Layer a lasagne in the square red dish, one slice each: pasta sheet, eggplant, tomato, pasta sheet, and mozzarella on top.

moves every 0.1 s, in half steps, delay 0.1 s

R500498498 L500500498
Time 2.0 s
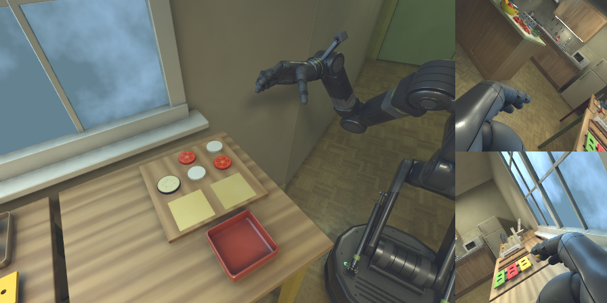C542 R536578390467525409408468525096t515488623i521606624m504606625r487607622l472604602e620637442 L602575270402520506506497600096t515512623i521394624m504394625r487393622l472396602e695620259

Rm500498500
Ri498500500m500481499r500489501l500498501
Ri496500500m500456485r500458494l502476507
Ri495500500m502446462r502437467l506446496
Rm502461457r503451448l507440467
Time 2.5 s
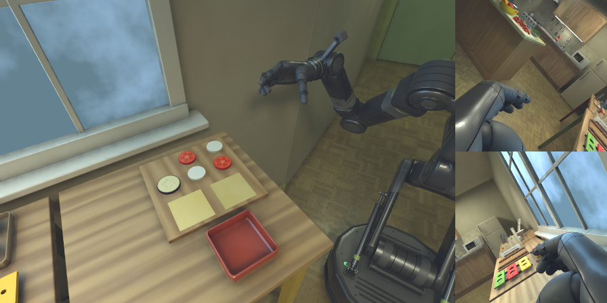C542 R536578390467525409408468525079t515488623i517606624m504559607r488560612l474574609e620637442 L602575270402520506506497600096t515512623i521394624m504394625r487393622l472396602e695620259

Ri498500500m502484471l505464455
Rl501491466
Rm500499494l500501485
Ri500499500m500500495r500501495
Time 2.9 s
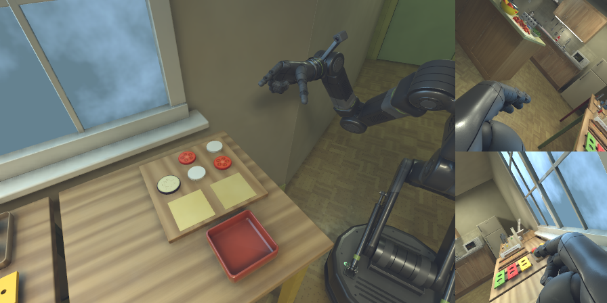C542 R536578390467525409408468525071t515488623i515605624m506543577r490539570l479539561e620637442 L602575270402520506506497600096t515512623i521394624m504394625r487393622l472396602e695620259

R497500493503498505500t500506501i500494501
R490504490510494510500t500511501i500489501
R479512483518490518500t500512501i500486501
R468518477525486528500t500513500i500486500
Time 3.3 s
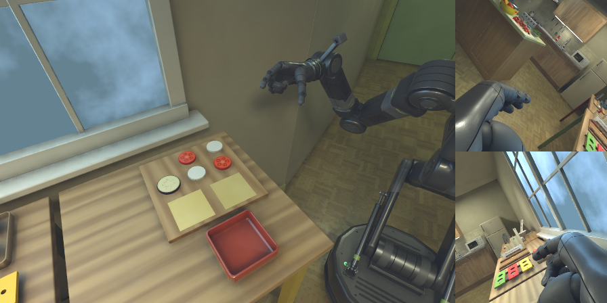C542 R534579389468528409410461520055t515498624i515593625m506544574r490540566l479539560e619636442 L602575270402520506506497600096t515512623i521394624m504394625r487393622l472396602e695620259

R459522471533480536500t500512500i500487500
R452526467538476541500t500513500i500487500
R449528464543476546500t500513500i500488500
R449530462543476548500t500511500i500489500
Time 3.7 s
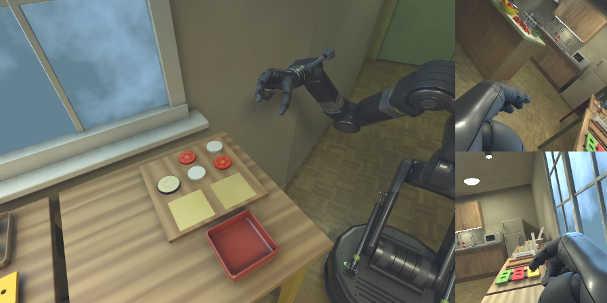C542 R525585383472542414422437494030t515514624i515576625m506543574r490540566l479539560e610635441 L602575270402520506506497600096t515512623i521394624m504394625r487393622l472396602e695620259

R449530460545474549500t500509500i500495500
R449530460545474549500t500499500i499500500
R449530460545474549500t500502499i500495499m500500499r500500499l500501499
R449530462545474549500t500502500i500498500m500500501r500501500
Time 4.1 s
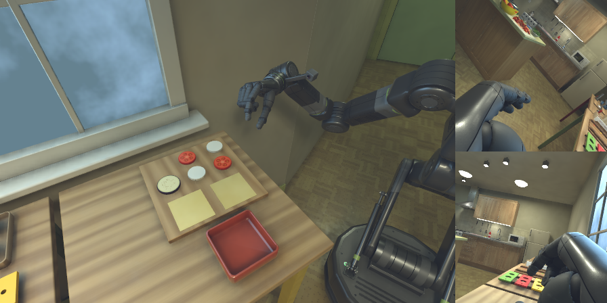C542 R513593375470559425453423457020t515521624i515569625m506543574r490540566l478539560e597632438 L602575270402520506506497600096t515512623i521394624m504394625r487393622l472396602e695620259

R449532462545474549500t500504500m500500501r500501500
R451532463543476548500i500499500m500500501
R451532461543474548500t500507499i500492499m500500498r500500498l501500499
R453530461545474549500t500501500i500499500m500501500r500499500l501500500
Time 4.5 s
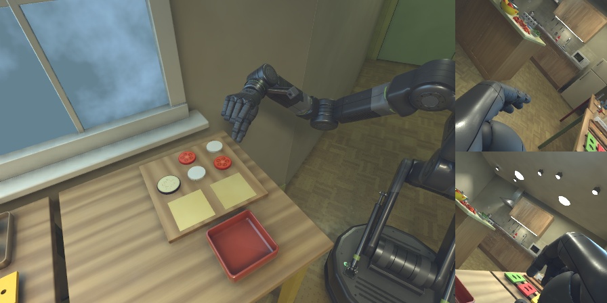C542 R504599369463568436483428433015t515525624i515567625m506543574r490541565l479539559e584626435 L602575270402520506506497600096t515512623i521394624m504394625r487393622l472396602e696620259

R453532461545474549500t500505499i500496499m500500499r500500499
R453532463543476548500t500498501i500504501m500500501r500500501
R451534463543474548500 L502498498
R451534463545474549500e453446490
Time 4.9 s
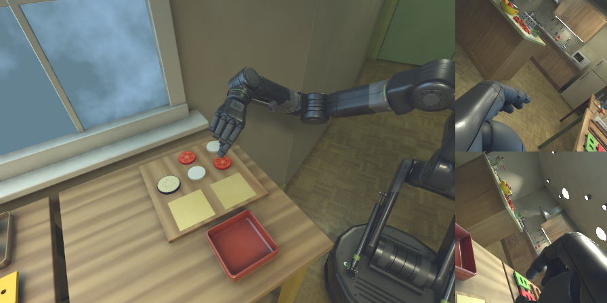C542 R493606363451571450517451414015t515525624i516568626m506543574r490540566l479539559e573617432 L602575270402520506506497600096t515512623i521394624m504394625r487393622l472396602e696620259

R453536463543474548500t500499500e457446489
R455542463537478545500i499500500e462454486
R456552466531482536500
R456564468525486528500
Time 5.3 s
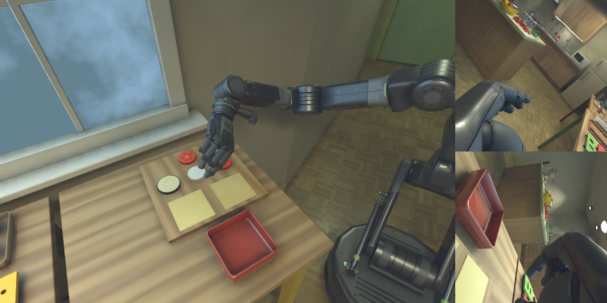C542 R482617355437567460542486410017t515524625i515569626m506543574r490540566l479539559e566608429 L602575270402520506506497600096t515512623i521394624m504394625r487393622l472396602e696620259

R459570471516490520500
R463574473510494512500
R472564479505496505500
R481548486
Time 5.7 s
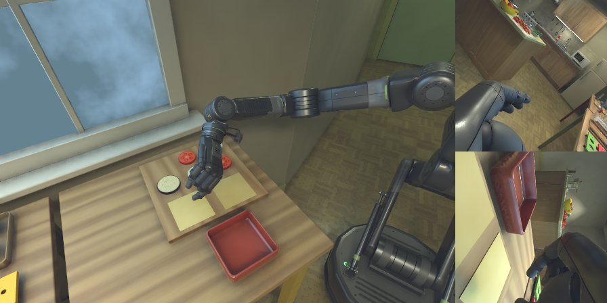C542 R475629351434564462546495412017t515524625i515569626m506543574r490540566l479539559e562609422 L602575270402520506506497600096t515512623i521394624m504394625r487393622l472396602e696620259

R492528490
R499512496
hold
hold
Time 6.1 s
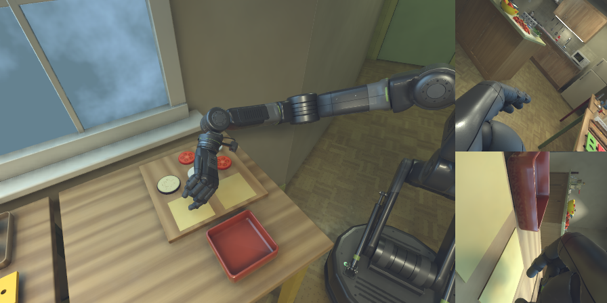C542 R474633350434564462547496412017t515524625i515569626m506543574r490540566l479539559e561610419 L602575270402520506506497600096t515512623i521394624m504394625r487393622l472396602e696620259

hold
hold
R504494501
R506494501
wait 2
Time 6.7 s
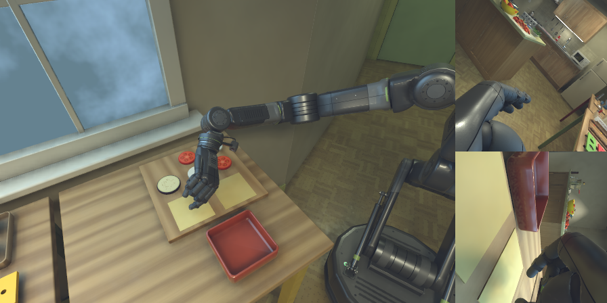C542 R474633350434564462547496412017t515524625i515569626m506543574r490540566l479539559e561610420 L602575270402520506506497600096t515512623i521394624m504394625r487393622l472396602e696620259

hold
R503506497
R506518493500502502500
R508524493
R507522495
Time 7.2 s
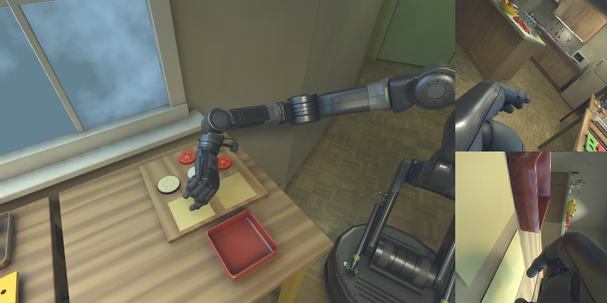C542 R474636349433564462546496411017t515524625i515569626m506543574r490540566l479539559e562612420 L602575270402520506506497600096t515512623i521394624m504394625r487393622l472396602e696620259

R503516497
R502516498
hold
R502508500
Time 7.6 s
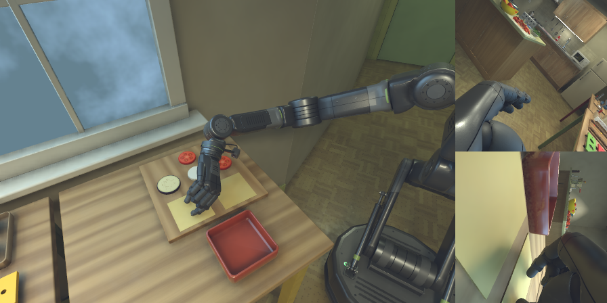C542 R475638349433563462546496411016t513525624i515569626m506543574r490540566l479539559e563614419 L602575270402520506506497600096t515512623i521394624m504394625r487393622l472396602e696620259

Rt503500500
Rt504500500
Ri501500499
Rt503504501i501493500
R502504498i501494500
Ri500494500
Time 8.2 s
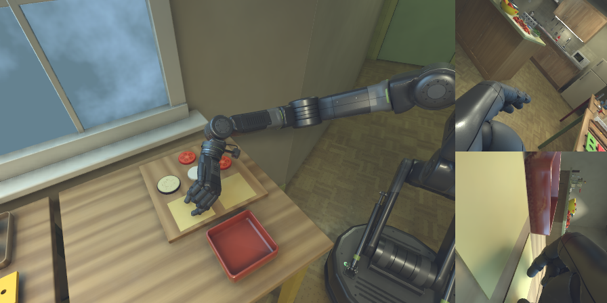C542 R475638349432563462546496411015t512525624i515568626m506543574r490540566l479539559e563614419 L602575270402520506506497600096t515512623i521394624m504394625r487393622l472396602e695620259

R500504498t503507499i501492499
Rt503508499i501492499
Ri501493500
Rt502505500i501493500
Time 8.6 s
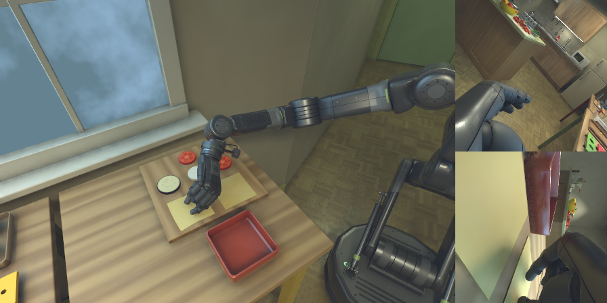C542 R475638349433563462546496411007t513531624i515562626m506543574r490540566l479539559e563614419 L602575270402520506506497600096t515512623i521394624m504394625r487393622l472396602e695620259

Rt502505500i501492499
Rt502505500i501492499
Rt502505500i501496499
Rt502505500
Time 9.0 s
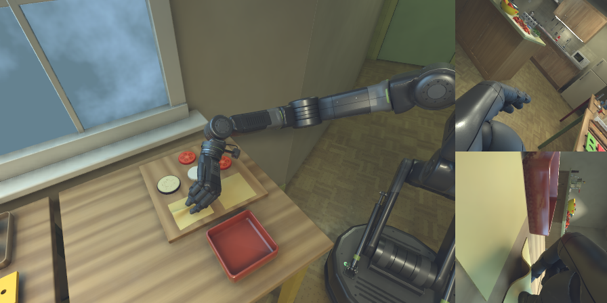C542 R475638349433563462546495411001t514535625i515559627m506543574r490540566l479539559e563614419 L602575270402520506506497600096t515512623i521394624m504394625r487393622l472396602e695620259

Rt501506500
Rt501506500
Rt501507500
Rt502507499
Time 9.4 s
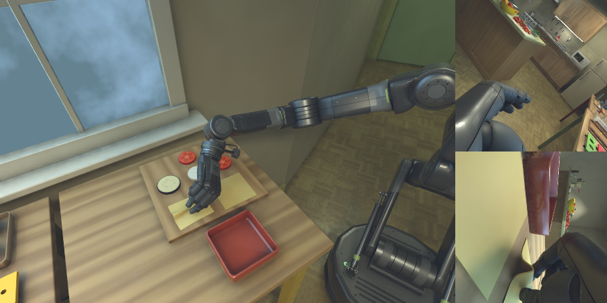C542 R475638349433563462546495411000t513540625i515560627m506543574r490540566l479539559e563614419 L602575270402520506506497600096t515512623i521394624m504394625r487393622l472396602e695620259

Rt502507499
Rt502505498i501492498
Rt502508496i502487496m500500497r500500498l500500498
Rt503512495i503483495r500500497
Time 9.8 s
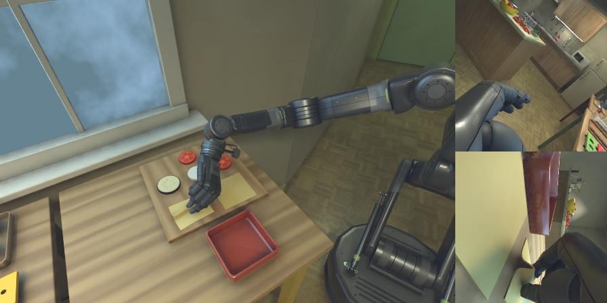C542 R475638349433563462546495411000t514543624i515559626m506544573r490540565l479540558e563614419 L602575270402520506506497600096t515512623i521394624m504394625r487393622l472396602e695620259

Rm500500497l500500497
Rm500500497r500500497
R502504502m500500497r500500497l501500498
R502498502m500500497r500500497l501501498
R502490502m500500497r500500497l500501498
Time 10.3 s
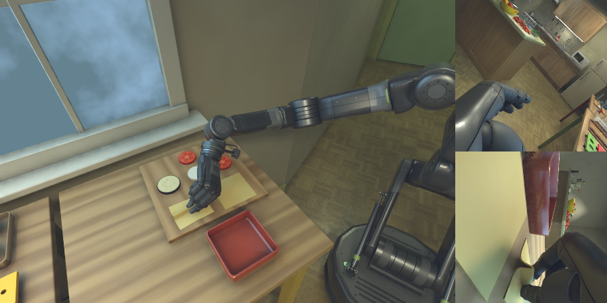C542 R475638349433563462546495411000t514542624i516558626m506544569r491540561l479540555e563613419 L602575270402520506506497600096t515512623i521394624m504394625r487393622l472396602e695620259

R502476500m500500497l500500498
R504458499m500500497r499501497l500500498
R507434497m500500497l500501498e489466514
R511420494
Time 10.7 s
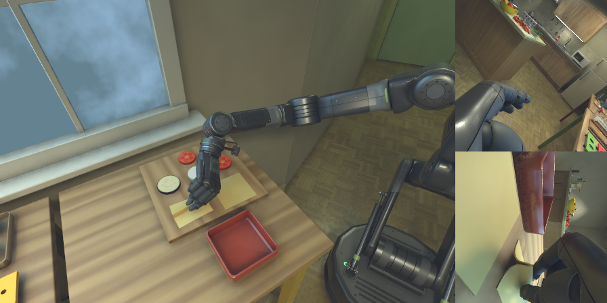C542 R475631349433564462546496411000t514542625i516557626m506544565r490541557l479541552e562610421 L602575270402520506506497600096t515512623i521394624m504394625r487393622l472396602e696620259

R531424478502498500500m500501498r500501499l500501499
R556440459
R574464443502498502500r500501499
R584484435502498502500r500501499
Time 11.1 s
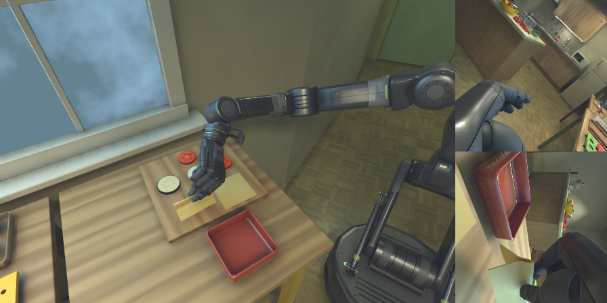C542 R482620343433564462547497412000t514542625i516557626m506545563r490542557l478542551e562605425 L602575270402520506506497600096t515512623i521394624m504394625r487393622l472396602e696620259

R586496433502496502500r500501499
R586498433502496500500
R581498438502496500500e497490503
R574498445
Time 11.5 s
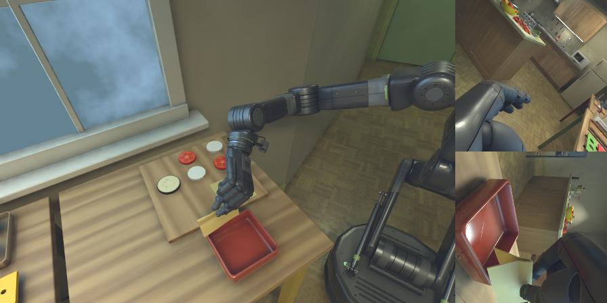C542 R500620329433564462548499413000t514542625i516557626m506545563r490543556l478542551e562605426 L602575270402520506506497600096t515512623i521394624m504394625r487393622l472396602e696620259

R557498457502498502500
R539498470
R522498484
R510498494
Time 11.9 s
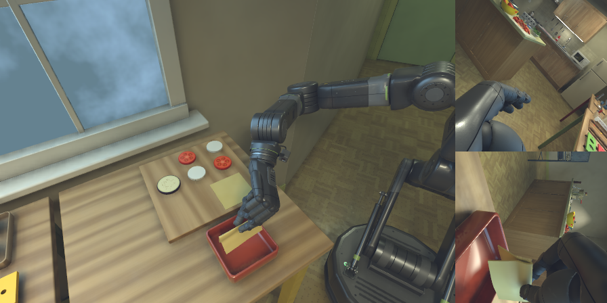C542 R508620322433564462549500413000t514542625i516557626m506545563r490543556l478542551e562604426 L602575270402520506506497600096t515512623i521394624m504394625r487393622l472396602e695620259

hold
hold
hold
hold
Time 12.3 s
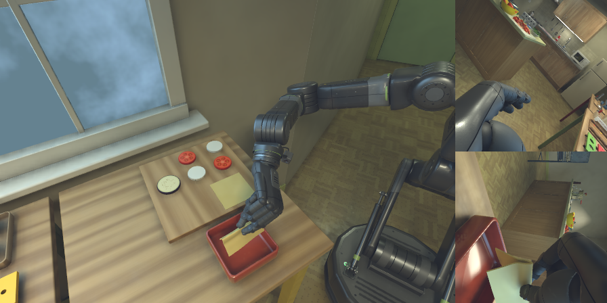C542 R508620322433564462549500413000t514542625i516557626m506545563r490543556l478542551e562604426 L602575270402520506506497600096t515512623i521394624m504394625r487393622l472396602e695620259

hold
hold
hold
hold
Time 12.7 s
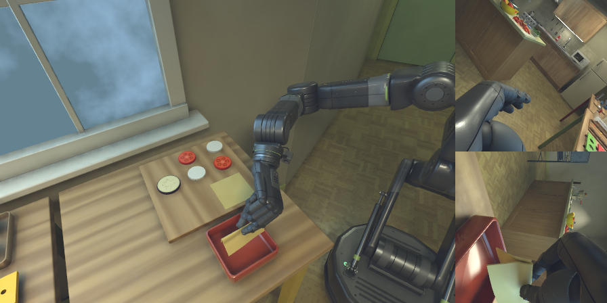C542 R508620322433564462549500413000t514542625i516557626m506545563r490543556l478542551e562604426 L602575270402520506506497600096t515512623i521394624m504394625r487393622l472396602e695620259

hold
hold
hold
hold
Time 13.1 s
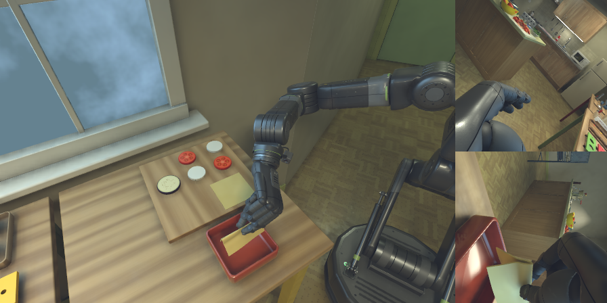C542 R508620322433564462549500413000t514542625i516557626m506545563r490543556l478542551e562604426 L602575270402520506506497600096t515512623i521394624m504394625r487393622l472396602e696620259

hold
hold
hold
hold
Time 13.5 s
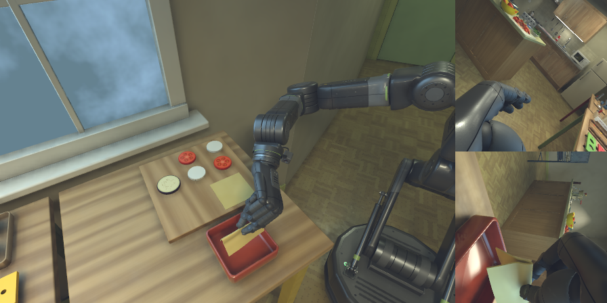C542 R508620322433564462549500413000t514542625i516557626m506545563r490543556l478542551e562604426 L602575270402520506506497600096t515512623i521394624m504394625r487393622l472396602e696620259

hold
hold
hold
hold
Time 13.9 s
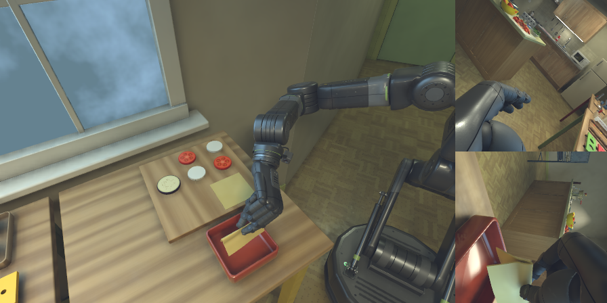C542 R508620322433564462549500413000t514542625i516557626m506545563r490543556l478542551e562604426 L602575270402520506506497600096t515512623i521394624m504394625r487393622l472396602e696620259

R502500500
R502516500
R502536500
R504556501502498498500
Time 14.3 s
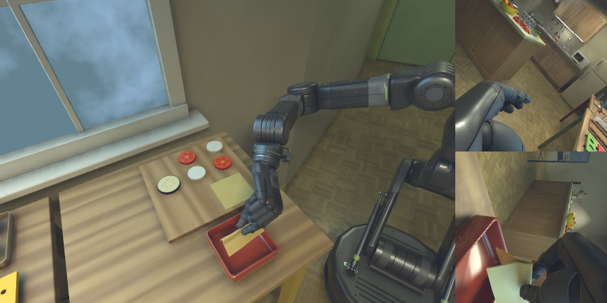C542 R508623322433564462549500413000t514542625i516557626m506545563r490543556l478542551e562606426 L602575270402520506506497600096t515512623i521394624m504394625r487393622l472396602e696620259

R504564501
R502560500
R502554500
R502546500
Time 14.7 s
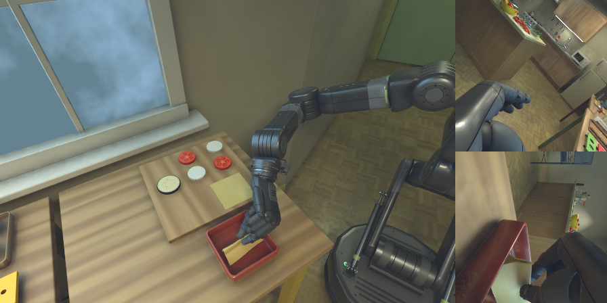C542 R508634322434565462550500413000t514542625i516557626m506545563r490543556l478542551e565611425 L602575270402520506506497600096t515512623i521394624m504394625r487393622l472396602e695620259

R502538500
R502522500t502505498i501493497m500500502r500499502l500499501
R504510501t501490500i500505499m500500504r500498506l501497503
R504502501t501481500i499514499m500499509r500497506l501498507
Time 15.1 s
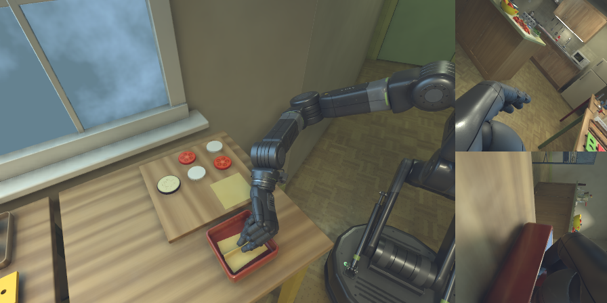C542 R508641322434564462550500413000t514541625i516558626m506545564r490542557l478541552e566614425 L602575270402520506506497600096t515512623i521394624m504394625r487393622l472396602e695620259

Rt500480500i498516500m500499505r500499507
Rt500483499i498515500l500500504
Rt500488499i499509500m500500502r500501503
Rt501492499l500500501
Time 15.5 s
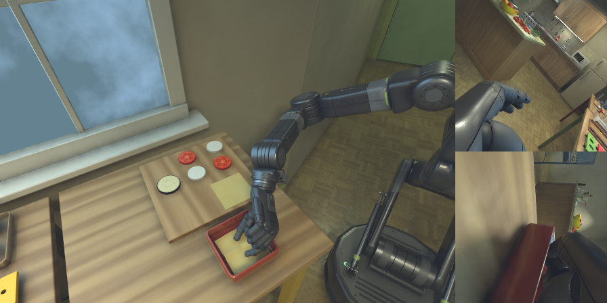C542 R508641322434564462550500413023t514521624i514573625m506544570r490540565l479539559e566614425 L602575270402520506506497600096t515512623i521394624m504394625r487393622l472396602e695620259

Rm500500502
Rt501505501i501498500m500500502
Rt501512500i501492499m499500500r500500498l500500499
Rt501516499i502488498m500500497r500500497l501500497
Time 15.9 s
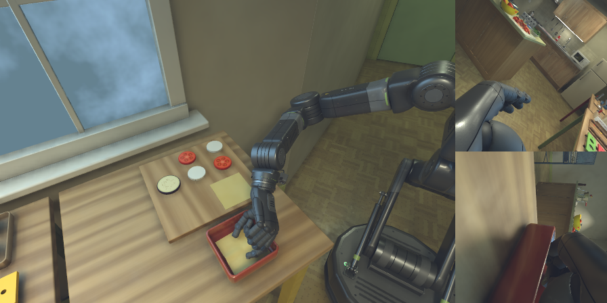C542 R508641322434564462550500413025t514519624i515575625m506544573r490541566l479539559e566614425 L602575270402520506506497600096t515512623i521394624m504394625r487393622l472396602e695620259

hold
Rt501507499i501493499m500500497r500500497l501501497
Rt500502500i500498500m500500497r500500497
R500492500t500498501i500501501l500500498
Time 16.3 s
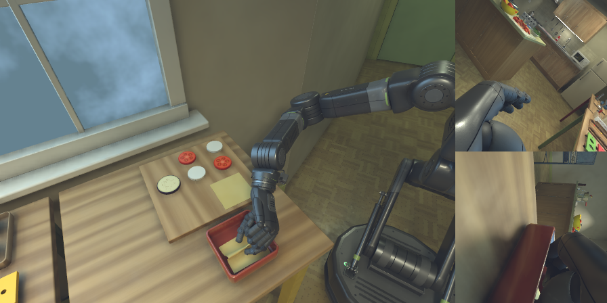C542 R508641322434564462550500413007t515532623i516564624m506544569r490541562l479540556e566614425 L602575270402520506506497600096t515512623i521394624m504394625r487393622l472396602e695620259

R500476500t500488502i499511502m500500501r500500501l501500501
R498454502t500475502i499523502m500500502r500500504l500500503
R492432508498504500500t500471501i499526501m500500502
R474430523498508500500m500500505r499500503l499500503
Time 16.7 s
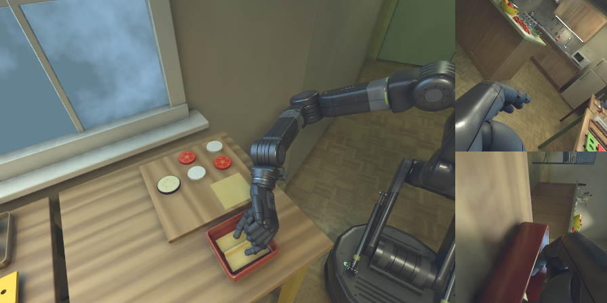C542 R507634323434565462549500413041t515509625i515587626m506544569r491540564l479540557e565610426 L602575270402520506506497600096t515512623i521394624m504394625r487393622l472396602e695620259

R448454548498514502500m500500505
R428482566498518502500
R420498575498520502500r500500501l500499501
R416498576499522504500
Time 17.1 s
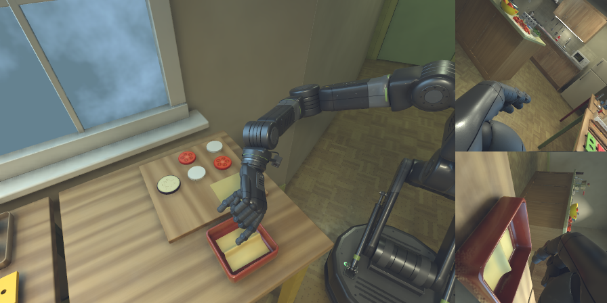C542 R497628332430564468541499409054t515499625i515594626m506543574r490540565l478540559e565608429 L602575270402520506506497600096t515512623i521394624m504394625r487393622l472396602e696620259

R416498576499522504500
R418496576499522504500l501500500
R418498576498522502500
R418496576498522502500
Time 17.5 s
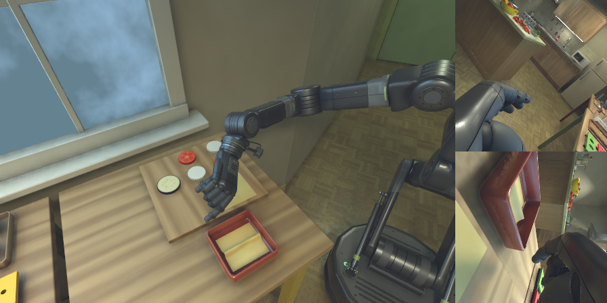C542 R480628348425562477528498404054t515499625i515594626m506544574r490540566l479539560e566608429 L602575270402520506506497600096t515512623i521394624m504394625r487393622l472396602e696620259

R419498572498522502500
R423502569499520504500
R431512563499518504500
R443520553500514502500
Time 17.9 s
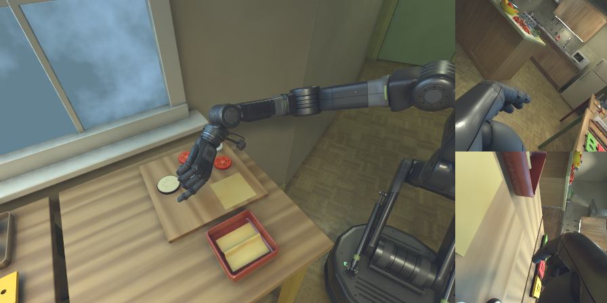C542 R464629363422561487514497401054t515499625i515594626m506544574r490540566l479539560e564608426 L602575270402520506506497600096t515512623i521394624m504394625r487393622l472396602e696620259

R464526535
R479522520
R494514507500502502500
hold
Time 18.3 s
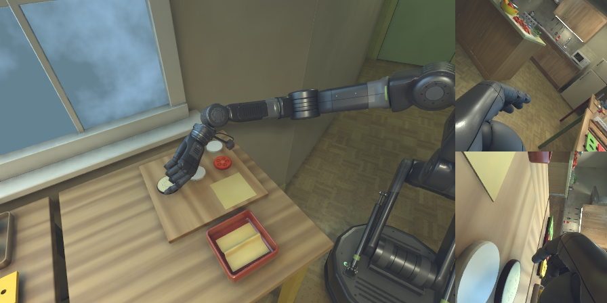C542 R456634370421561490510497401054t515499625i515594626m506544574r490540566l479539560e562609423 L602575270402520506506497600096t515512623i521394624m504394625r487393622l472396602e696620259

hold
hold
R504508501
R504522501t500501500i500499500
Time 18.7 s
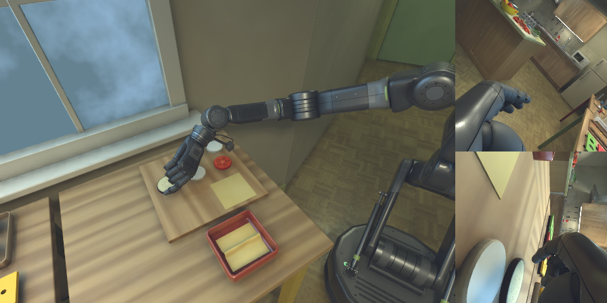C542 R457635370421560491509497400054t515499625i515594626m506544574r490540566l479539560e563610423 L602575270402520506506497600096t515512623i521394624m504394625r487393622l472396602e696620259

R504528501500500498500t500507500i500494500
R504522501t500501500i500499500e501506496
R504512501t501506500i501495500m500500498r500500498l500500498e500502500
Rt503508500i501493500m500500497r500500497e500502498
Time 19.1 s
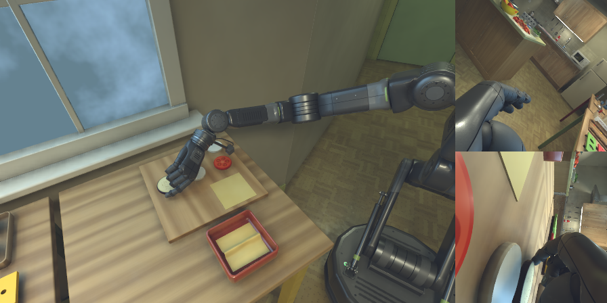C542 R457639370421561491509497400050t511502624i515591626m506544574r490540566l479539560e563611423 L602575270402520506506497600096t515512623i521394624m504394625r487393622l472396602e696620259

Rt504508501m500500497r500500497l501500497
Rt504508500i501492500m500500497r500500497
Rt504509500i501492500m500500497r500500497l501501497
Rm500500497r500500497
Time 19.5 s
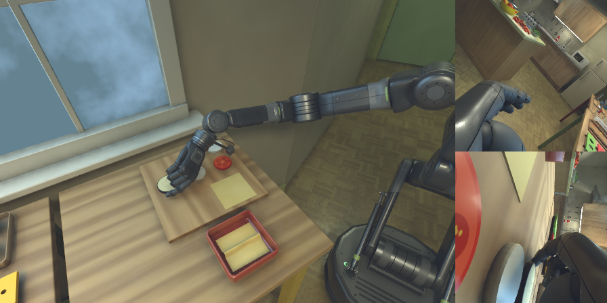C542 R457639370421560491509497400044t511506624i515587626m506544570r490540562l479539556e563611423 L602575270402520506506497600096t515512623i521394624m504394625r487393622l472396602e696620259

R502506498t504509500i501491500m500500497r500500497l500500498
Rm500500497r500501497l500500498
Rt504509500i501491500m500500497l500500498
Rm500500497r500501498l500501498
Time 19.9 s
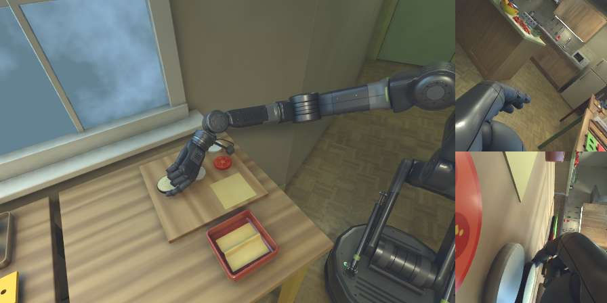C542 R457639370421560491509497400042t511507624i514586625m506544566r490541559l479540553e563611422 L602575270402520506506497600096t515512623i521394624m504394625r487393622l472396602e696620259

Rt505507500i501493500m500501498r500501499
Rt505505500i501495500m500501500r500501500l500501500
Rt505504500i501496500m500500502r500501501l500500501
R502500498t505503500i501497500m500499503r500500502l500500502
R502490498m500499504r500499503l501499503
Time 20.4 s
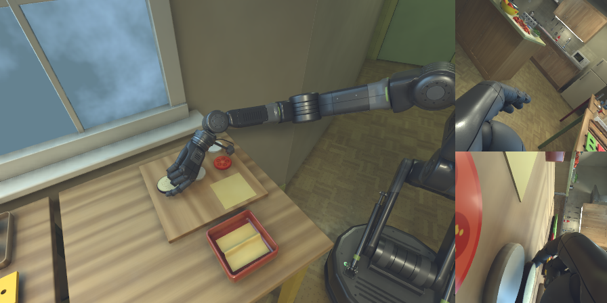C542 R457639370421560491509497400042t511507624i514586625m506544565r490542558l478541553e563611422 L602575270402520506506497600096t515512623i521394624m504394625r487393622l472396602e696620259

R502474498i501498500m500500504r500499503l501499503
R504456499t503502501i500498500m500500504r500499503l501499503
R517446489500496502500m500500503r500500503
R539450470500492500500i500498500m500500502l500500502
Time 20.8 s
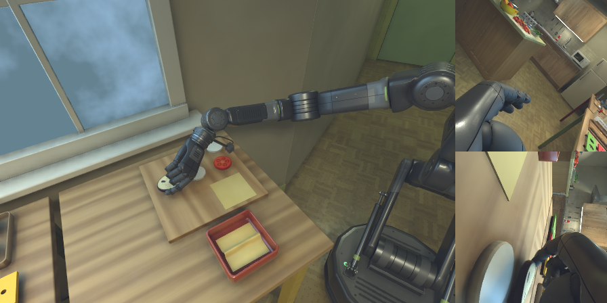C542 R457634370421561491509497400043t515506624i515586625m506543570r490541562l479539556e563608424 L602575270402520506506497600096t515512623i521394624m504394625r487393622l472396602e696620259

R563468446500486500500t500504500i500497500
R579482431500482500500i500496500e515502524
R586494427500480500500t500505500m500500499l500500499
R591496424500478498500r500500499
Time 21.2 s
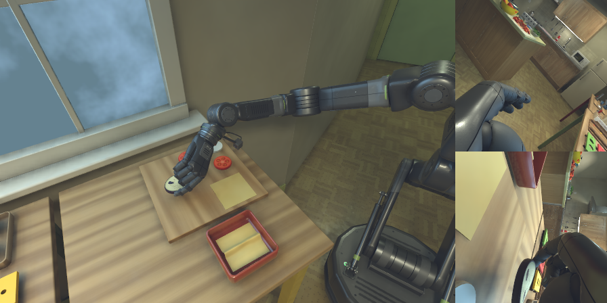C542 R469629359422561483519497402042t515507624i515586625m506544572r490541564l479540558e566608429 L602575270402520506506497600096t515512623i521394624m504394625r487393622l472396602e696620259

R591498422500478498500
R589498421500478500500
R589498423498478500500
R588496425498478498500e498502498
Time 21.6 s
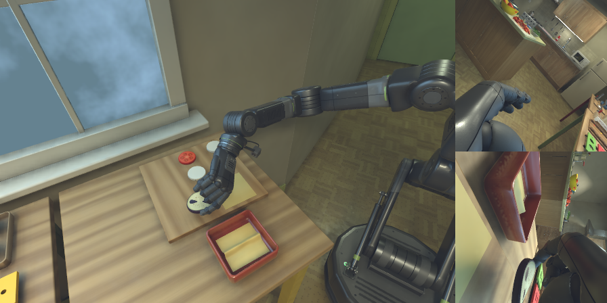C542 R486629343426561473533497406042t515507625i515586625m506544571r490541563l479540557e567610430 L602575270402520506506497600096t515512623i521394624m504394625r487393622l472396602e696620259

R586496425500478498500t500503500
R581496428500480500500
R571498440500484500500
R553498456498488500500
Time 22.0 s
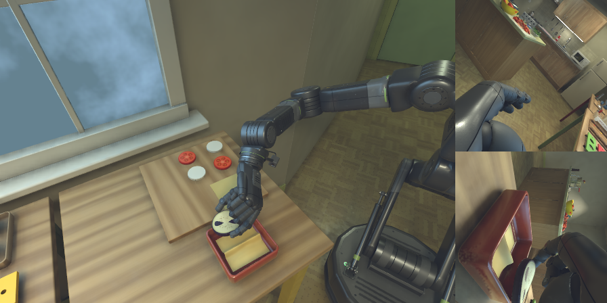C542 R502629328431562463545497411042t515507624i515586625m506544571r490541563l479540557e566610428 L602575270402520506506497600096t515512623i521394624m504394625r487393622l472396602e695620259

R533498472500492500500
hold
R505496497500498500500
hold
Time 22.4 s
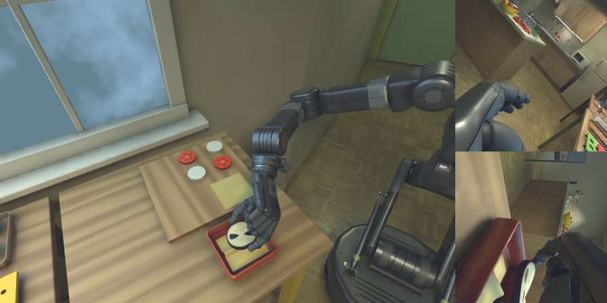C542 R508629323433562460549497413042t515507624i515586625m506544571r490541563l479540557e565610427 L602575270402520506506497600096t515512623i521394624m504394625r487393622l472396602e695620259

hold
R502516500
R502534498
R502546498498500500500
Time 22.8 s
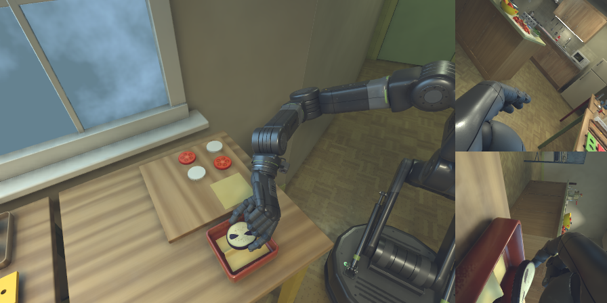C542 R508631323433562459550497413042t515507624i515586625m506544571r490541563l479540557e566612427 L602575270402520506506497600096t515512623i521394624m504394625r487393622l472396602e695620259

R502540498
R504532501
R502524500i500497500
R502516500t500501500i501500500m500500501r500500501l500500501
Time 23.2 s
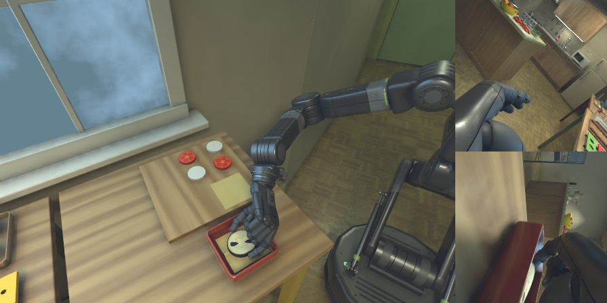C542 R508639323433561459550496413042t515507624i515586625m506544571r490541563l479540557e568616426 L602575270402520506506497600096t515512623i521394624m504394625r487393622l472396602e695620259

Rt500497500i500504500m500500502r500500502l500500502
Rt500494500i500506500m500500503
Rt500494500i500505500r500500502
Rl501500501
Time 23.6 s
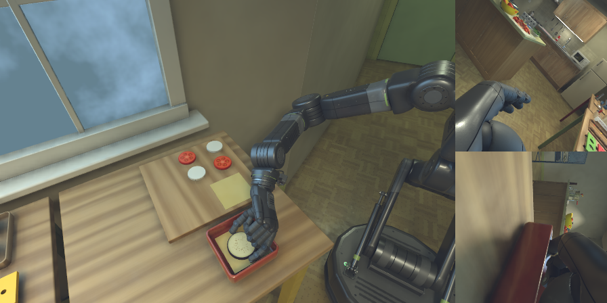C542 R508640323433561459550496413049t514503625i515591625m506543573r490541565l478539559e568616426 L602575270402520506506497600096t515512623i521394624m504394625r487393622l472396602e695620259

Rr500499501
hold
R502488500t501498500i500502500
R502472500
R501450506500502500500
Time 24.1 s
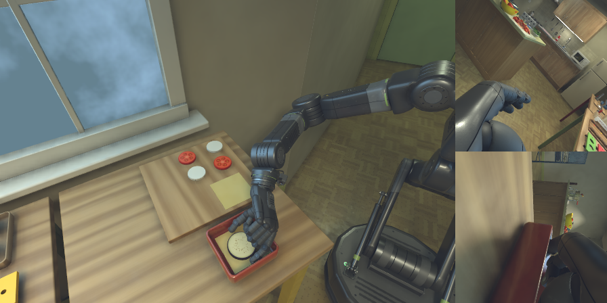C542 R508638323433561459550496413055t515499625i515595625m506544574r490540566l479539559e568615427 L602575270402520506506497600096t515512623i521394624m504394625r487393622l472396602e695620259

R498434518500504500500
R494442544500510500500t500505500i500494500
R491466576500518500500
R486490601500524502500i500495500
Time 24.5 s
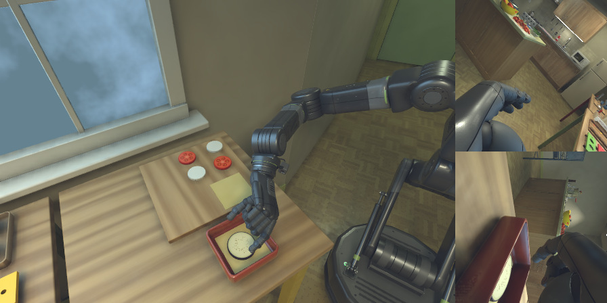C542 R507629328431562462546496411050t515502625i515591625m506544574r490540566l479539559e569611432 L602575270402520506506497600096t515512623i521394624m504394625r487393622l472396602e695620259

R484498611500526502500t499502500i500497500
R482500611502526502500t500507500i501492500m500500499r500500498l500500499
R482498611502528502500t500501500i500499500m500500501r499500500l500499500
R482498609502528502500i500503500m500500501
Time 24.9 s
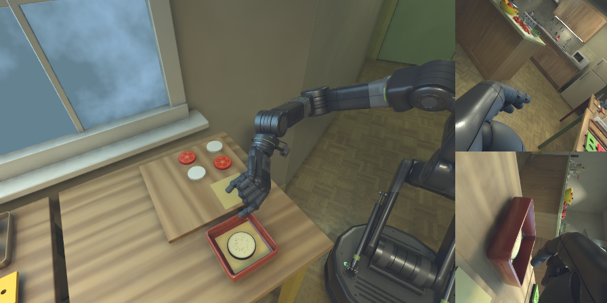C542 R503629350425561474530496405041t515507625i515584625m506544573r490540565l479539559e582617441 L602575270402520506506497600096t515512623i521394624m504394625r487393622l472396602e695621259

R482500609500526502500r500500501l500500501
R482500609500526502500i500502500
R483502607500526502500
R484506599502524502500
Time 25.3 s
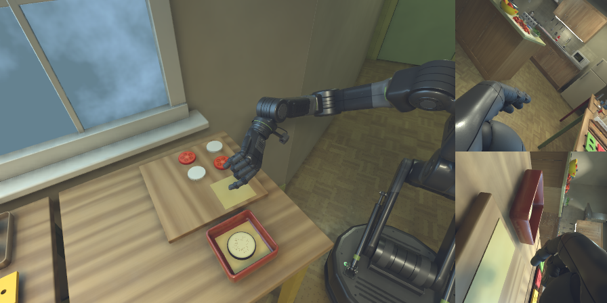C542 R500629372421560487513496401045t515505625i515588625m506544575r490540566l479539560e593622445 L602575270402520506506497600096t515512623i521394624m504394625r487393622l472396602e695621259

R485516587502520502500
R487524567502514500500
R492528545500508500500
R497522524
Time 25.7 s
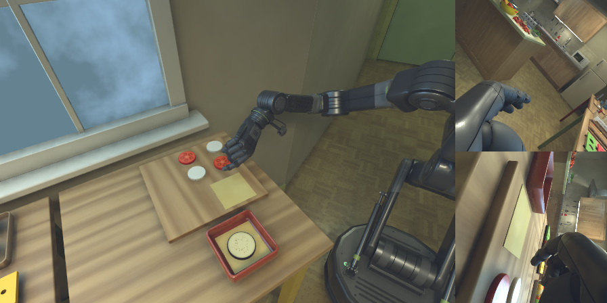C542 R497632389419559497501496400046t515505625i515588625m506544575r490540566l479539560e600624447 L602575270402520506506497600096t515512623i521394624m504394625r487393622l472396602e695620259

hold
R500502500
R500498498
hold
hold
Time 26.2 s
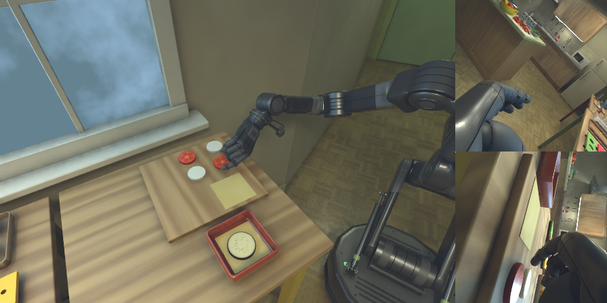C542 R497635391419559497500496400046t515505625i515588625m506544575r490540566l479539560e601625447 L602575270402520506506497600096t515512623i521394624m504394625r487393622l472396602e695620259

hold
hold
R501498496
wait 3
R500510498
R500522500502502500500t500502500i500497500
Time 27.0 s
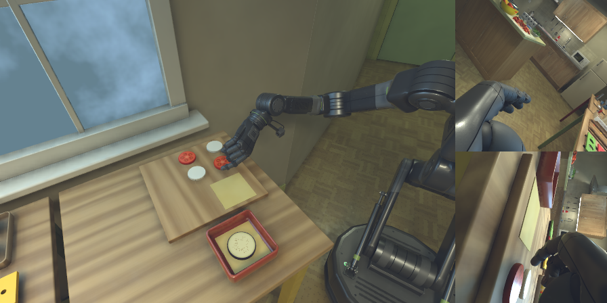C542 R497635391419559497501496400046t515505625i515588625m506544575r490540566l479539560e601625447 L602575270402520506506497600096t515512623i521394624m504394625r487393622l472396602e695620259

R500528500t500504500i500494500
R500522498
R500514498t501504500i500495500
hold
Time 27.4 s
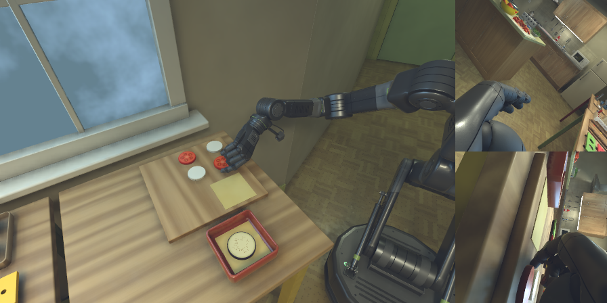C542 R497639391419558499499497400041t511507624i514583625m506544575r490540566l479539560e602626446 L602575270402520506506497600096t515512623i521394624m504394625r487393622l472396602e695620259

hold
Rt504504500
hold
Rt504504500
Rt504505500
Ri501499500
Ri501496500m500500499
Rt505508501i502491500m500500497r500501498l500500498
Rt505509501i502489500r500500497l501500497
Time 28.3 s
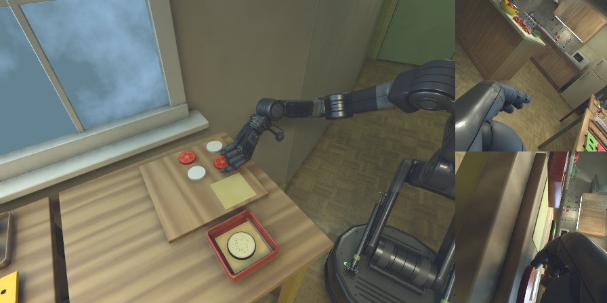C542 R496639391419558498500497400037t511510624i514582625m506544573r490540565l479539559e602627446 L602575270402520506506497600096t515512623i521394624m504394625r487393622l472396602e695620259

Rt505509500m500500497r500500497
Ri502491499m500500497r500500497l501501497
Rt505509499i502491499m500500497r500500497
hold
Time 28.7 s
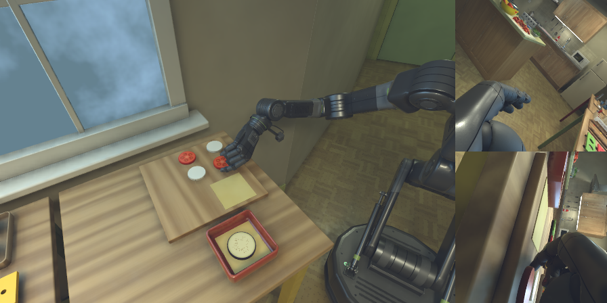C542 R496639391419558498500497400034t511513624i514579625m506544570r490540562l479540556e602627446 L602575270402520506506497600096t515512623i521394624m504394625r487393622l472396602e695620259

Rt504506500i501492500m500500497r500500497l500500498
Rt504505500i501494500m500500497r500501498
Rt504504500i501495500l500501499
Rt504503500m500500501r499501501l500500501
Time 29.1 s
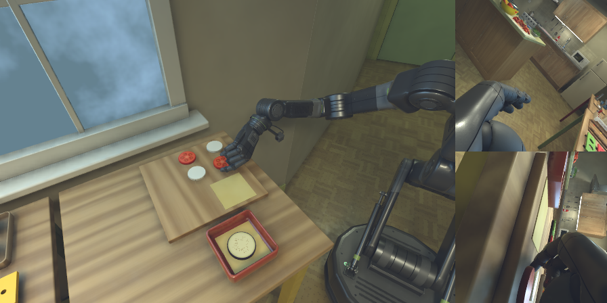C542 R496639391419558498500496400033t511513624i514579625m506544566r490541559l479541554e602627446 L602575270402520506506497600096t515512623i521394624m504394625r487393622l472396602e695620259

Rt504502500i501496500m500500503r499500502l500500502
Ri501497500m500500503r500500503l500499502
Rm500500503l500499502
Rt504502501r500500502
R502496498m500500502r500500502l501500502
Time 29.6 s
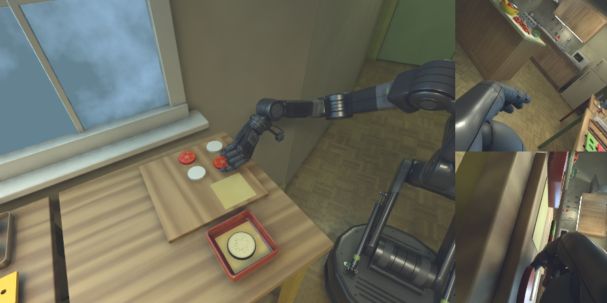C542 R496639391419558498500497400034t511513624i514579625m506544570r490541563l478539557e602627446 L602575270402520506506497600096t515512623i521394624m504394625r487393622l472396602e695620259

R502484498m500500502
R500466498t504502500i501497500
R502450492500498500500
R507450467500492502500
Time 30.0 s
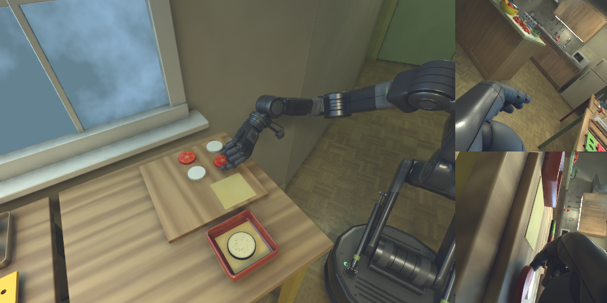C542 R496634390419559498500497400034t514512624i515579625m506543572r490541564l479540558e600625447 L602575270402520506506497600096t515512623i521394624m504394625r487393622l472396602e695620259

R514460437500486500500
R516476407500480500500
R519490394500476500500
R521498386500474500500
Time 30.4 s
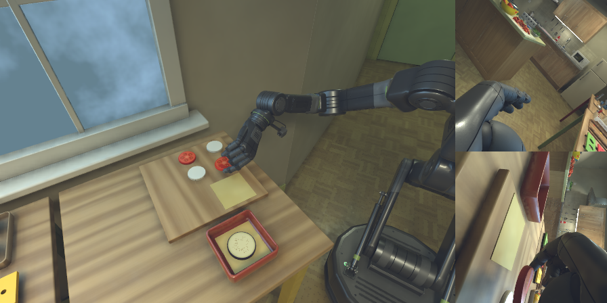C542 R499629375420559488512497401034t515512624i515579625m506544572r490541564l479540558e593622445 L602575270402520506506497600096t515512623i521394624m504394625r487393622l472396602e695620259

R521498384500474500500r500500501
R521498386500474500500
R521498386500474500500m500500501
R521498388500474500500
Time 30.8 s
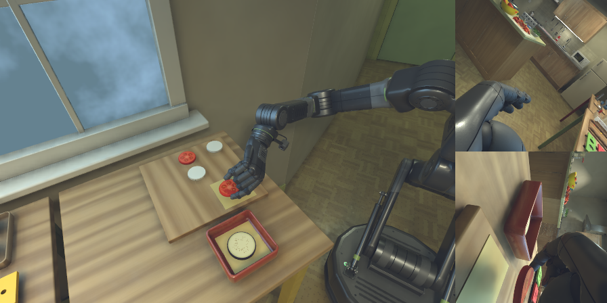C542 R503629352423559475529497404034t515512624i515579625m506543572r490541565l479540558e582618440 L602575270402520506506497600096t515512623i521394624m504394625r487393622l472396602e695620259

R521496386500474500500
R520498390498476500500
R518496400498478500500
R515498421498482500500
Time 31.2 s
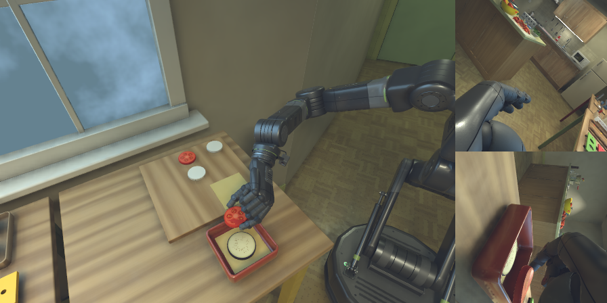C542 R506629328429559462545497411034t515512624i515579625m506544573r490541565l479540558e569612432 L602575270402520506506497600096t515512623i521394624m504394625r487393622l472396602e695620259

R512496445500486500500
R508498471
R505496489
Rl500500501
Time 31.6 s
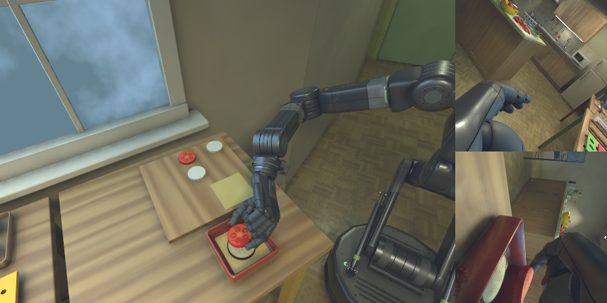C542 R507629322431559459549497413034t515512624i515579625m506544573r490541565l479540558e566610428 L602575270402520506506497600096t515512623i521394624m504394625r487393622l472396602e695620259

hold
hold
hold
hold
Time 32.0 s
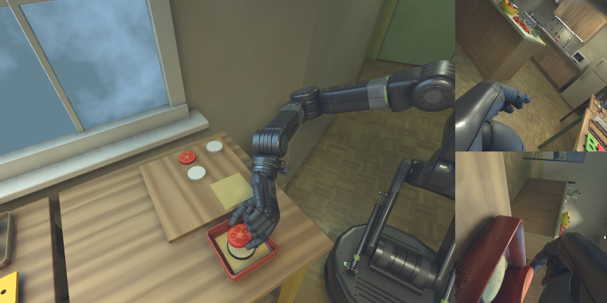C542 R507629322431559459549497413034t515512624i515579625m506544573r490541565l479540559e566610428 L602575270402520506506497600096t515512623i521394624m504394625r487393622l472396602e695620259

R504498501
hold
hold
hold
R502510500498500502500
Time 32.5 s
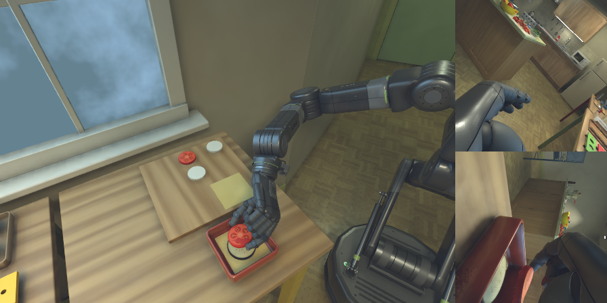C542 R507629322431559459549497413034t515512624i515579625m506544573r490541565l479540559e566610428 L602575270402520506506497600096t515512623i521394624m504394625r487393622l472396602e695620259

R504524501
R504532501
R504530501
R504526501
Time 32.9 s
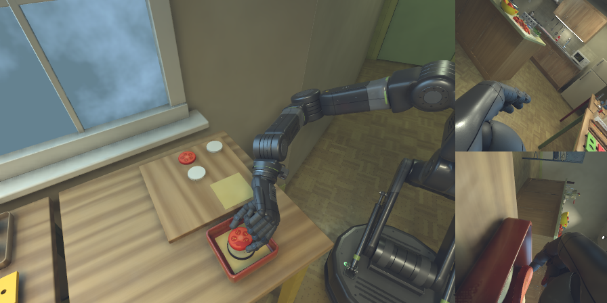C542 R507634323430558458549496413034t515512624i515579625m506544573r490541565l479540559e568614428 L602575270402520506506497600096t515512623i521394624m504394625r487393622l472396602e695620259

R504522501t500502500i500498500
R502512500t500499500i500501500
Rt500495500i500507500m500500501r500499501
Rt500492500i500510500l500499501
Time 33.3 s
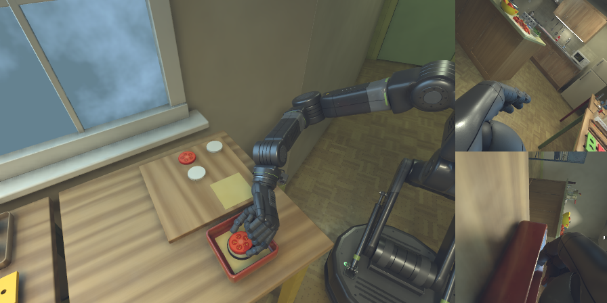C542 R508638323430558458549496413036t514511624i515581625m506544573r490541565l479540559e569615428 L602575270402520506506497600096t515512623i521394624m504394625r487393622l472396602e695620259

Ri500509500m500500501
Rt501496500
hold
hold
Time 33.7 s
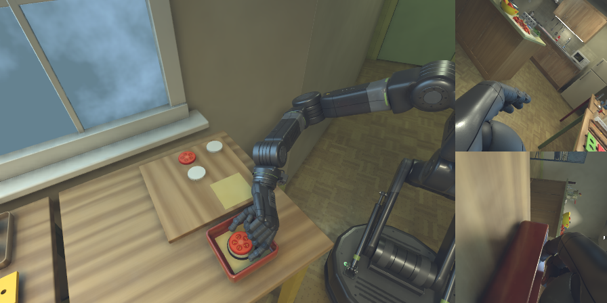C542 R508638323431559458549496413049t515503624i515591626m506543574r490540566l479539560e569615428 L602575270402520506506497600096t515512623i521394624m504394625r487393622l472396602e695620259

R502478498t500498500i501502500
R502460502
R499444524
R497450553t500503500i500498500
R494466585498500502500t500509500i500492500
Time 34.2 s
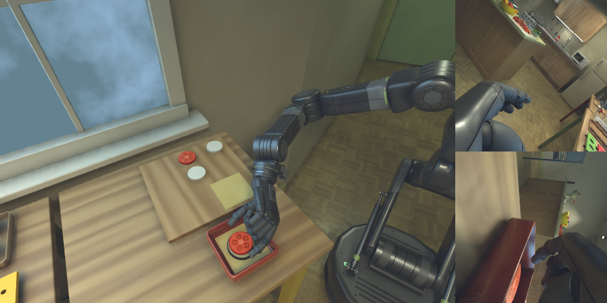C542 R507631325430558458549496413051t515501624i515592626m506543574r490540566l479539560e569611431 L602575270402520506506497600096t515512623i521394624m504394625r487393622l472396602e695620259

R491486607498502502500t500512500i500488500
R490498621t500511500i500489500
R488502620500504500500t500511500i500489500
R489510608t500509500i500488500
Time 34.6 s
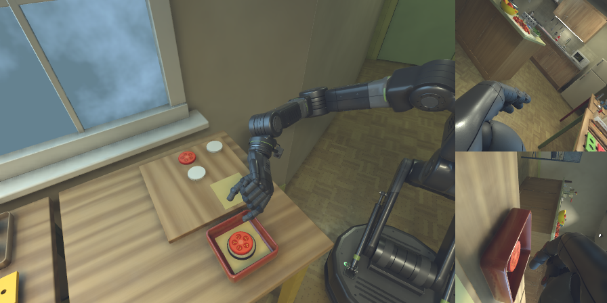C542 R506628346430557458549495413032t515514624i515579626m506543574r490540566l479539560e580617439 L602575270402520506506497600096t515512623i521394624m504394625r487393622l472396602e695621259

R490522592500504502500t500508500i500495500
R494528566t500502500i500496500
R497530542t500503500
R498520518i500495499
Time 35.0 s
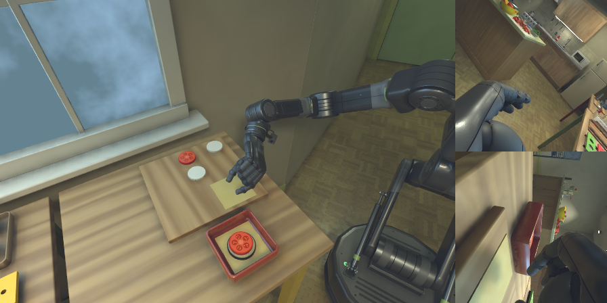C542 R504632363429556459547495412020t515522625i516571626m506543574r490540566l479539560e588623442 L602575270402520506506497600096t515512623i521394624m504394625r487393622l472396602e695621259

Rt500507498i500491498m500500498r500501498l500501498
Rt500501500i499500500m500500501r500501500l500501500
Rm500500501r500500501
hold
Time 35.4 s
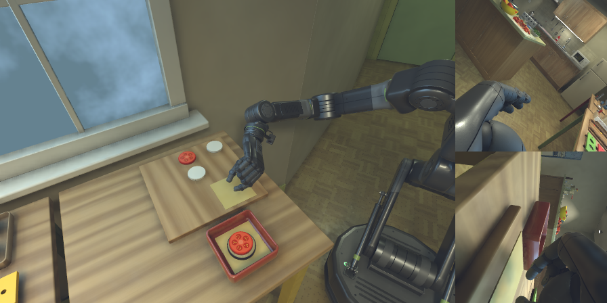C542 R503635364428557459547495412015t515525624i515568625m506543574r490540566l478540559e589623442 L602575270402520506506497600096t515512623i521394624m504394625r487393622l472396602e695620259

R502502498
R502512498500500498500
R502520498
R502520498
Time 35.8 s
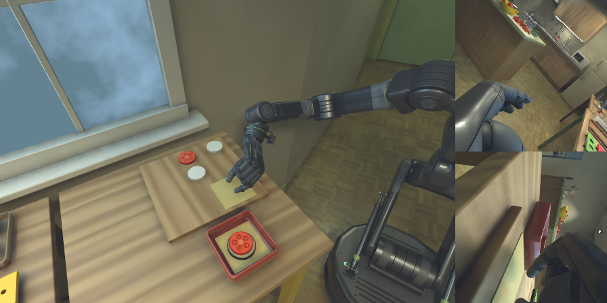C542 R504636364429557459547495412017t515524624i515569625m506543574r490540566l478540560e589624441 L602575270402520506506497600096t515512623i521394624m504394625r487393622l472396602e695620259

R502514498t500506500i500495500
R500508498
R500506498t502506500i501494500
Rt503506500i501494500
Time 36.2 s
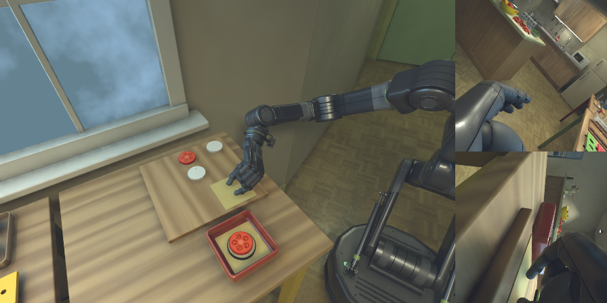C542 R504638364429557459547495412012t512527625i515566626m506543574r490540566l478540560e590625441 L602575270402520506506497600096t515512623i521394624m504394625r487393622l472396602e695620259

Rt503506500i501493500
Rt502506500i501492500
Rt502507499i501491499
Rt502507500i501495499
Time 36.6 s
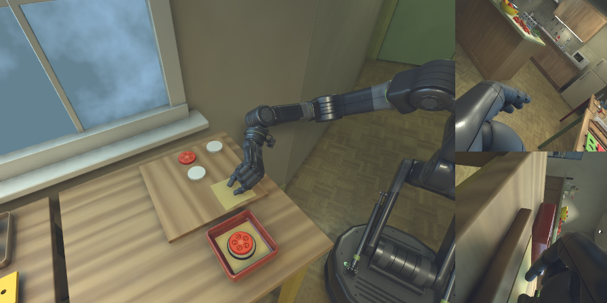C542 R504638364429557459547495412005t513533625i515562627m506543574r490540566l478540560e590625441 L602575270402520506506497600096t515512623i521394624m504394625r487393622l472396602e695620259

R500506500502500498500t502507500
Rt502506500
Rt502507499
Rt502508499
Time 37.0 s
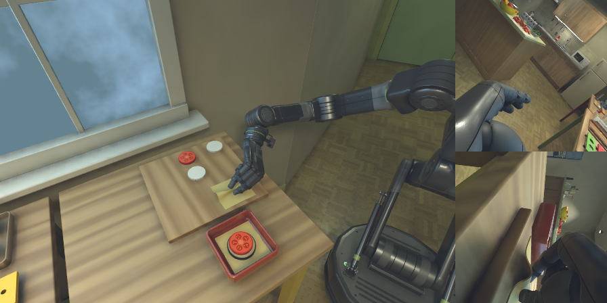C542 R504638364429557459547495412000t513538625i515562627m506544575r490540566l478540560e589624441 L602575270402520506506497600096t515512623i521394624m504394625r487393622l472396602e695620259

Rt502507500
hold
Rt502504499i501494498
Rt502507497i502487497m500500499r500500499l500500499
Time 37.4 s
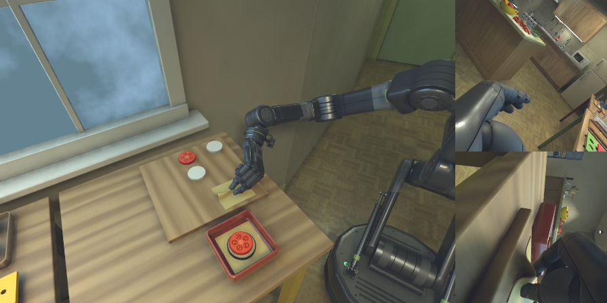C542 R504638364429557459547495412000t513543625i515562627m506544575r490540566l478540560e589624441 L602575270402520506506497600096t515512623i521394624m504394625r487393622l472396602e695620259

Rt503511496i503483496m500500497r500500497l500500497
Rt503513496i503482495l501500497
R500506502m500500497r500500497
Rm500500497r500500497l501501498
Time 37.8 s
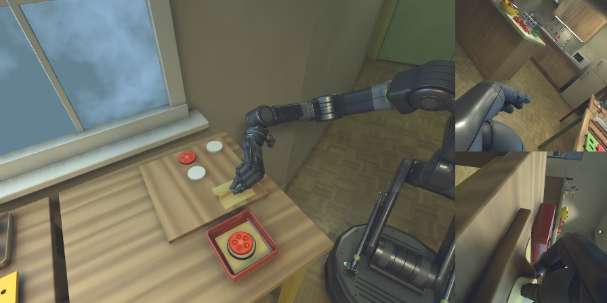C542 R504638364429557459547495412000t514544625i515559627m506544572r490540563l479540557e589624441 L602575270402520506506497600096t515512623i521394624m504394625r487393622l472396602e695620259

Rt502514495i503482494m500500497l500500498
Rm500500497r500500497l500500498
R500498502m500500497r500500497l500500498
R500488502m500500497l500501498
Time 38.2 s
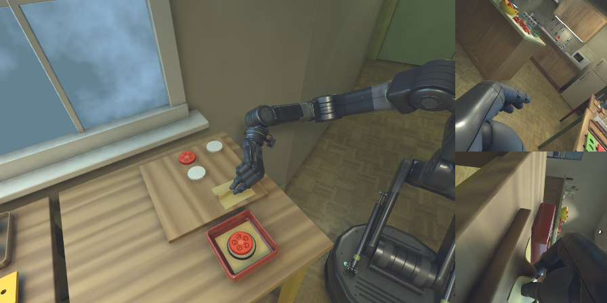C542 R504638364429557459547495412000t514545625i515559627m507544567r491540559l479540554e589624441 L602575270402520506506497600096t515512623i521394624m504394625r487393622l472396602e695620259

R500468500m500500497r499501498l500501498e490480508
R501444496m500500497l500501498e483472511
R503418484r500501498e474464509
R507410469m500501498r500501499l500501499e465462502
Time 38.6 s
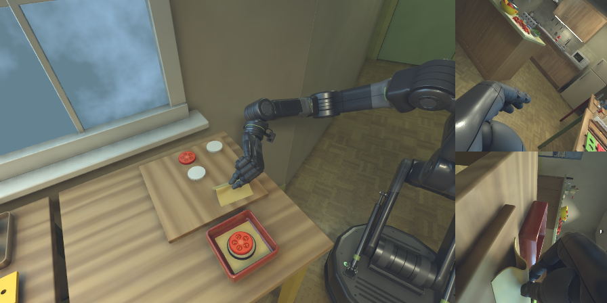C542 R504629364429558459547495412000t514544625i516559627m507544564r490541557l478541552e587620443 L602575270402520506506497600096t515512623i521394624m504394625r487393622l472396602e696620259

R511430433502498502500e454458494
R516462401503496503500r500502499
R516484381
R517492377503498503500
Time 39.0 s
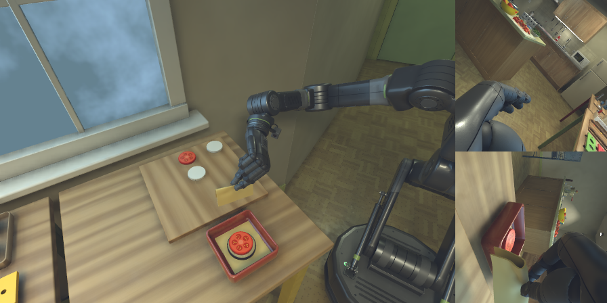C542 R506620347429558459548497413000t514544625i516559627m507545563r490543556l478542551e576611440 L602575270402520506506497600096t515512623i521394624m504394625r487393622l472396602e695620259

R518498381
R518498389502498502500
R515498413
R511496441500498502500e459424473
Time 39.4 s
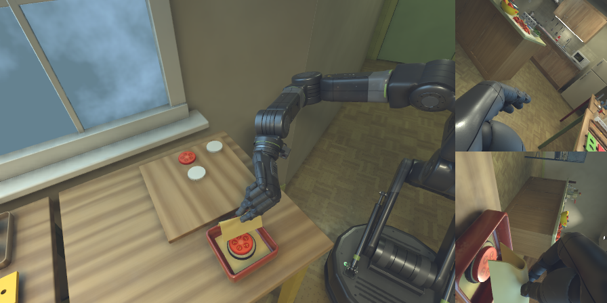C542 R508620326429558460549500413000t514544625i516559627m507545563r490543556l478542551e564596433 L602575270402520506506497600096t515512623i521394624m504394625r487393622l472396602e695620259

R506498471500498500500e479454485
Re493478496
R502498498
hold
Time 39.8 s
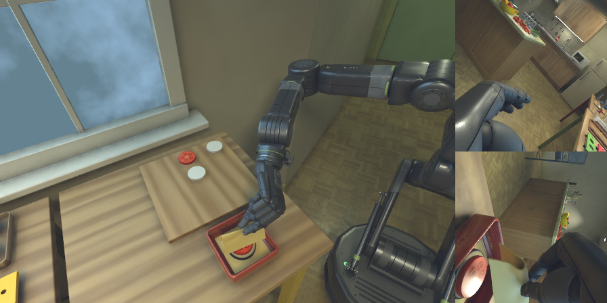C542 R509620322429558459550500413000t514544625i516559627m507545563r490543556l478542551e561589432 L602575270402520506506497600096t515512623i521394624m504394625r487393622l472396602e695620259

hold
hold
hold
hold
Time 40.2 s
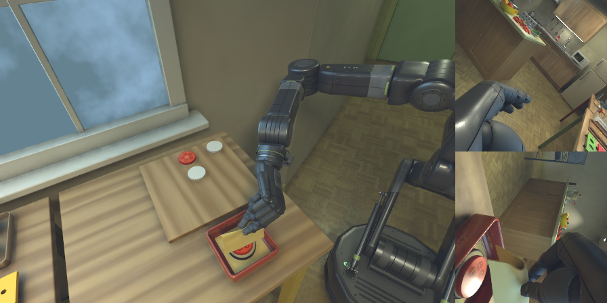C542 R509620322429558459550500413000t514544625i516559627m507545563r490543556l478542551e561589432 L602575270402520506506497600096t515512623i521394624m504394625r487393622l472396602e695620259

hold
hold
hold
hold
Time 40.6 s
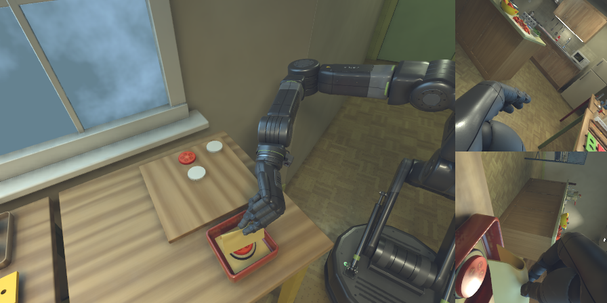C542 R509620322429558459550500413000t514544625i516559627m507545563r490543556l478542551e561589432 L602575270402520506506497600096t515512623i521394624m504394625r487393622l472396602e695620259

hold
hold
hold
hold
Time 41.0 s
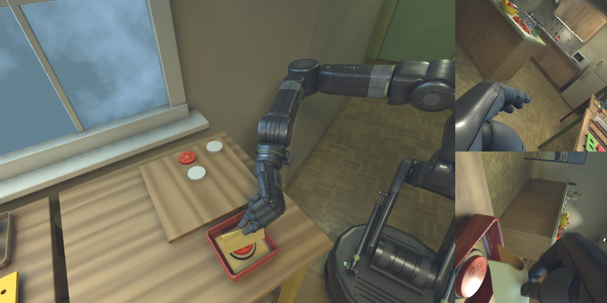C542 R509620322429558459550500413000t514544625i516559627m507545563r490543556l478542551e561589432 L602575270402520506506497600096t515512623i521394624m504394625r487393622l472396602e695620259

hold
hold
hold
hold
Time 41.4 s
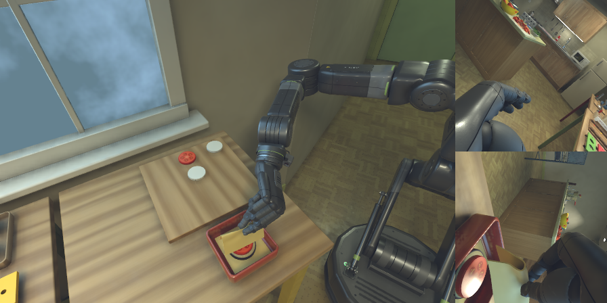C542 R509620322429558459550500413000t514544625i516559627m507545563r490543556l478542551e561589432 L602575270402520506506497600096t515512623i521394624m504394625r487393622l472396602e695620259

R502512500500500502500
R502528500
R502542500
R502542498
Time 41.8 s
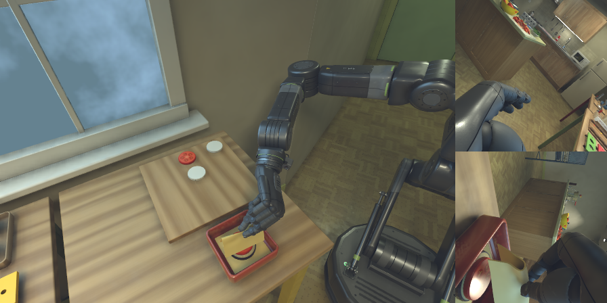C542 R508625322429557459550500413000t514544625i516559627m507545563r490543556l478542551e561591432 L602575270402520506506497600096t515512623i521394624m504394625r487393622l472396602e695620259

R502544498
R502542498
R502536500
R502532500
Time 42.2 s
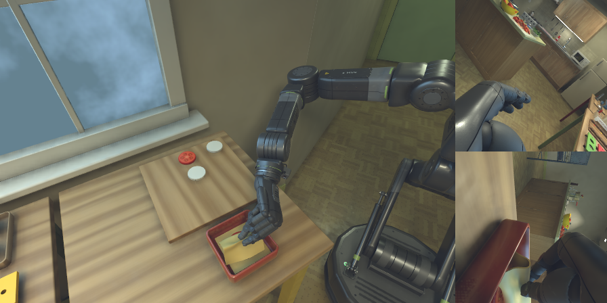C542 R508633322429557459550500413000t514544625i516559627m507545563r490543556l478542551e562596431 L602575270402520506506497600096t515512623i521394624m504394625r487393622l472396602e695620259

R502520500t502506498i502490497m500500502r500499502l501499501
Rt501489500i500503499m500499504r500499504l501499503
Rt501479500i499513499m500499509r500497507l501498507
Rt501477499i499515499m500499505r500498507
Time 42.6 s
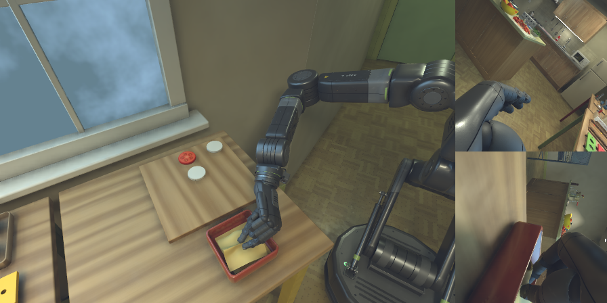C542 R508636322429557459550500413002t514535625i516562626m507544568r490541560l479540555e562598431 L602575270402520506506497600096t515512623i521394624m504394625r487393622l472396602e695620259

Rt501481498i499514499l500499504
Rt501487498i500509499m500500502
R502498498t501491499i500502500m500500504r500500502l500499501
Rt501496500i500498501
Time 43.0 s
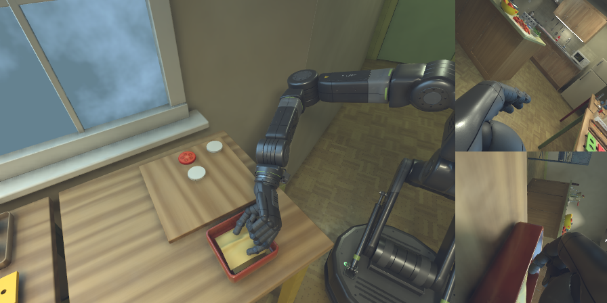C542 R508636322429557459550500413029t515516623i515576625m507544573r490540565l479539559e562598431 L602575270402520506506497600096t515512623i521394624m504394625r487393622l472396602e695620259

Ri500496500
Rt500504501i500498500
Rt501511500i501494499m500500498r500501498l500501499
Rt501515499i501491498m500500497r500500497l501500497
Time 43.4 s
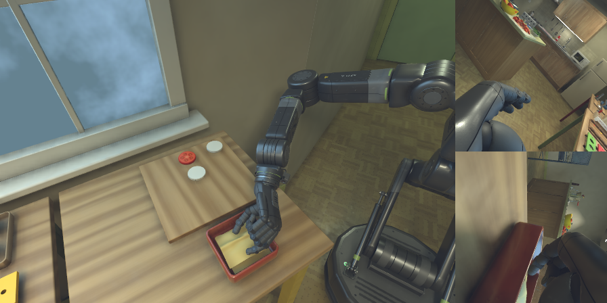C542 R508636322429557459550500413024t515518624i515572625m507544574r490540566l479539559e562598431 L602575270402520506506497600096t515512623i521394624m504394625r487393622l472396602e695620259

Rt501513499i501491498m500500497l501500497
Rt501510499i501493499m500500497r500500497l501500497
R502490500t500503500i500498500l500501499
R502474500t500492501i499509501m500500501r499500500l500500501
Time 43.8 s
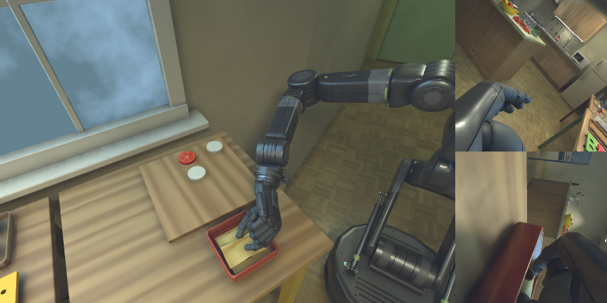C542 R508636322429557459550500413007t515531623i516563624m507544570r491540562l479539556e562598431 L602575270402520506506497600096t515512623i521394624m504394625r487393622l472396602e695620259

R495460513500504500500t500480502i499520502r500500502l500500503
R482456535498510500500t500477501i499522501m499500502r500501503l500500503
R468468563498518500500m499500503r500500502l500500502
R455484584498524500500i500506500r500500502
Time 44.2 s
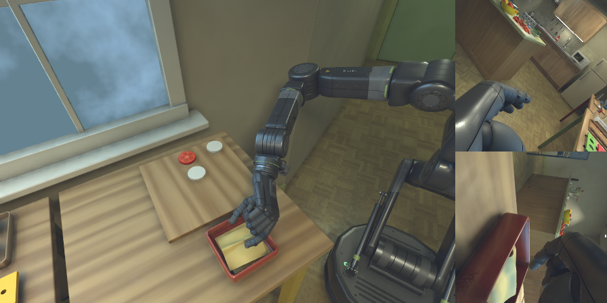C542 R505629328427557463545499410041t515508624i515586625m506544572r490540565l479539559e564594435 L602575270402520506506497600096t515512623i521394624m504394625r487393622l472396602e696620259

R446494599500528500500m500500502l500500501
R442496604500528500500
R443496602498528500500
R443498600498530500500
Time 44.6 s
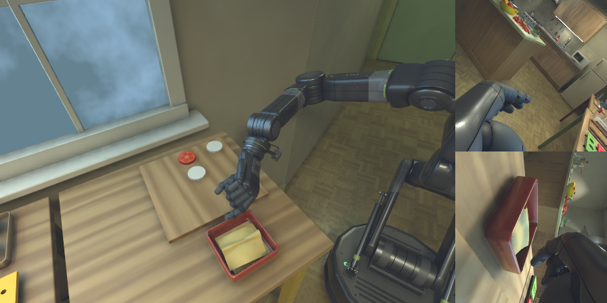C542 R494628349422557476527498404045t515506624i515588625m506544574r490540566l479539560e573605441 L602575270402520506506497600096t515512623i521394624m504394625r487393622l472396602e696620259

R444498598500530500500
R444498598500528500500
R446502595498526500500
R452512586498522500500e516508510
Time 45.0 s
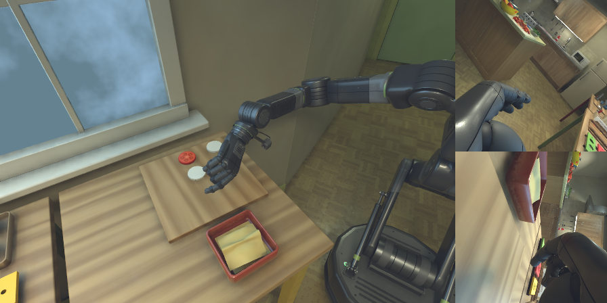C542 R482629371419558492507496400045t515506624i515588625m506544574r490540566l479539560e578609443 L602575270402520506506497600096t515512623i521394624m504394625r487393622l472396602e696620259

R462522569500518500500
R473528547
R487524524500506500500
R496514509500502500500
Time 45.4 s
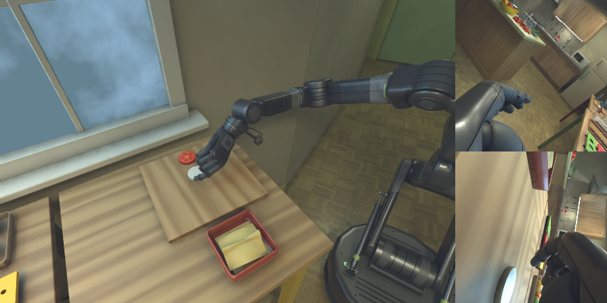C542 R477634380419558497501496400045t515506624i515588625m506544574r490540566l479539560e580610444 L602575270402520506506497600096t515512623i521394624m504394625r487393622l472396602e696620259

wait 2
R500496498
R500498498
R500508498
R502520498t500503500i500498500
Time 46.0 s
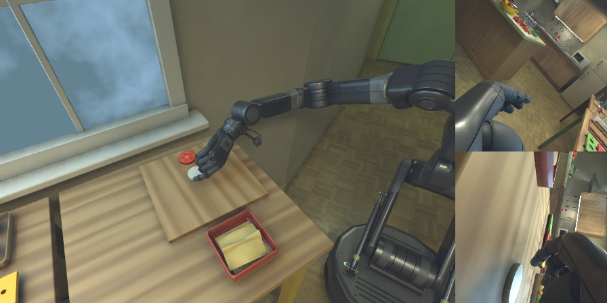C542 R476635380418558497501496400045t515506624i515588625m506544574r490540566l479539560e580611444 L602575270402520506506497600096t515512623i521394624m504394625r487393622l472396602e696620259

R502526500t500506500i500495500
R502524498
R502514498t500505500i500495500
Ri500496500
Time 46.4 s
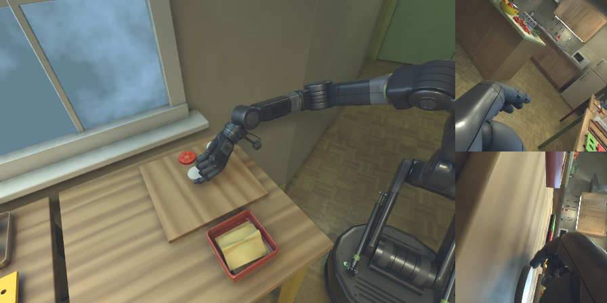C542 R477639380418557498500496400039t511509624i515583625m506544574r490540566l479539560e581612443 L602575270402520506506497600096t515512623i521394624m504394625r487393622l472396602e696620259

Rt504505501
Rt504503501
Rt504508500i501492500m500500497r500500498l500500498
Rt505509499i502491499r500500497
Rt505509499i502491499m500500497l501500497
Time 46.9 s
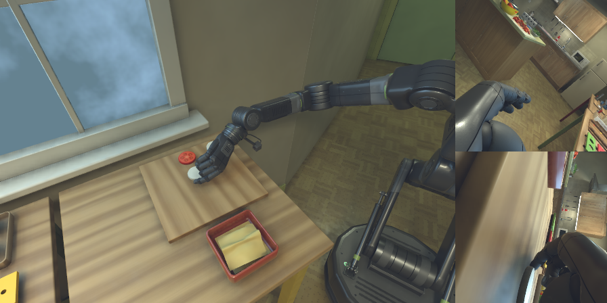C542 R476639380418557497500496400034t511512624i514580625m506544572r490540565l479539559e581613443 L602575270402520506506497600096t515512623i521394624m504394625r487393622l472396602e695620259

Rt505509499i502491499m500500497r500500497
R502506500502502498500m500500497r500500497l501501498
Rt504507500i501492500m500500497l500500498
Rt504505501i501494500m500500497r500500497l500500498
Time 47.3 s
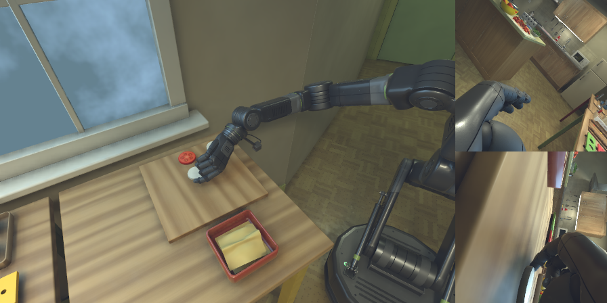C542 R476639380418557498500496400031t512515624i515579625m506544568r491540561l479540555e581612443 L602575270402520506506497600096t515512623i521394624m504394625r487393622l472396602e695620259

Rt504504501i501495500r499501498l500500498
Rt504503500m501500500r499501499l500501499
R502502500t504502500i501496500m500500502r500501501l500500501
R502492500i501497500m500500503r500500503l500500502
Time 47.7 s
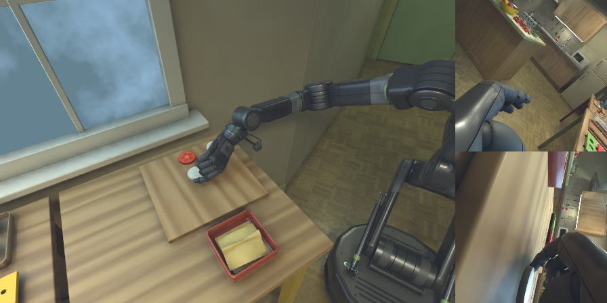C542 R476639380418557498500497400032t512515624i515579625m506544568r490541560l479540554e581612443 L602575270402520506506497600096t515512623i521394624m504394625r487393622l472396602e695620259

R502478498m500500503r500500503l500499503
R502460498t503502500m500500503
R509450488500496500500t501502500i500498500r500500502
R522452466500490500500m500500502l501500501
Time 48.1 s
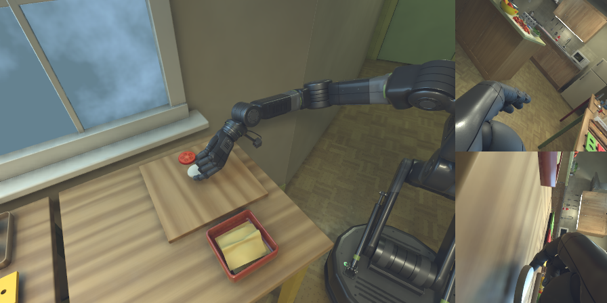C542 R477633380418558498500497400032t515514624i515579626m506544571r490541563l478539557e580610444 L602575270402520506506497600096t515512623i521394624m504394625r487393622l472396602e696620259

R536464440500484500500r500500502l501500501
R547480418500480502500i500497500
R554492405500476500500t500503500i500496500e483486492
R556498402500474500500t500504500e478482489
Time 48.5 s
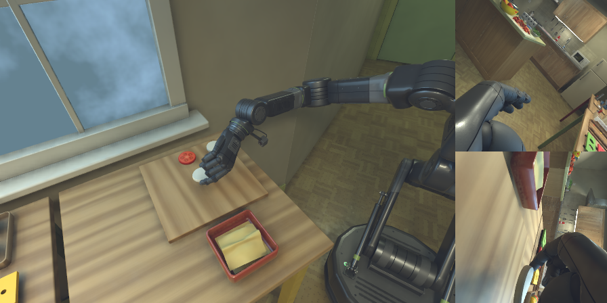C542 R485629365419557488513497401033t515513625i515579626m506544572r490541564l479539558e578608443 L602575270402520506506497600096t515512623i521394624m504394625r487393622l472396602e696620259

R556498402500472500500t500503500r500500499e474480486
R556498402500474500500e471482481
R556496404498474500500e468476479
R556498404498474500500i500497500e462468475
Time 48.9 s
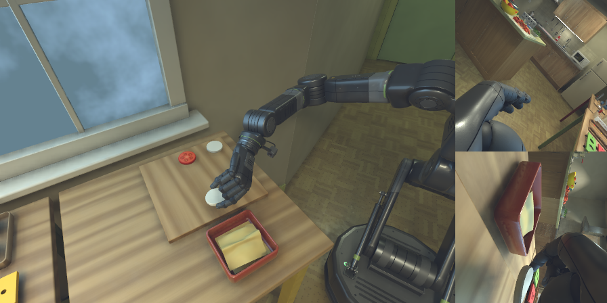C542 R495629345423558474530497405032t515513625i515579626m506544572r490541564l479539558e572604440 L602575270402520506506497600096t515512623i521394624m504394625r487393622l472396602e696620259

R554498405500474500500
R553498409500476500500r500500501
R546496422500478502500
R535498442498484502500
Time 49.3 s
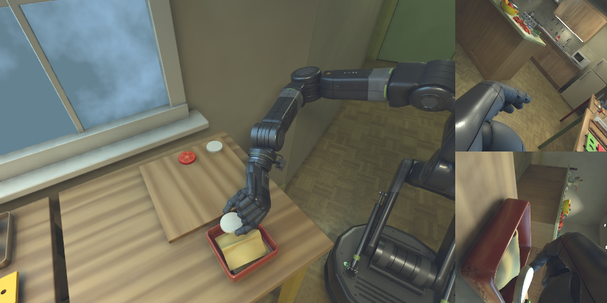C542 R505629327428557462545497411032t515513625i515579626m506544572r490541564l479539558e564595434 L602575270402520506506497600096t515512623i521394624m504394625r487393622l472396602e695620259

R522496466500490500500t500502500
Ri500498500
R505496495
R502498498498498500500m500500501l500500501
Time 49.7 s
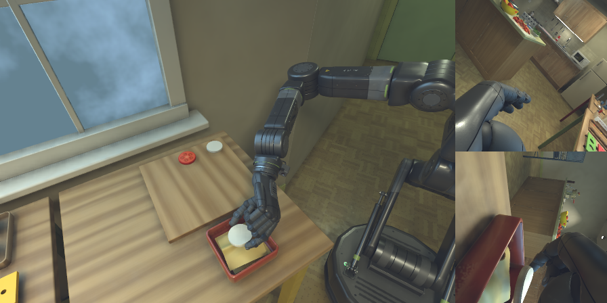C542 R507629323429558459549497413033t515513625i515579626m506544572r490541565l479539558e561592432 L602575270402520506506497600096t515512623i521394624m504394625r487393622l472396602e695620259

hold
R502498500
hold
R504500501
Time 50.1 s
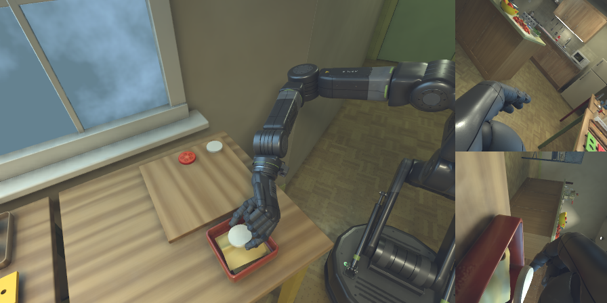C542 R507629322430557458550496413033t515513625i515579626m506544573r490541565l479539559e562594432 L602575270402520506506497600096t515512623i521394624m504394625r487393622l472396602e695620259

R504510499
R506522499
R504528501
R504526501i501498499
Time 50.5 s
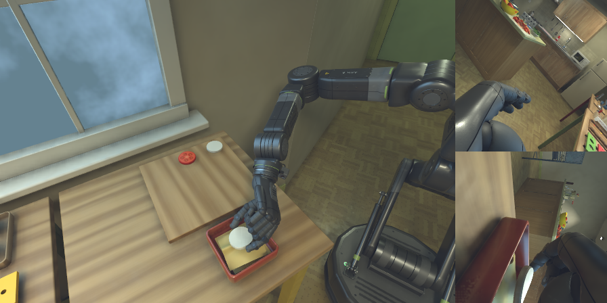C542 R508633322430557457550496413033t515513625i515579626m506544573r490541565l479539559e562596432 L602575270402520506506497600096t515512623i521394624m504394625r487393622l472396602e695620259

R504516501t500500499i500500499
R504508501t500495500i500506500m500500501r500500501
R502500500t500492500i500510500l500500501
Rt500492500
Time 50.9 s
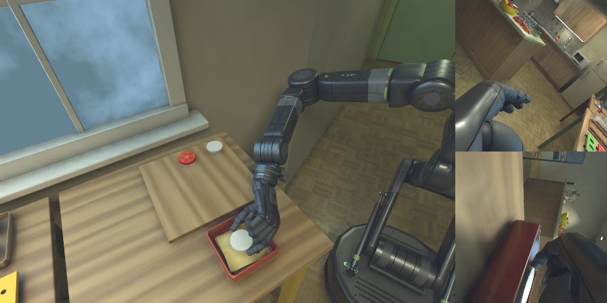C542 R508636323430557457550496413041t515509625i515585626m506544574r490541565l479539559e563598432 L602575270402520506506497600096t515512623i521394624m504394625r487393622l472396602e695620259

hold
hold
hold
hold
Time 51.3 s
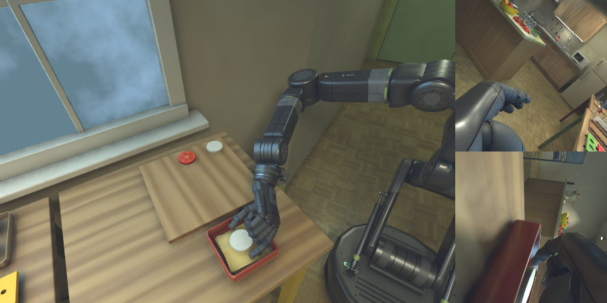C542 R508636323430557457550496413048t515504624i515589625m506544574r490541566l479539560e563598432 L602575270402520506506497600096t515512623i521394624m504394625r487393622l472396602e695620259

R502478498t500497500i500504500
R504458501t500491500i500509500
R509430506i500509500
R522418513
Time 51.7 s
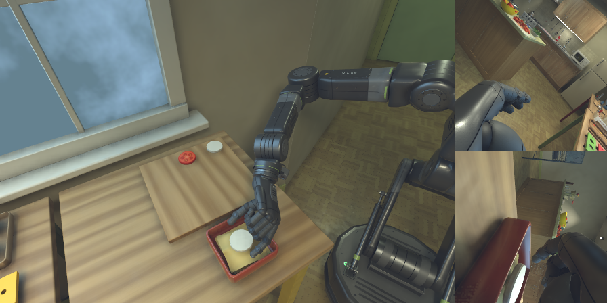C542 R509627323430557457550496413061t515495624i515599625m506544574r490541566l479539560e562594433 L602575270402520506506497600096t515512623i521394624m504394625r487393622l472396602e695620259

R545416530
R563430551
R572436565
R573438567
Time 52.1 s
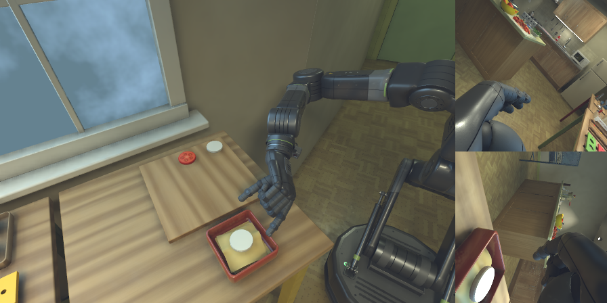C542 R519615331430557457550496413062t515495624i515600625m506544574r490541566l479539560e571603439 L602575270402520506506497600096t515512623i521394624m504394625r487393622l472396602e695621259

R574442563
R571446559
R560456546
R542468532
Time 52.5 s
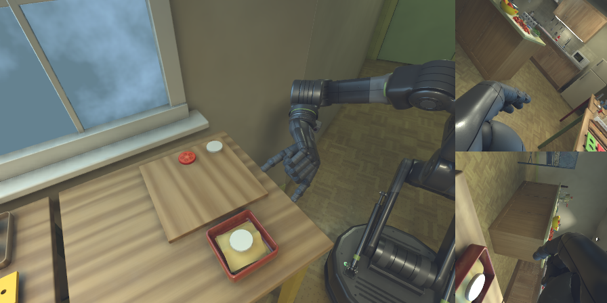C542 R533604344429557458549497413062t515495624i515600625m506544574r490541566l479539560e581612444 L602575270402520506506497600096t515512623i521394624m504394625r487393622l472396602e695621259

R523482515
R509492504
hold
hold
hold
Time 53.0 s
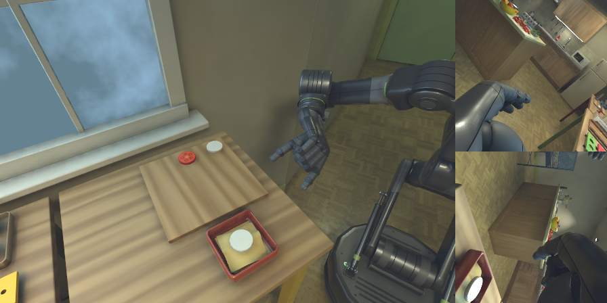C542 R535602345430557457550496413062t515495624i515600625m506544574r490541566l479539560e583613445 L602575270402520506506497600096t515512623i521394624m504394625r487393622l472396602e695620259

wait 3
R502498498502502500500
hold
R502498498500500500500
hold
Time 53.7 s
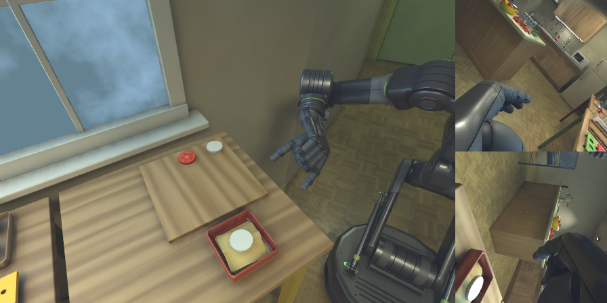C542 R535602345430557458549497413062t515495624i515600625m506544574r490541566l479539560e582612445 L602575270402520506506497600096t515512623i521394624m504394625r487393622l472396602e695620259

hold
hold
hold
hold
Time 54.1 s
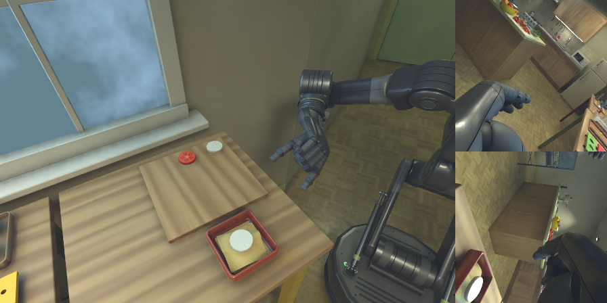C542 R535602345430557458549497413062t515495624i515600625m506544574r490541566l479539560e582613445 L602575270402520506506497600096t515512623i521394624m504394625r487393622l472396602e695620259

hold
hold
hold
hold
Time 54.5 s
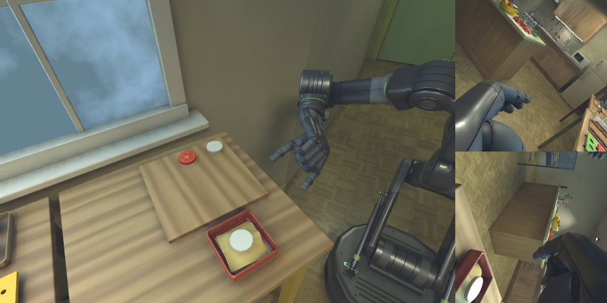C542 R535602345430557458549497413062t515495624i515600625m506544574r490541566l479539560e582613445 L602575270402520506506497600096t515512623i521394624m504394625r487393622l472396602e695620259

done
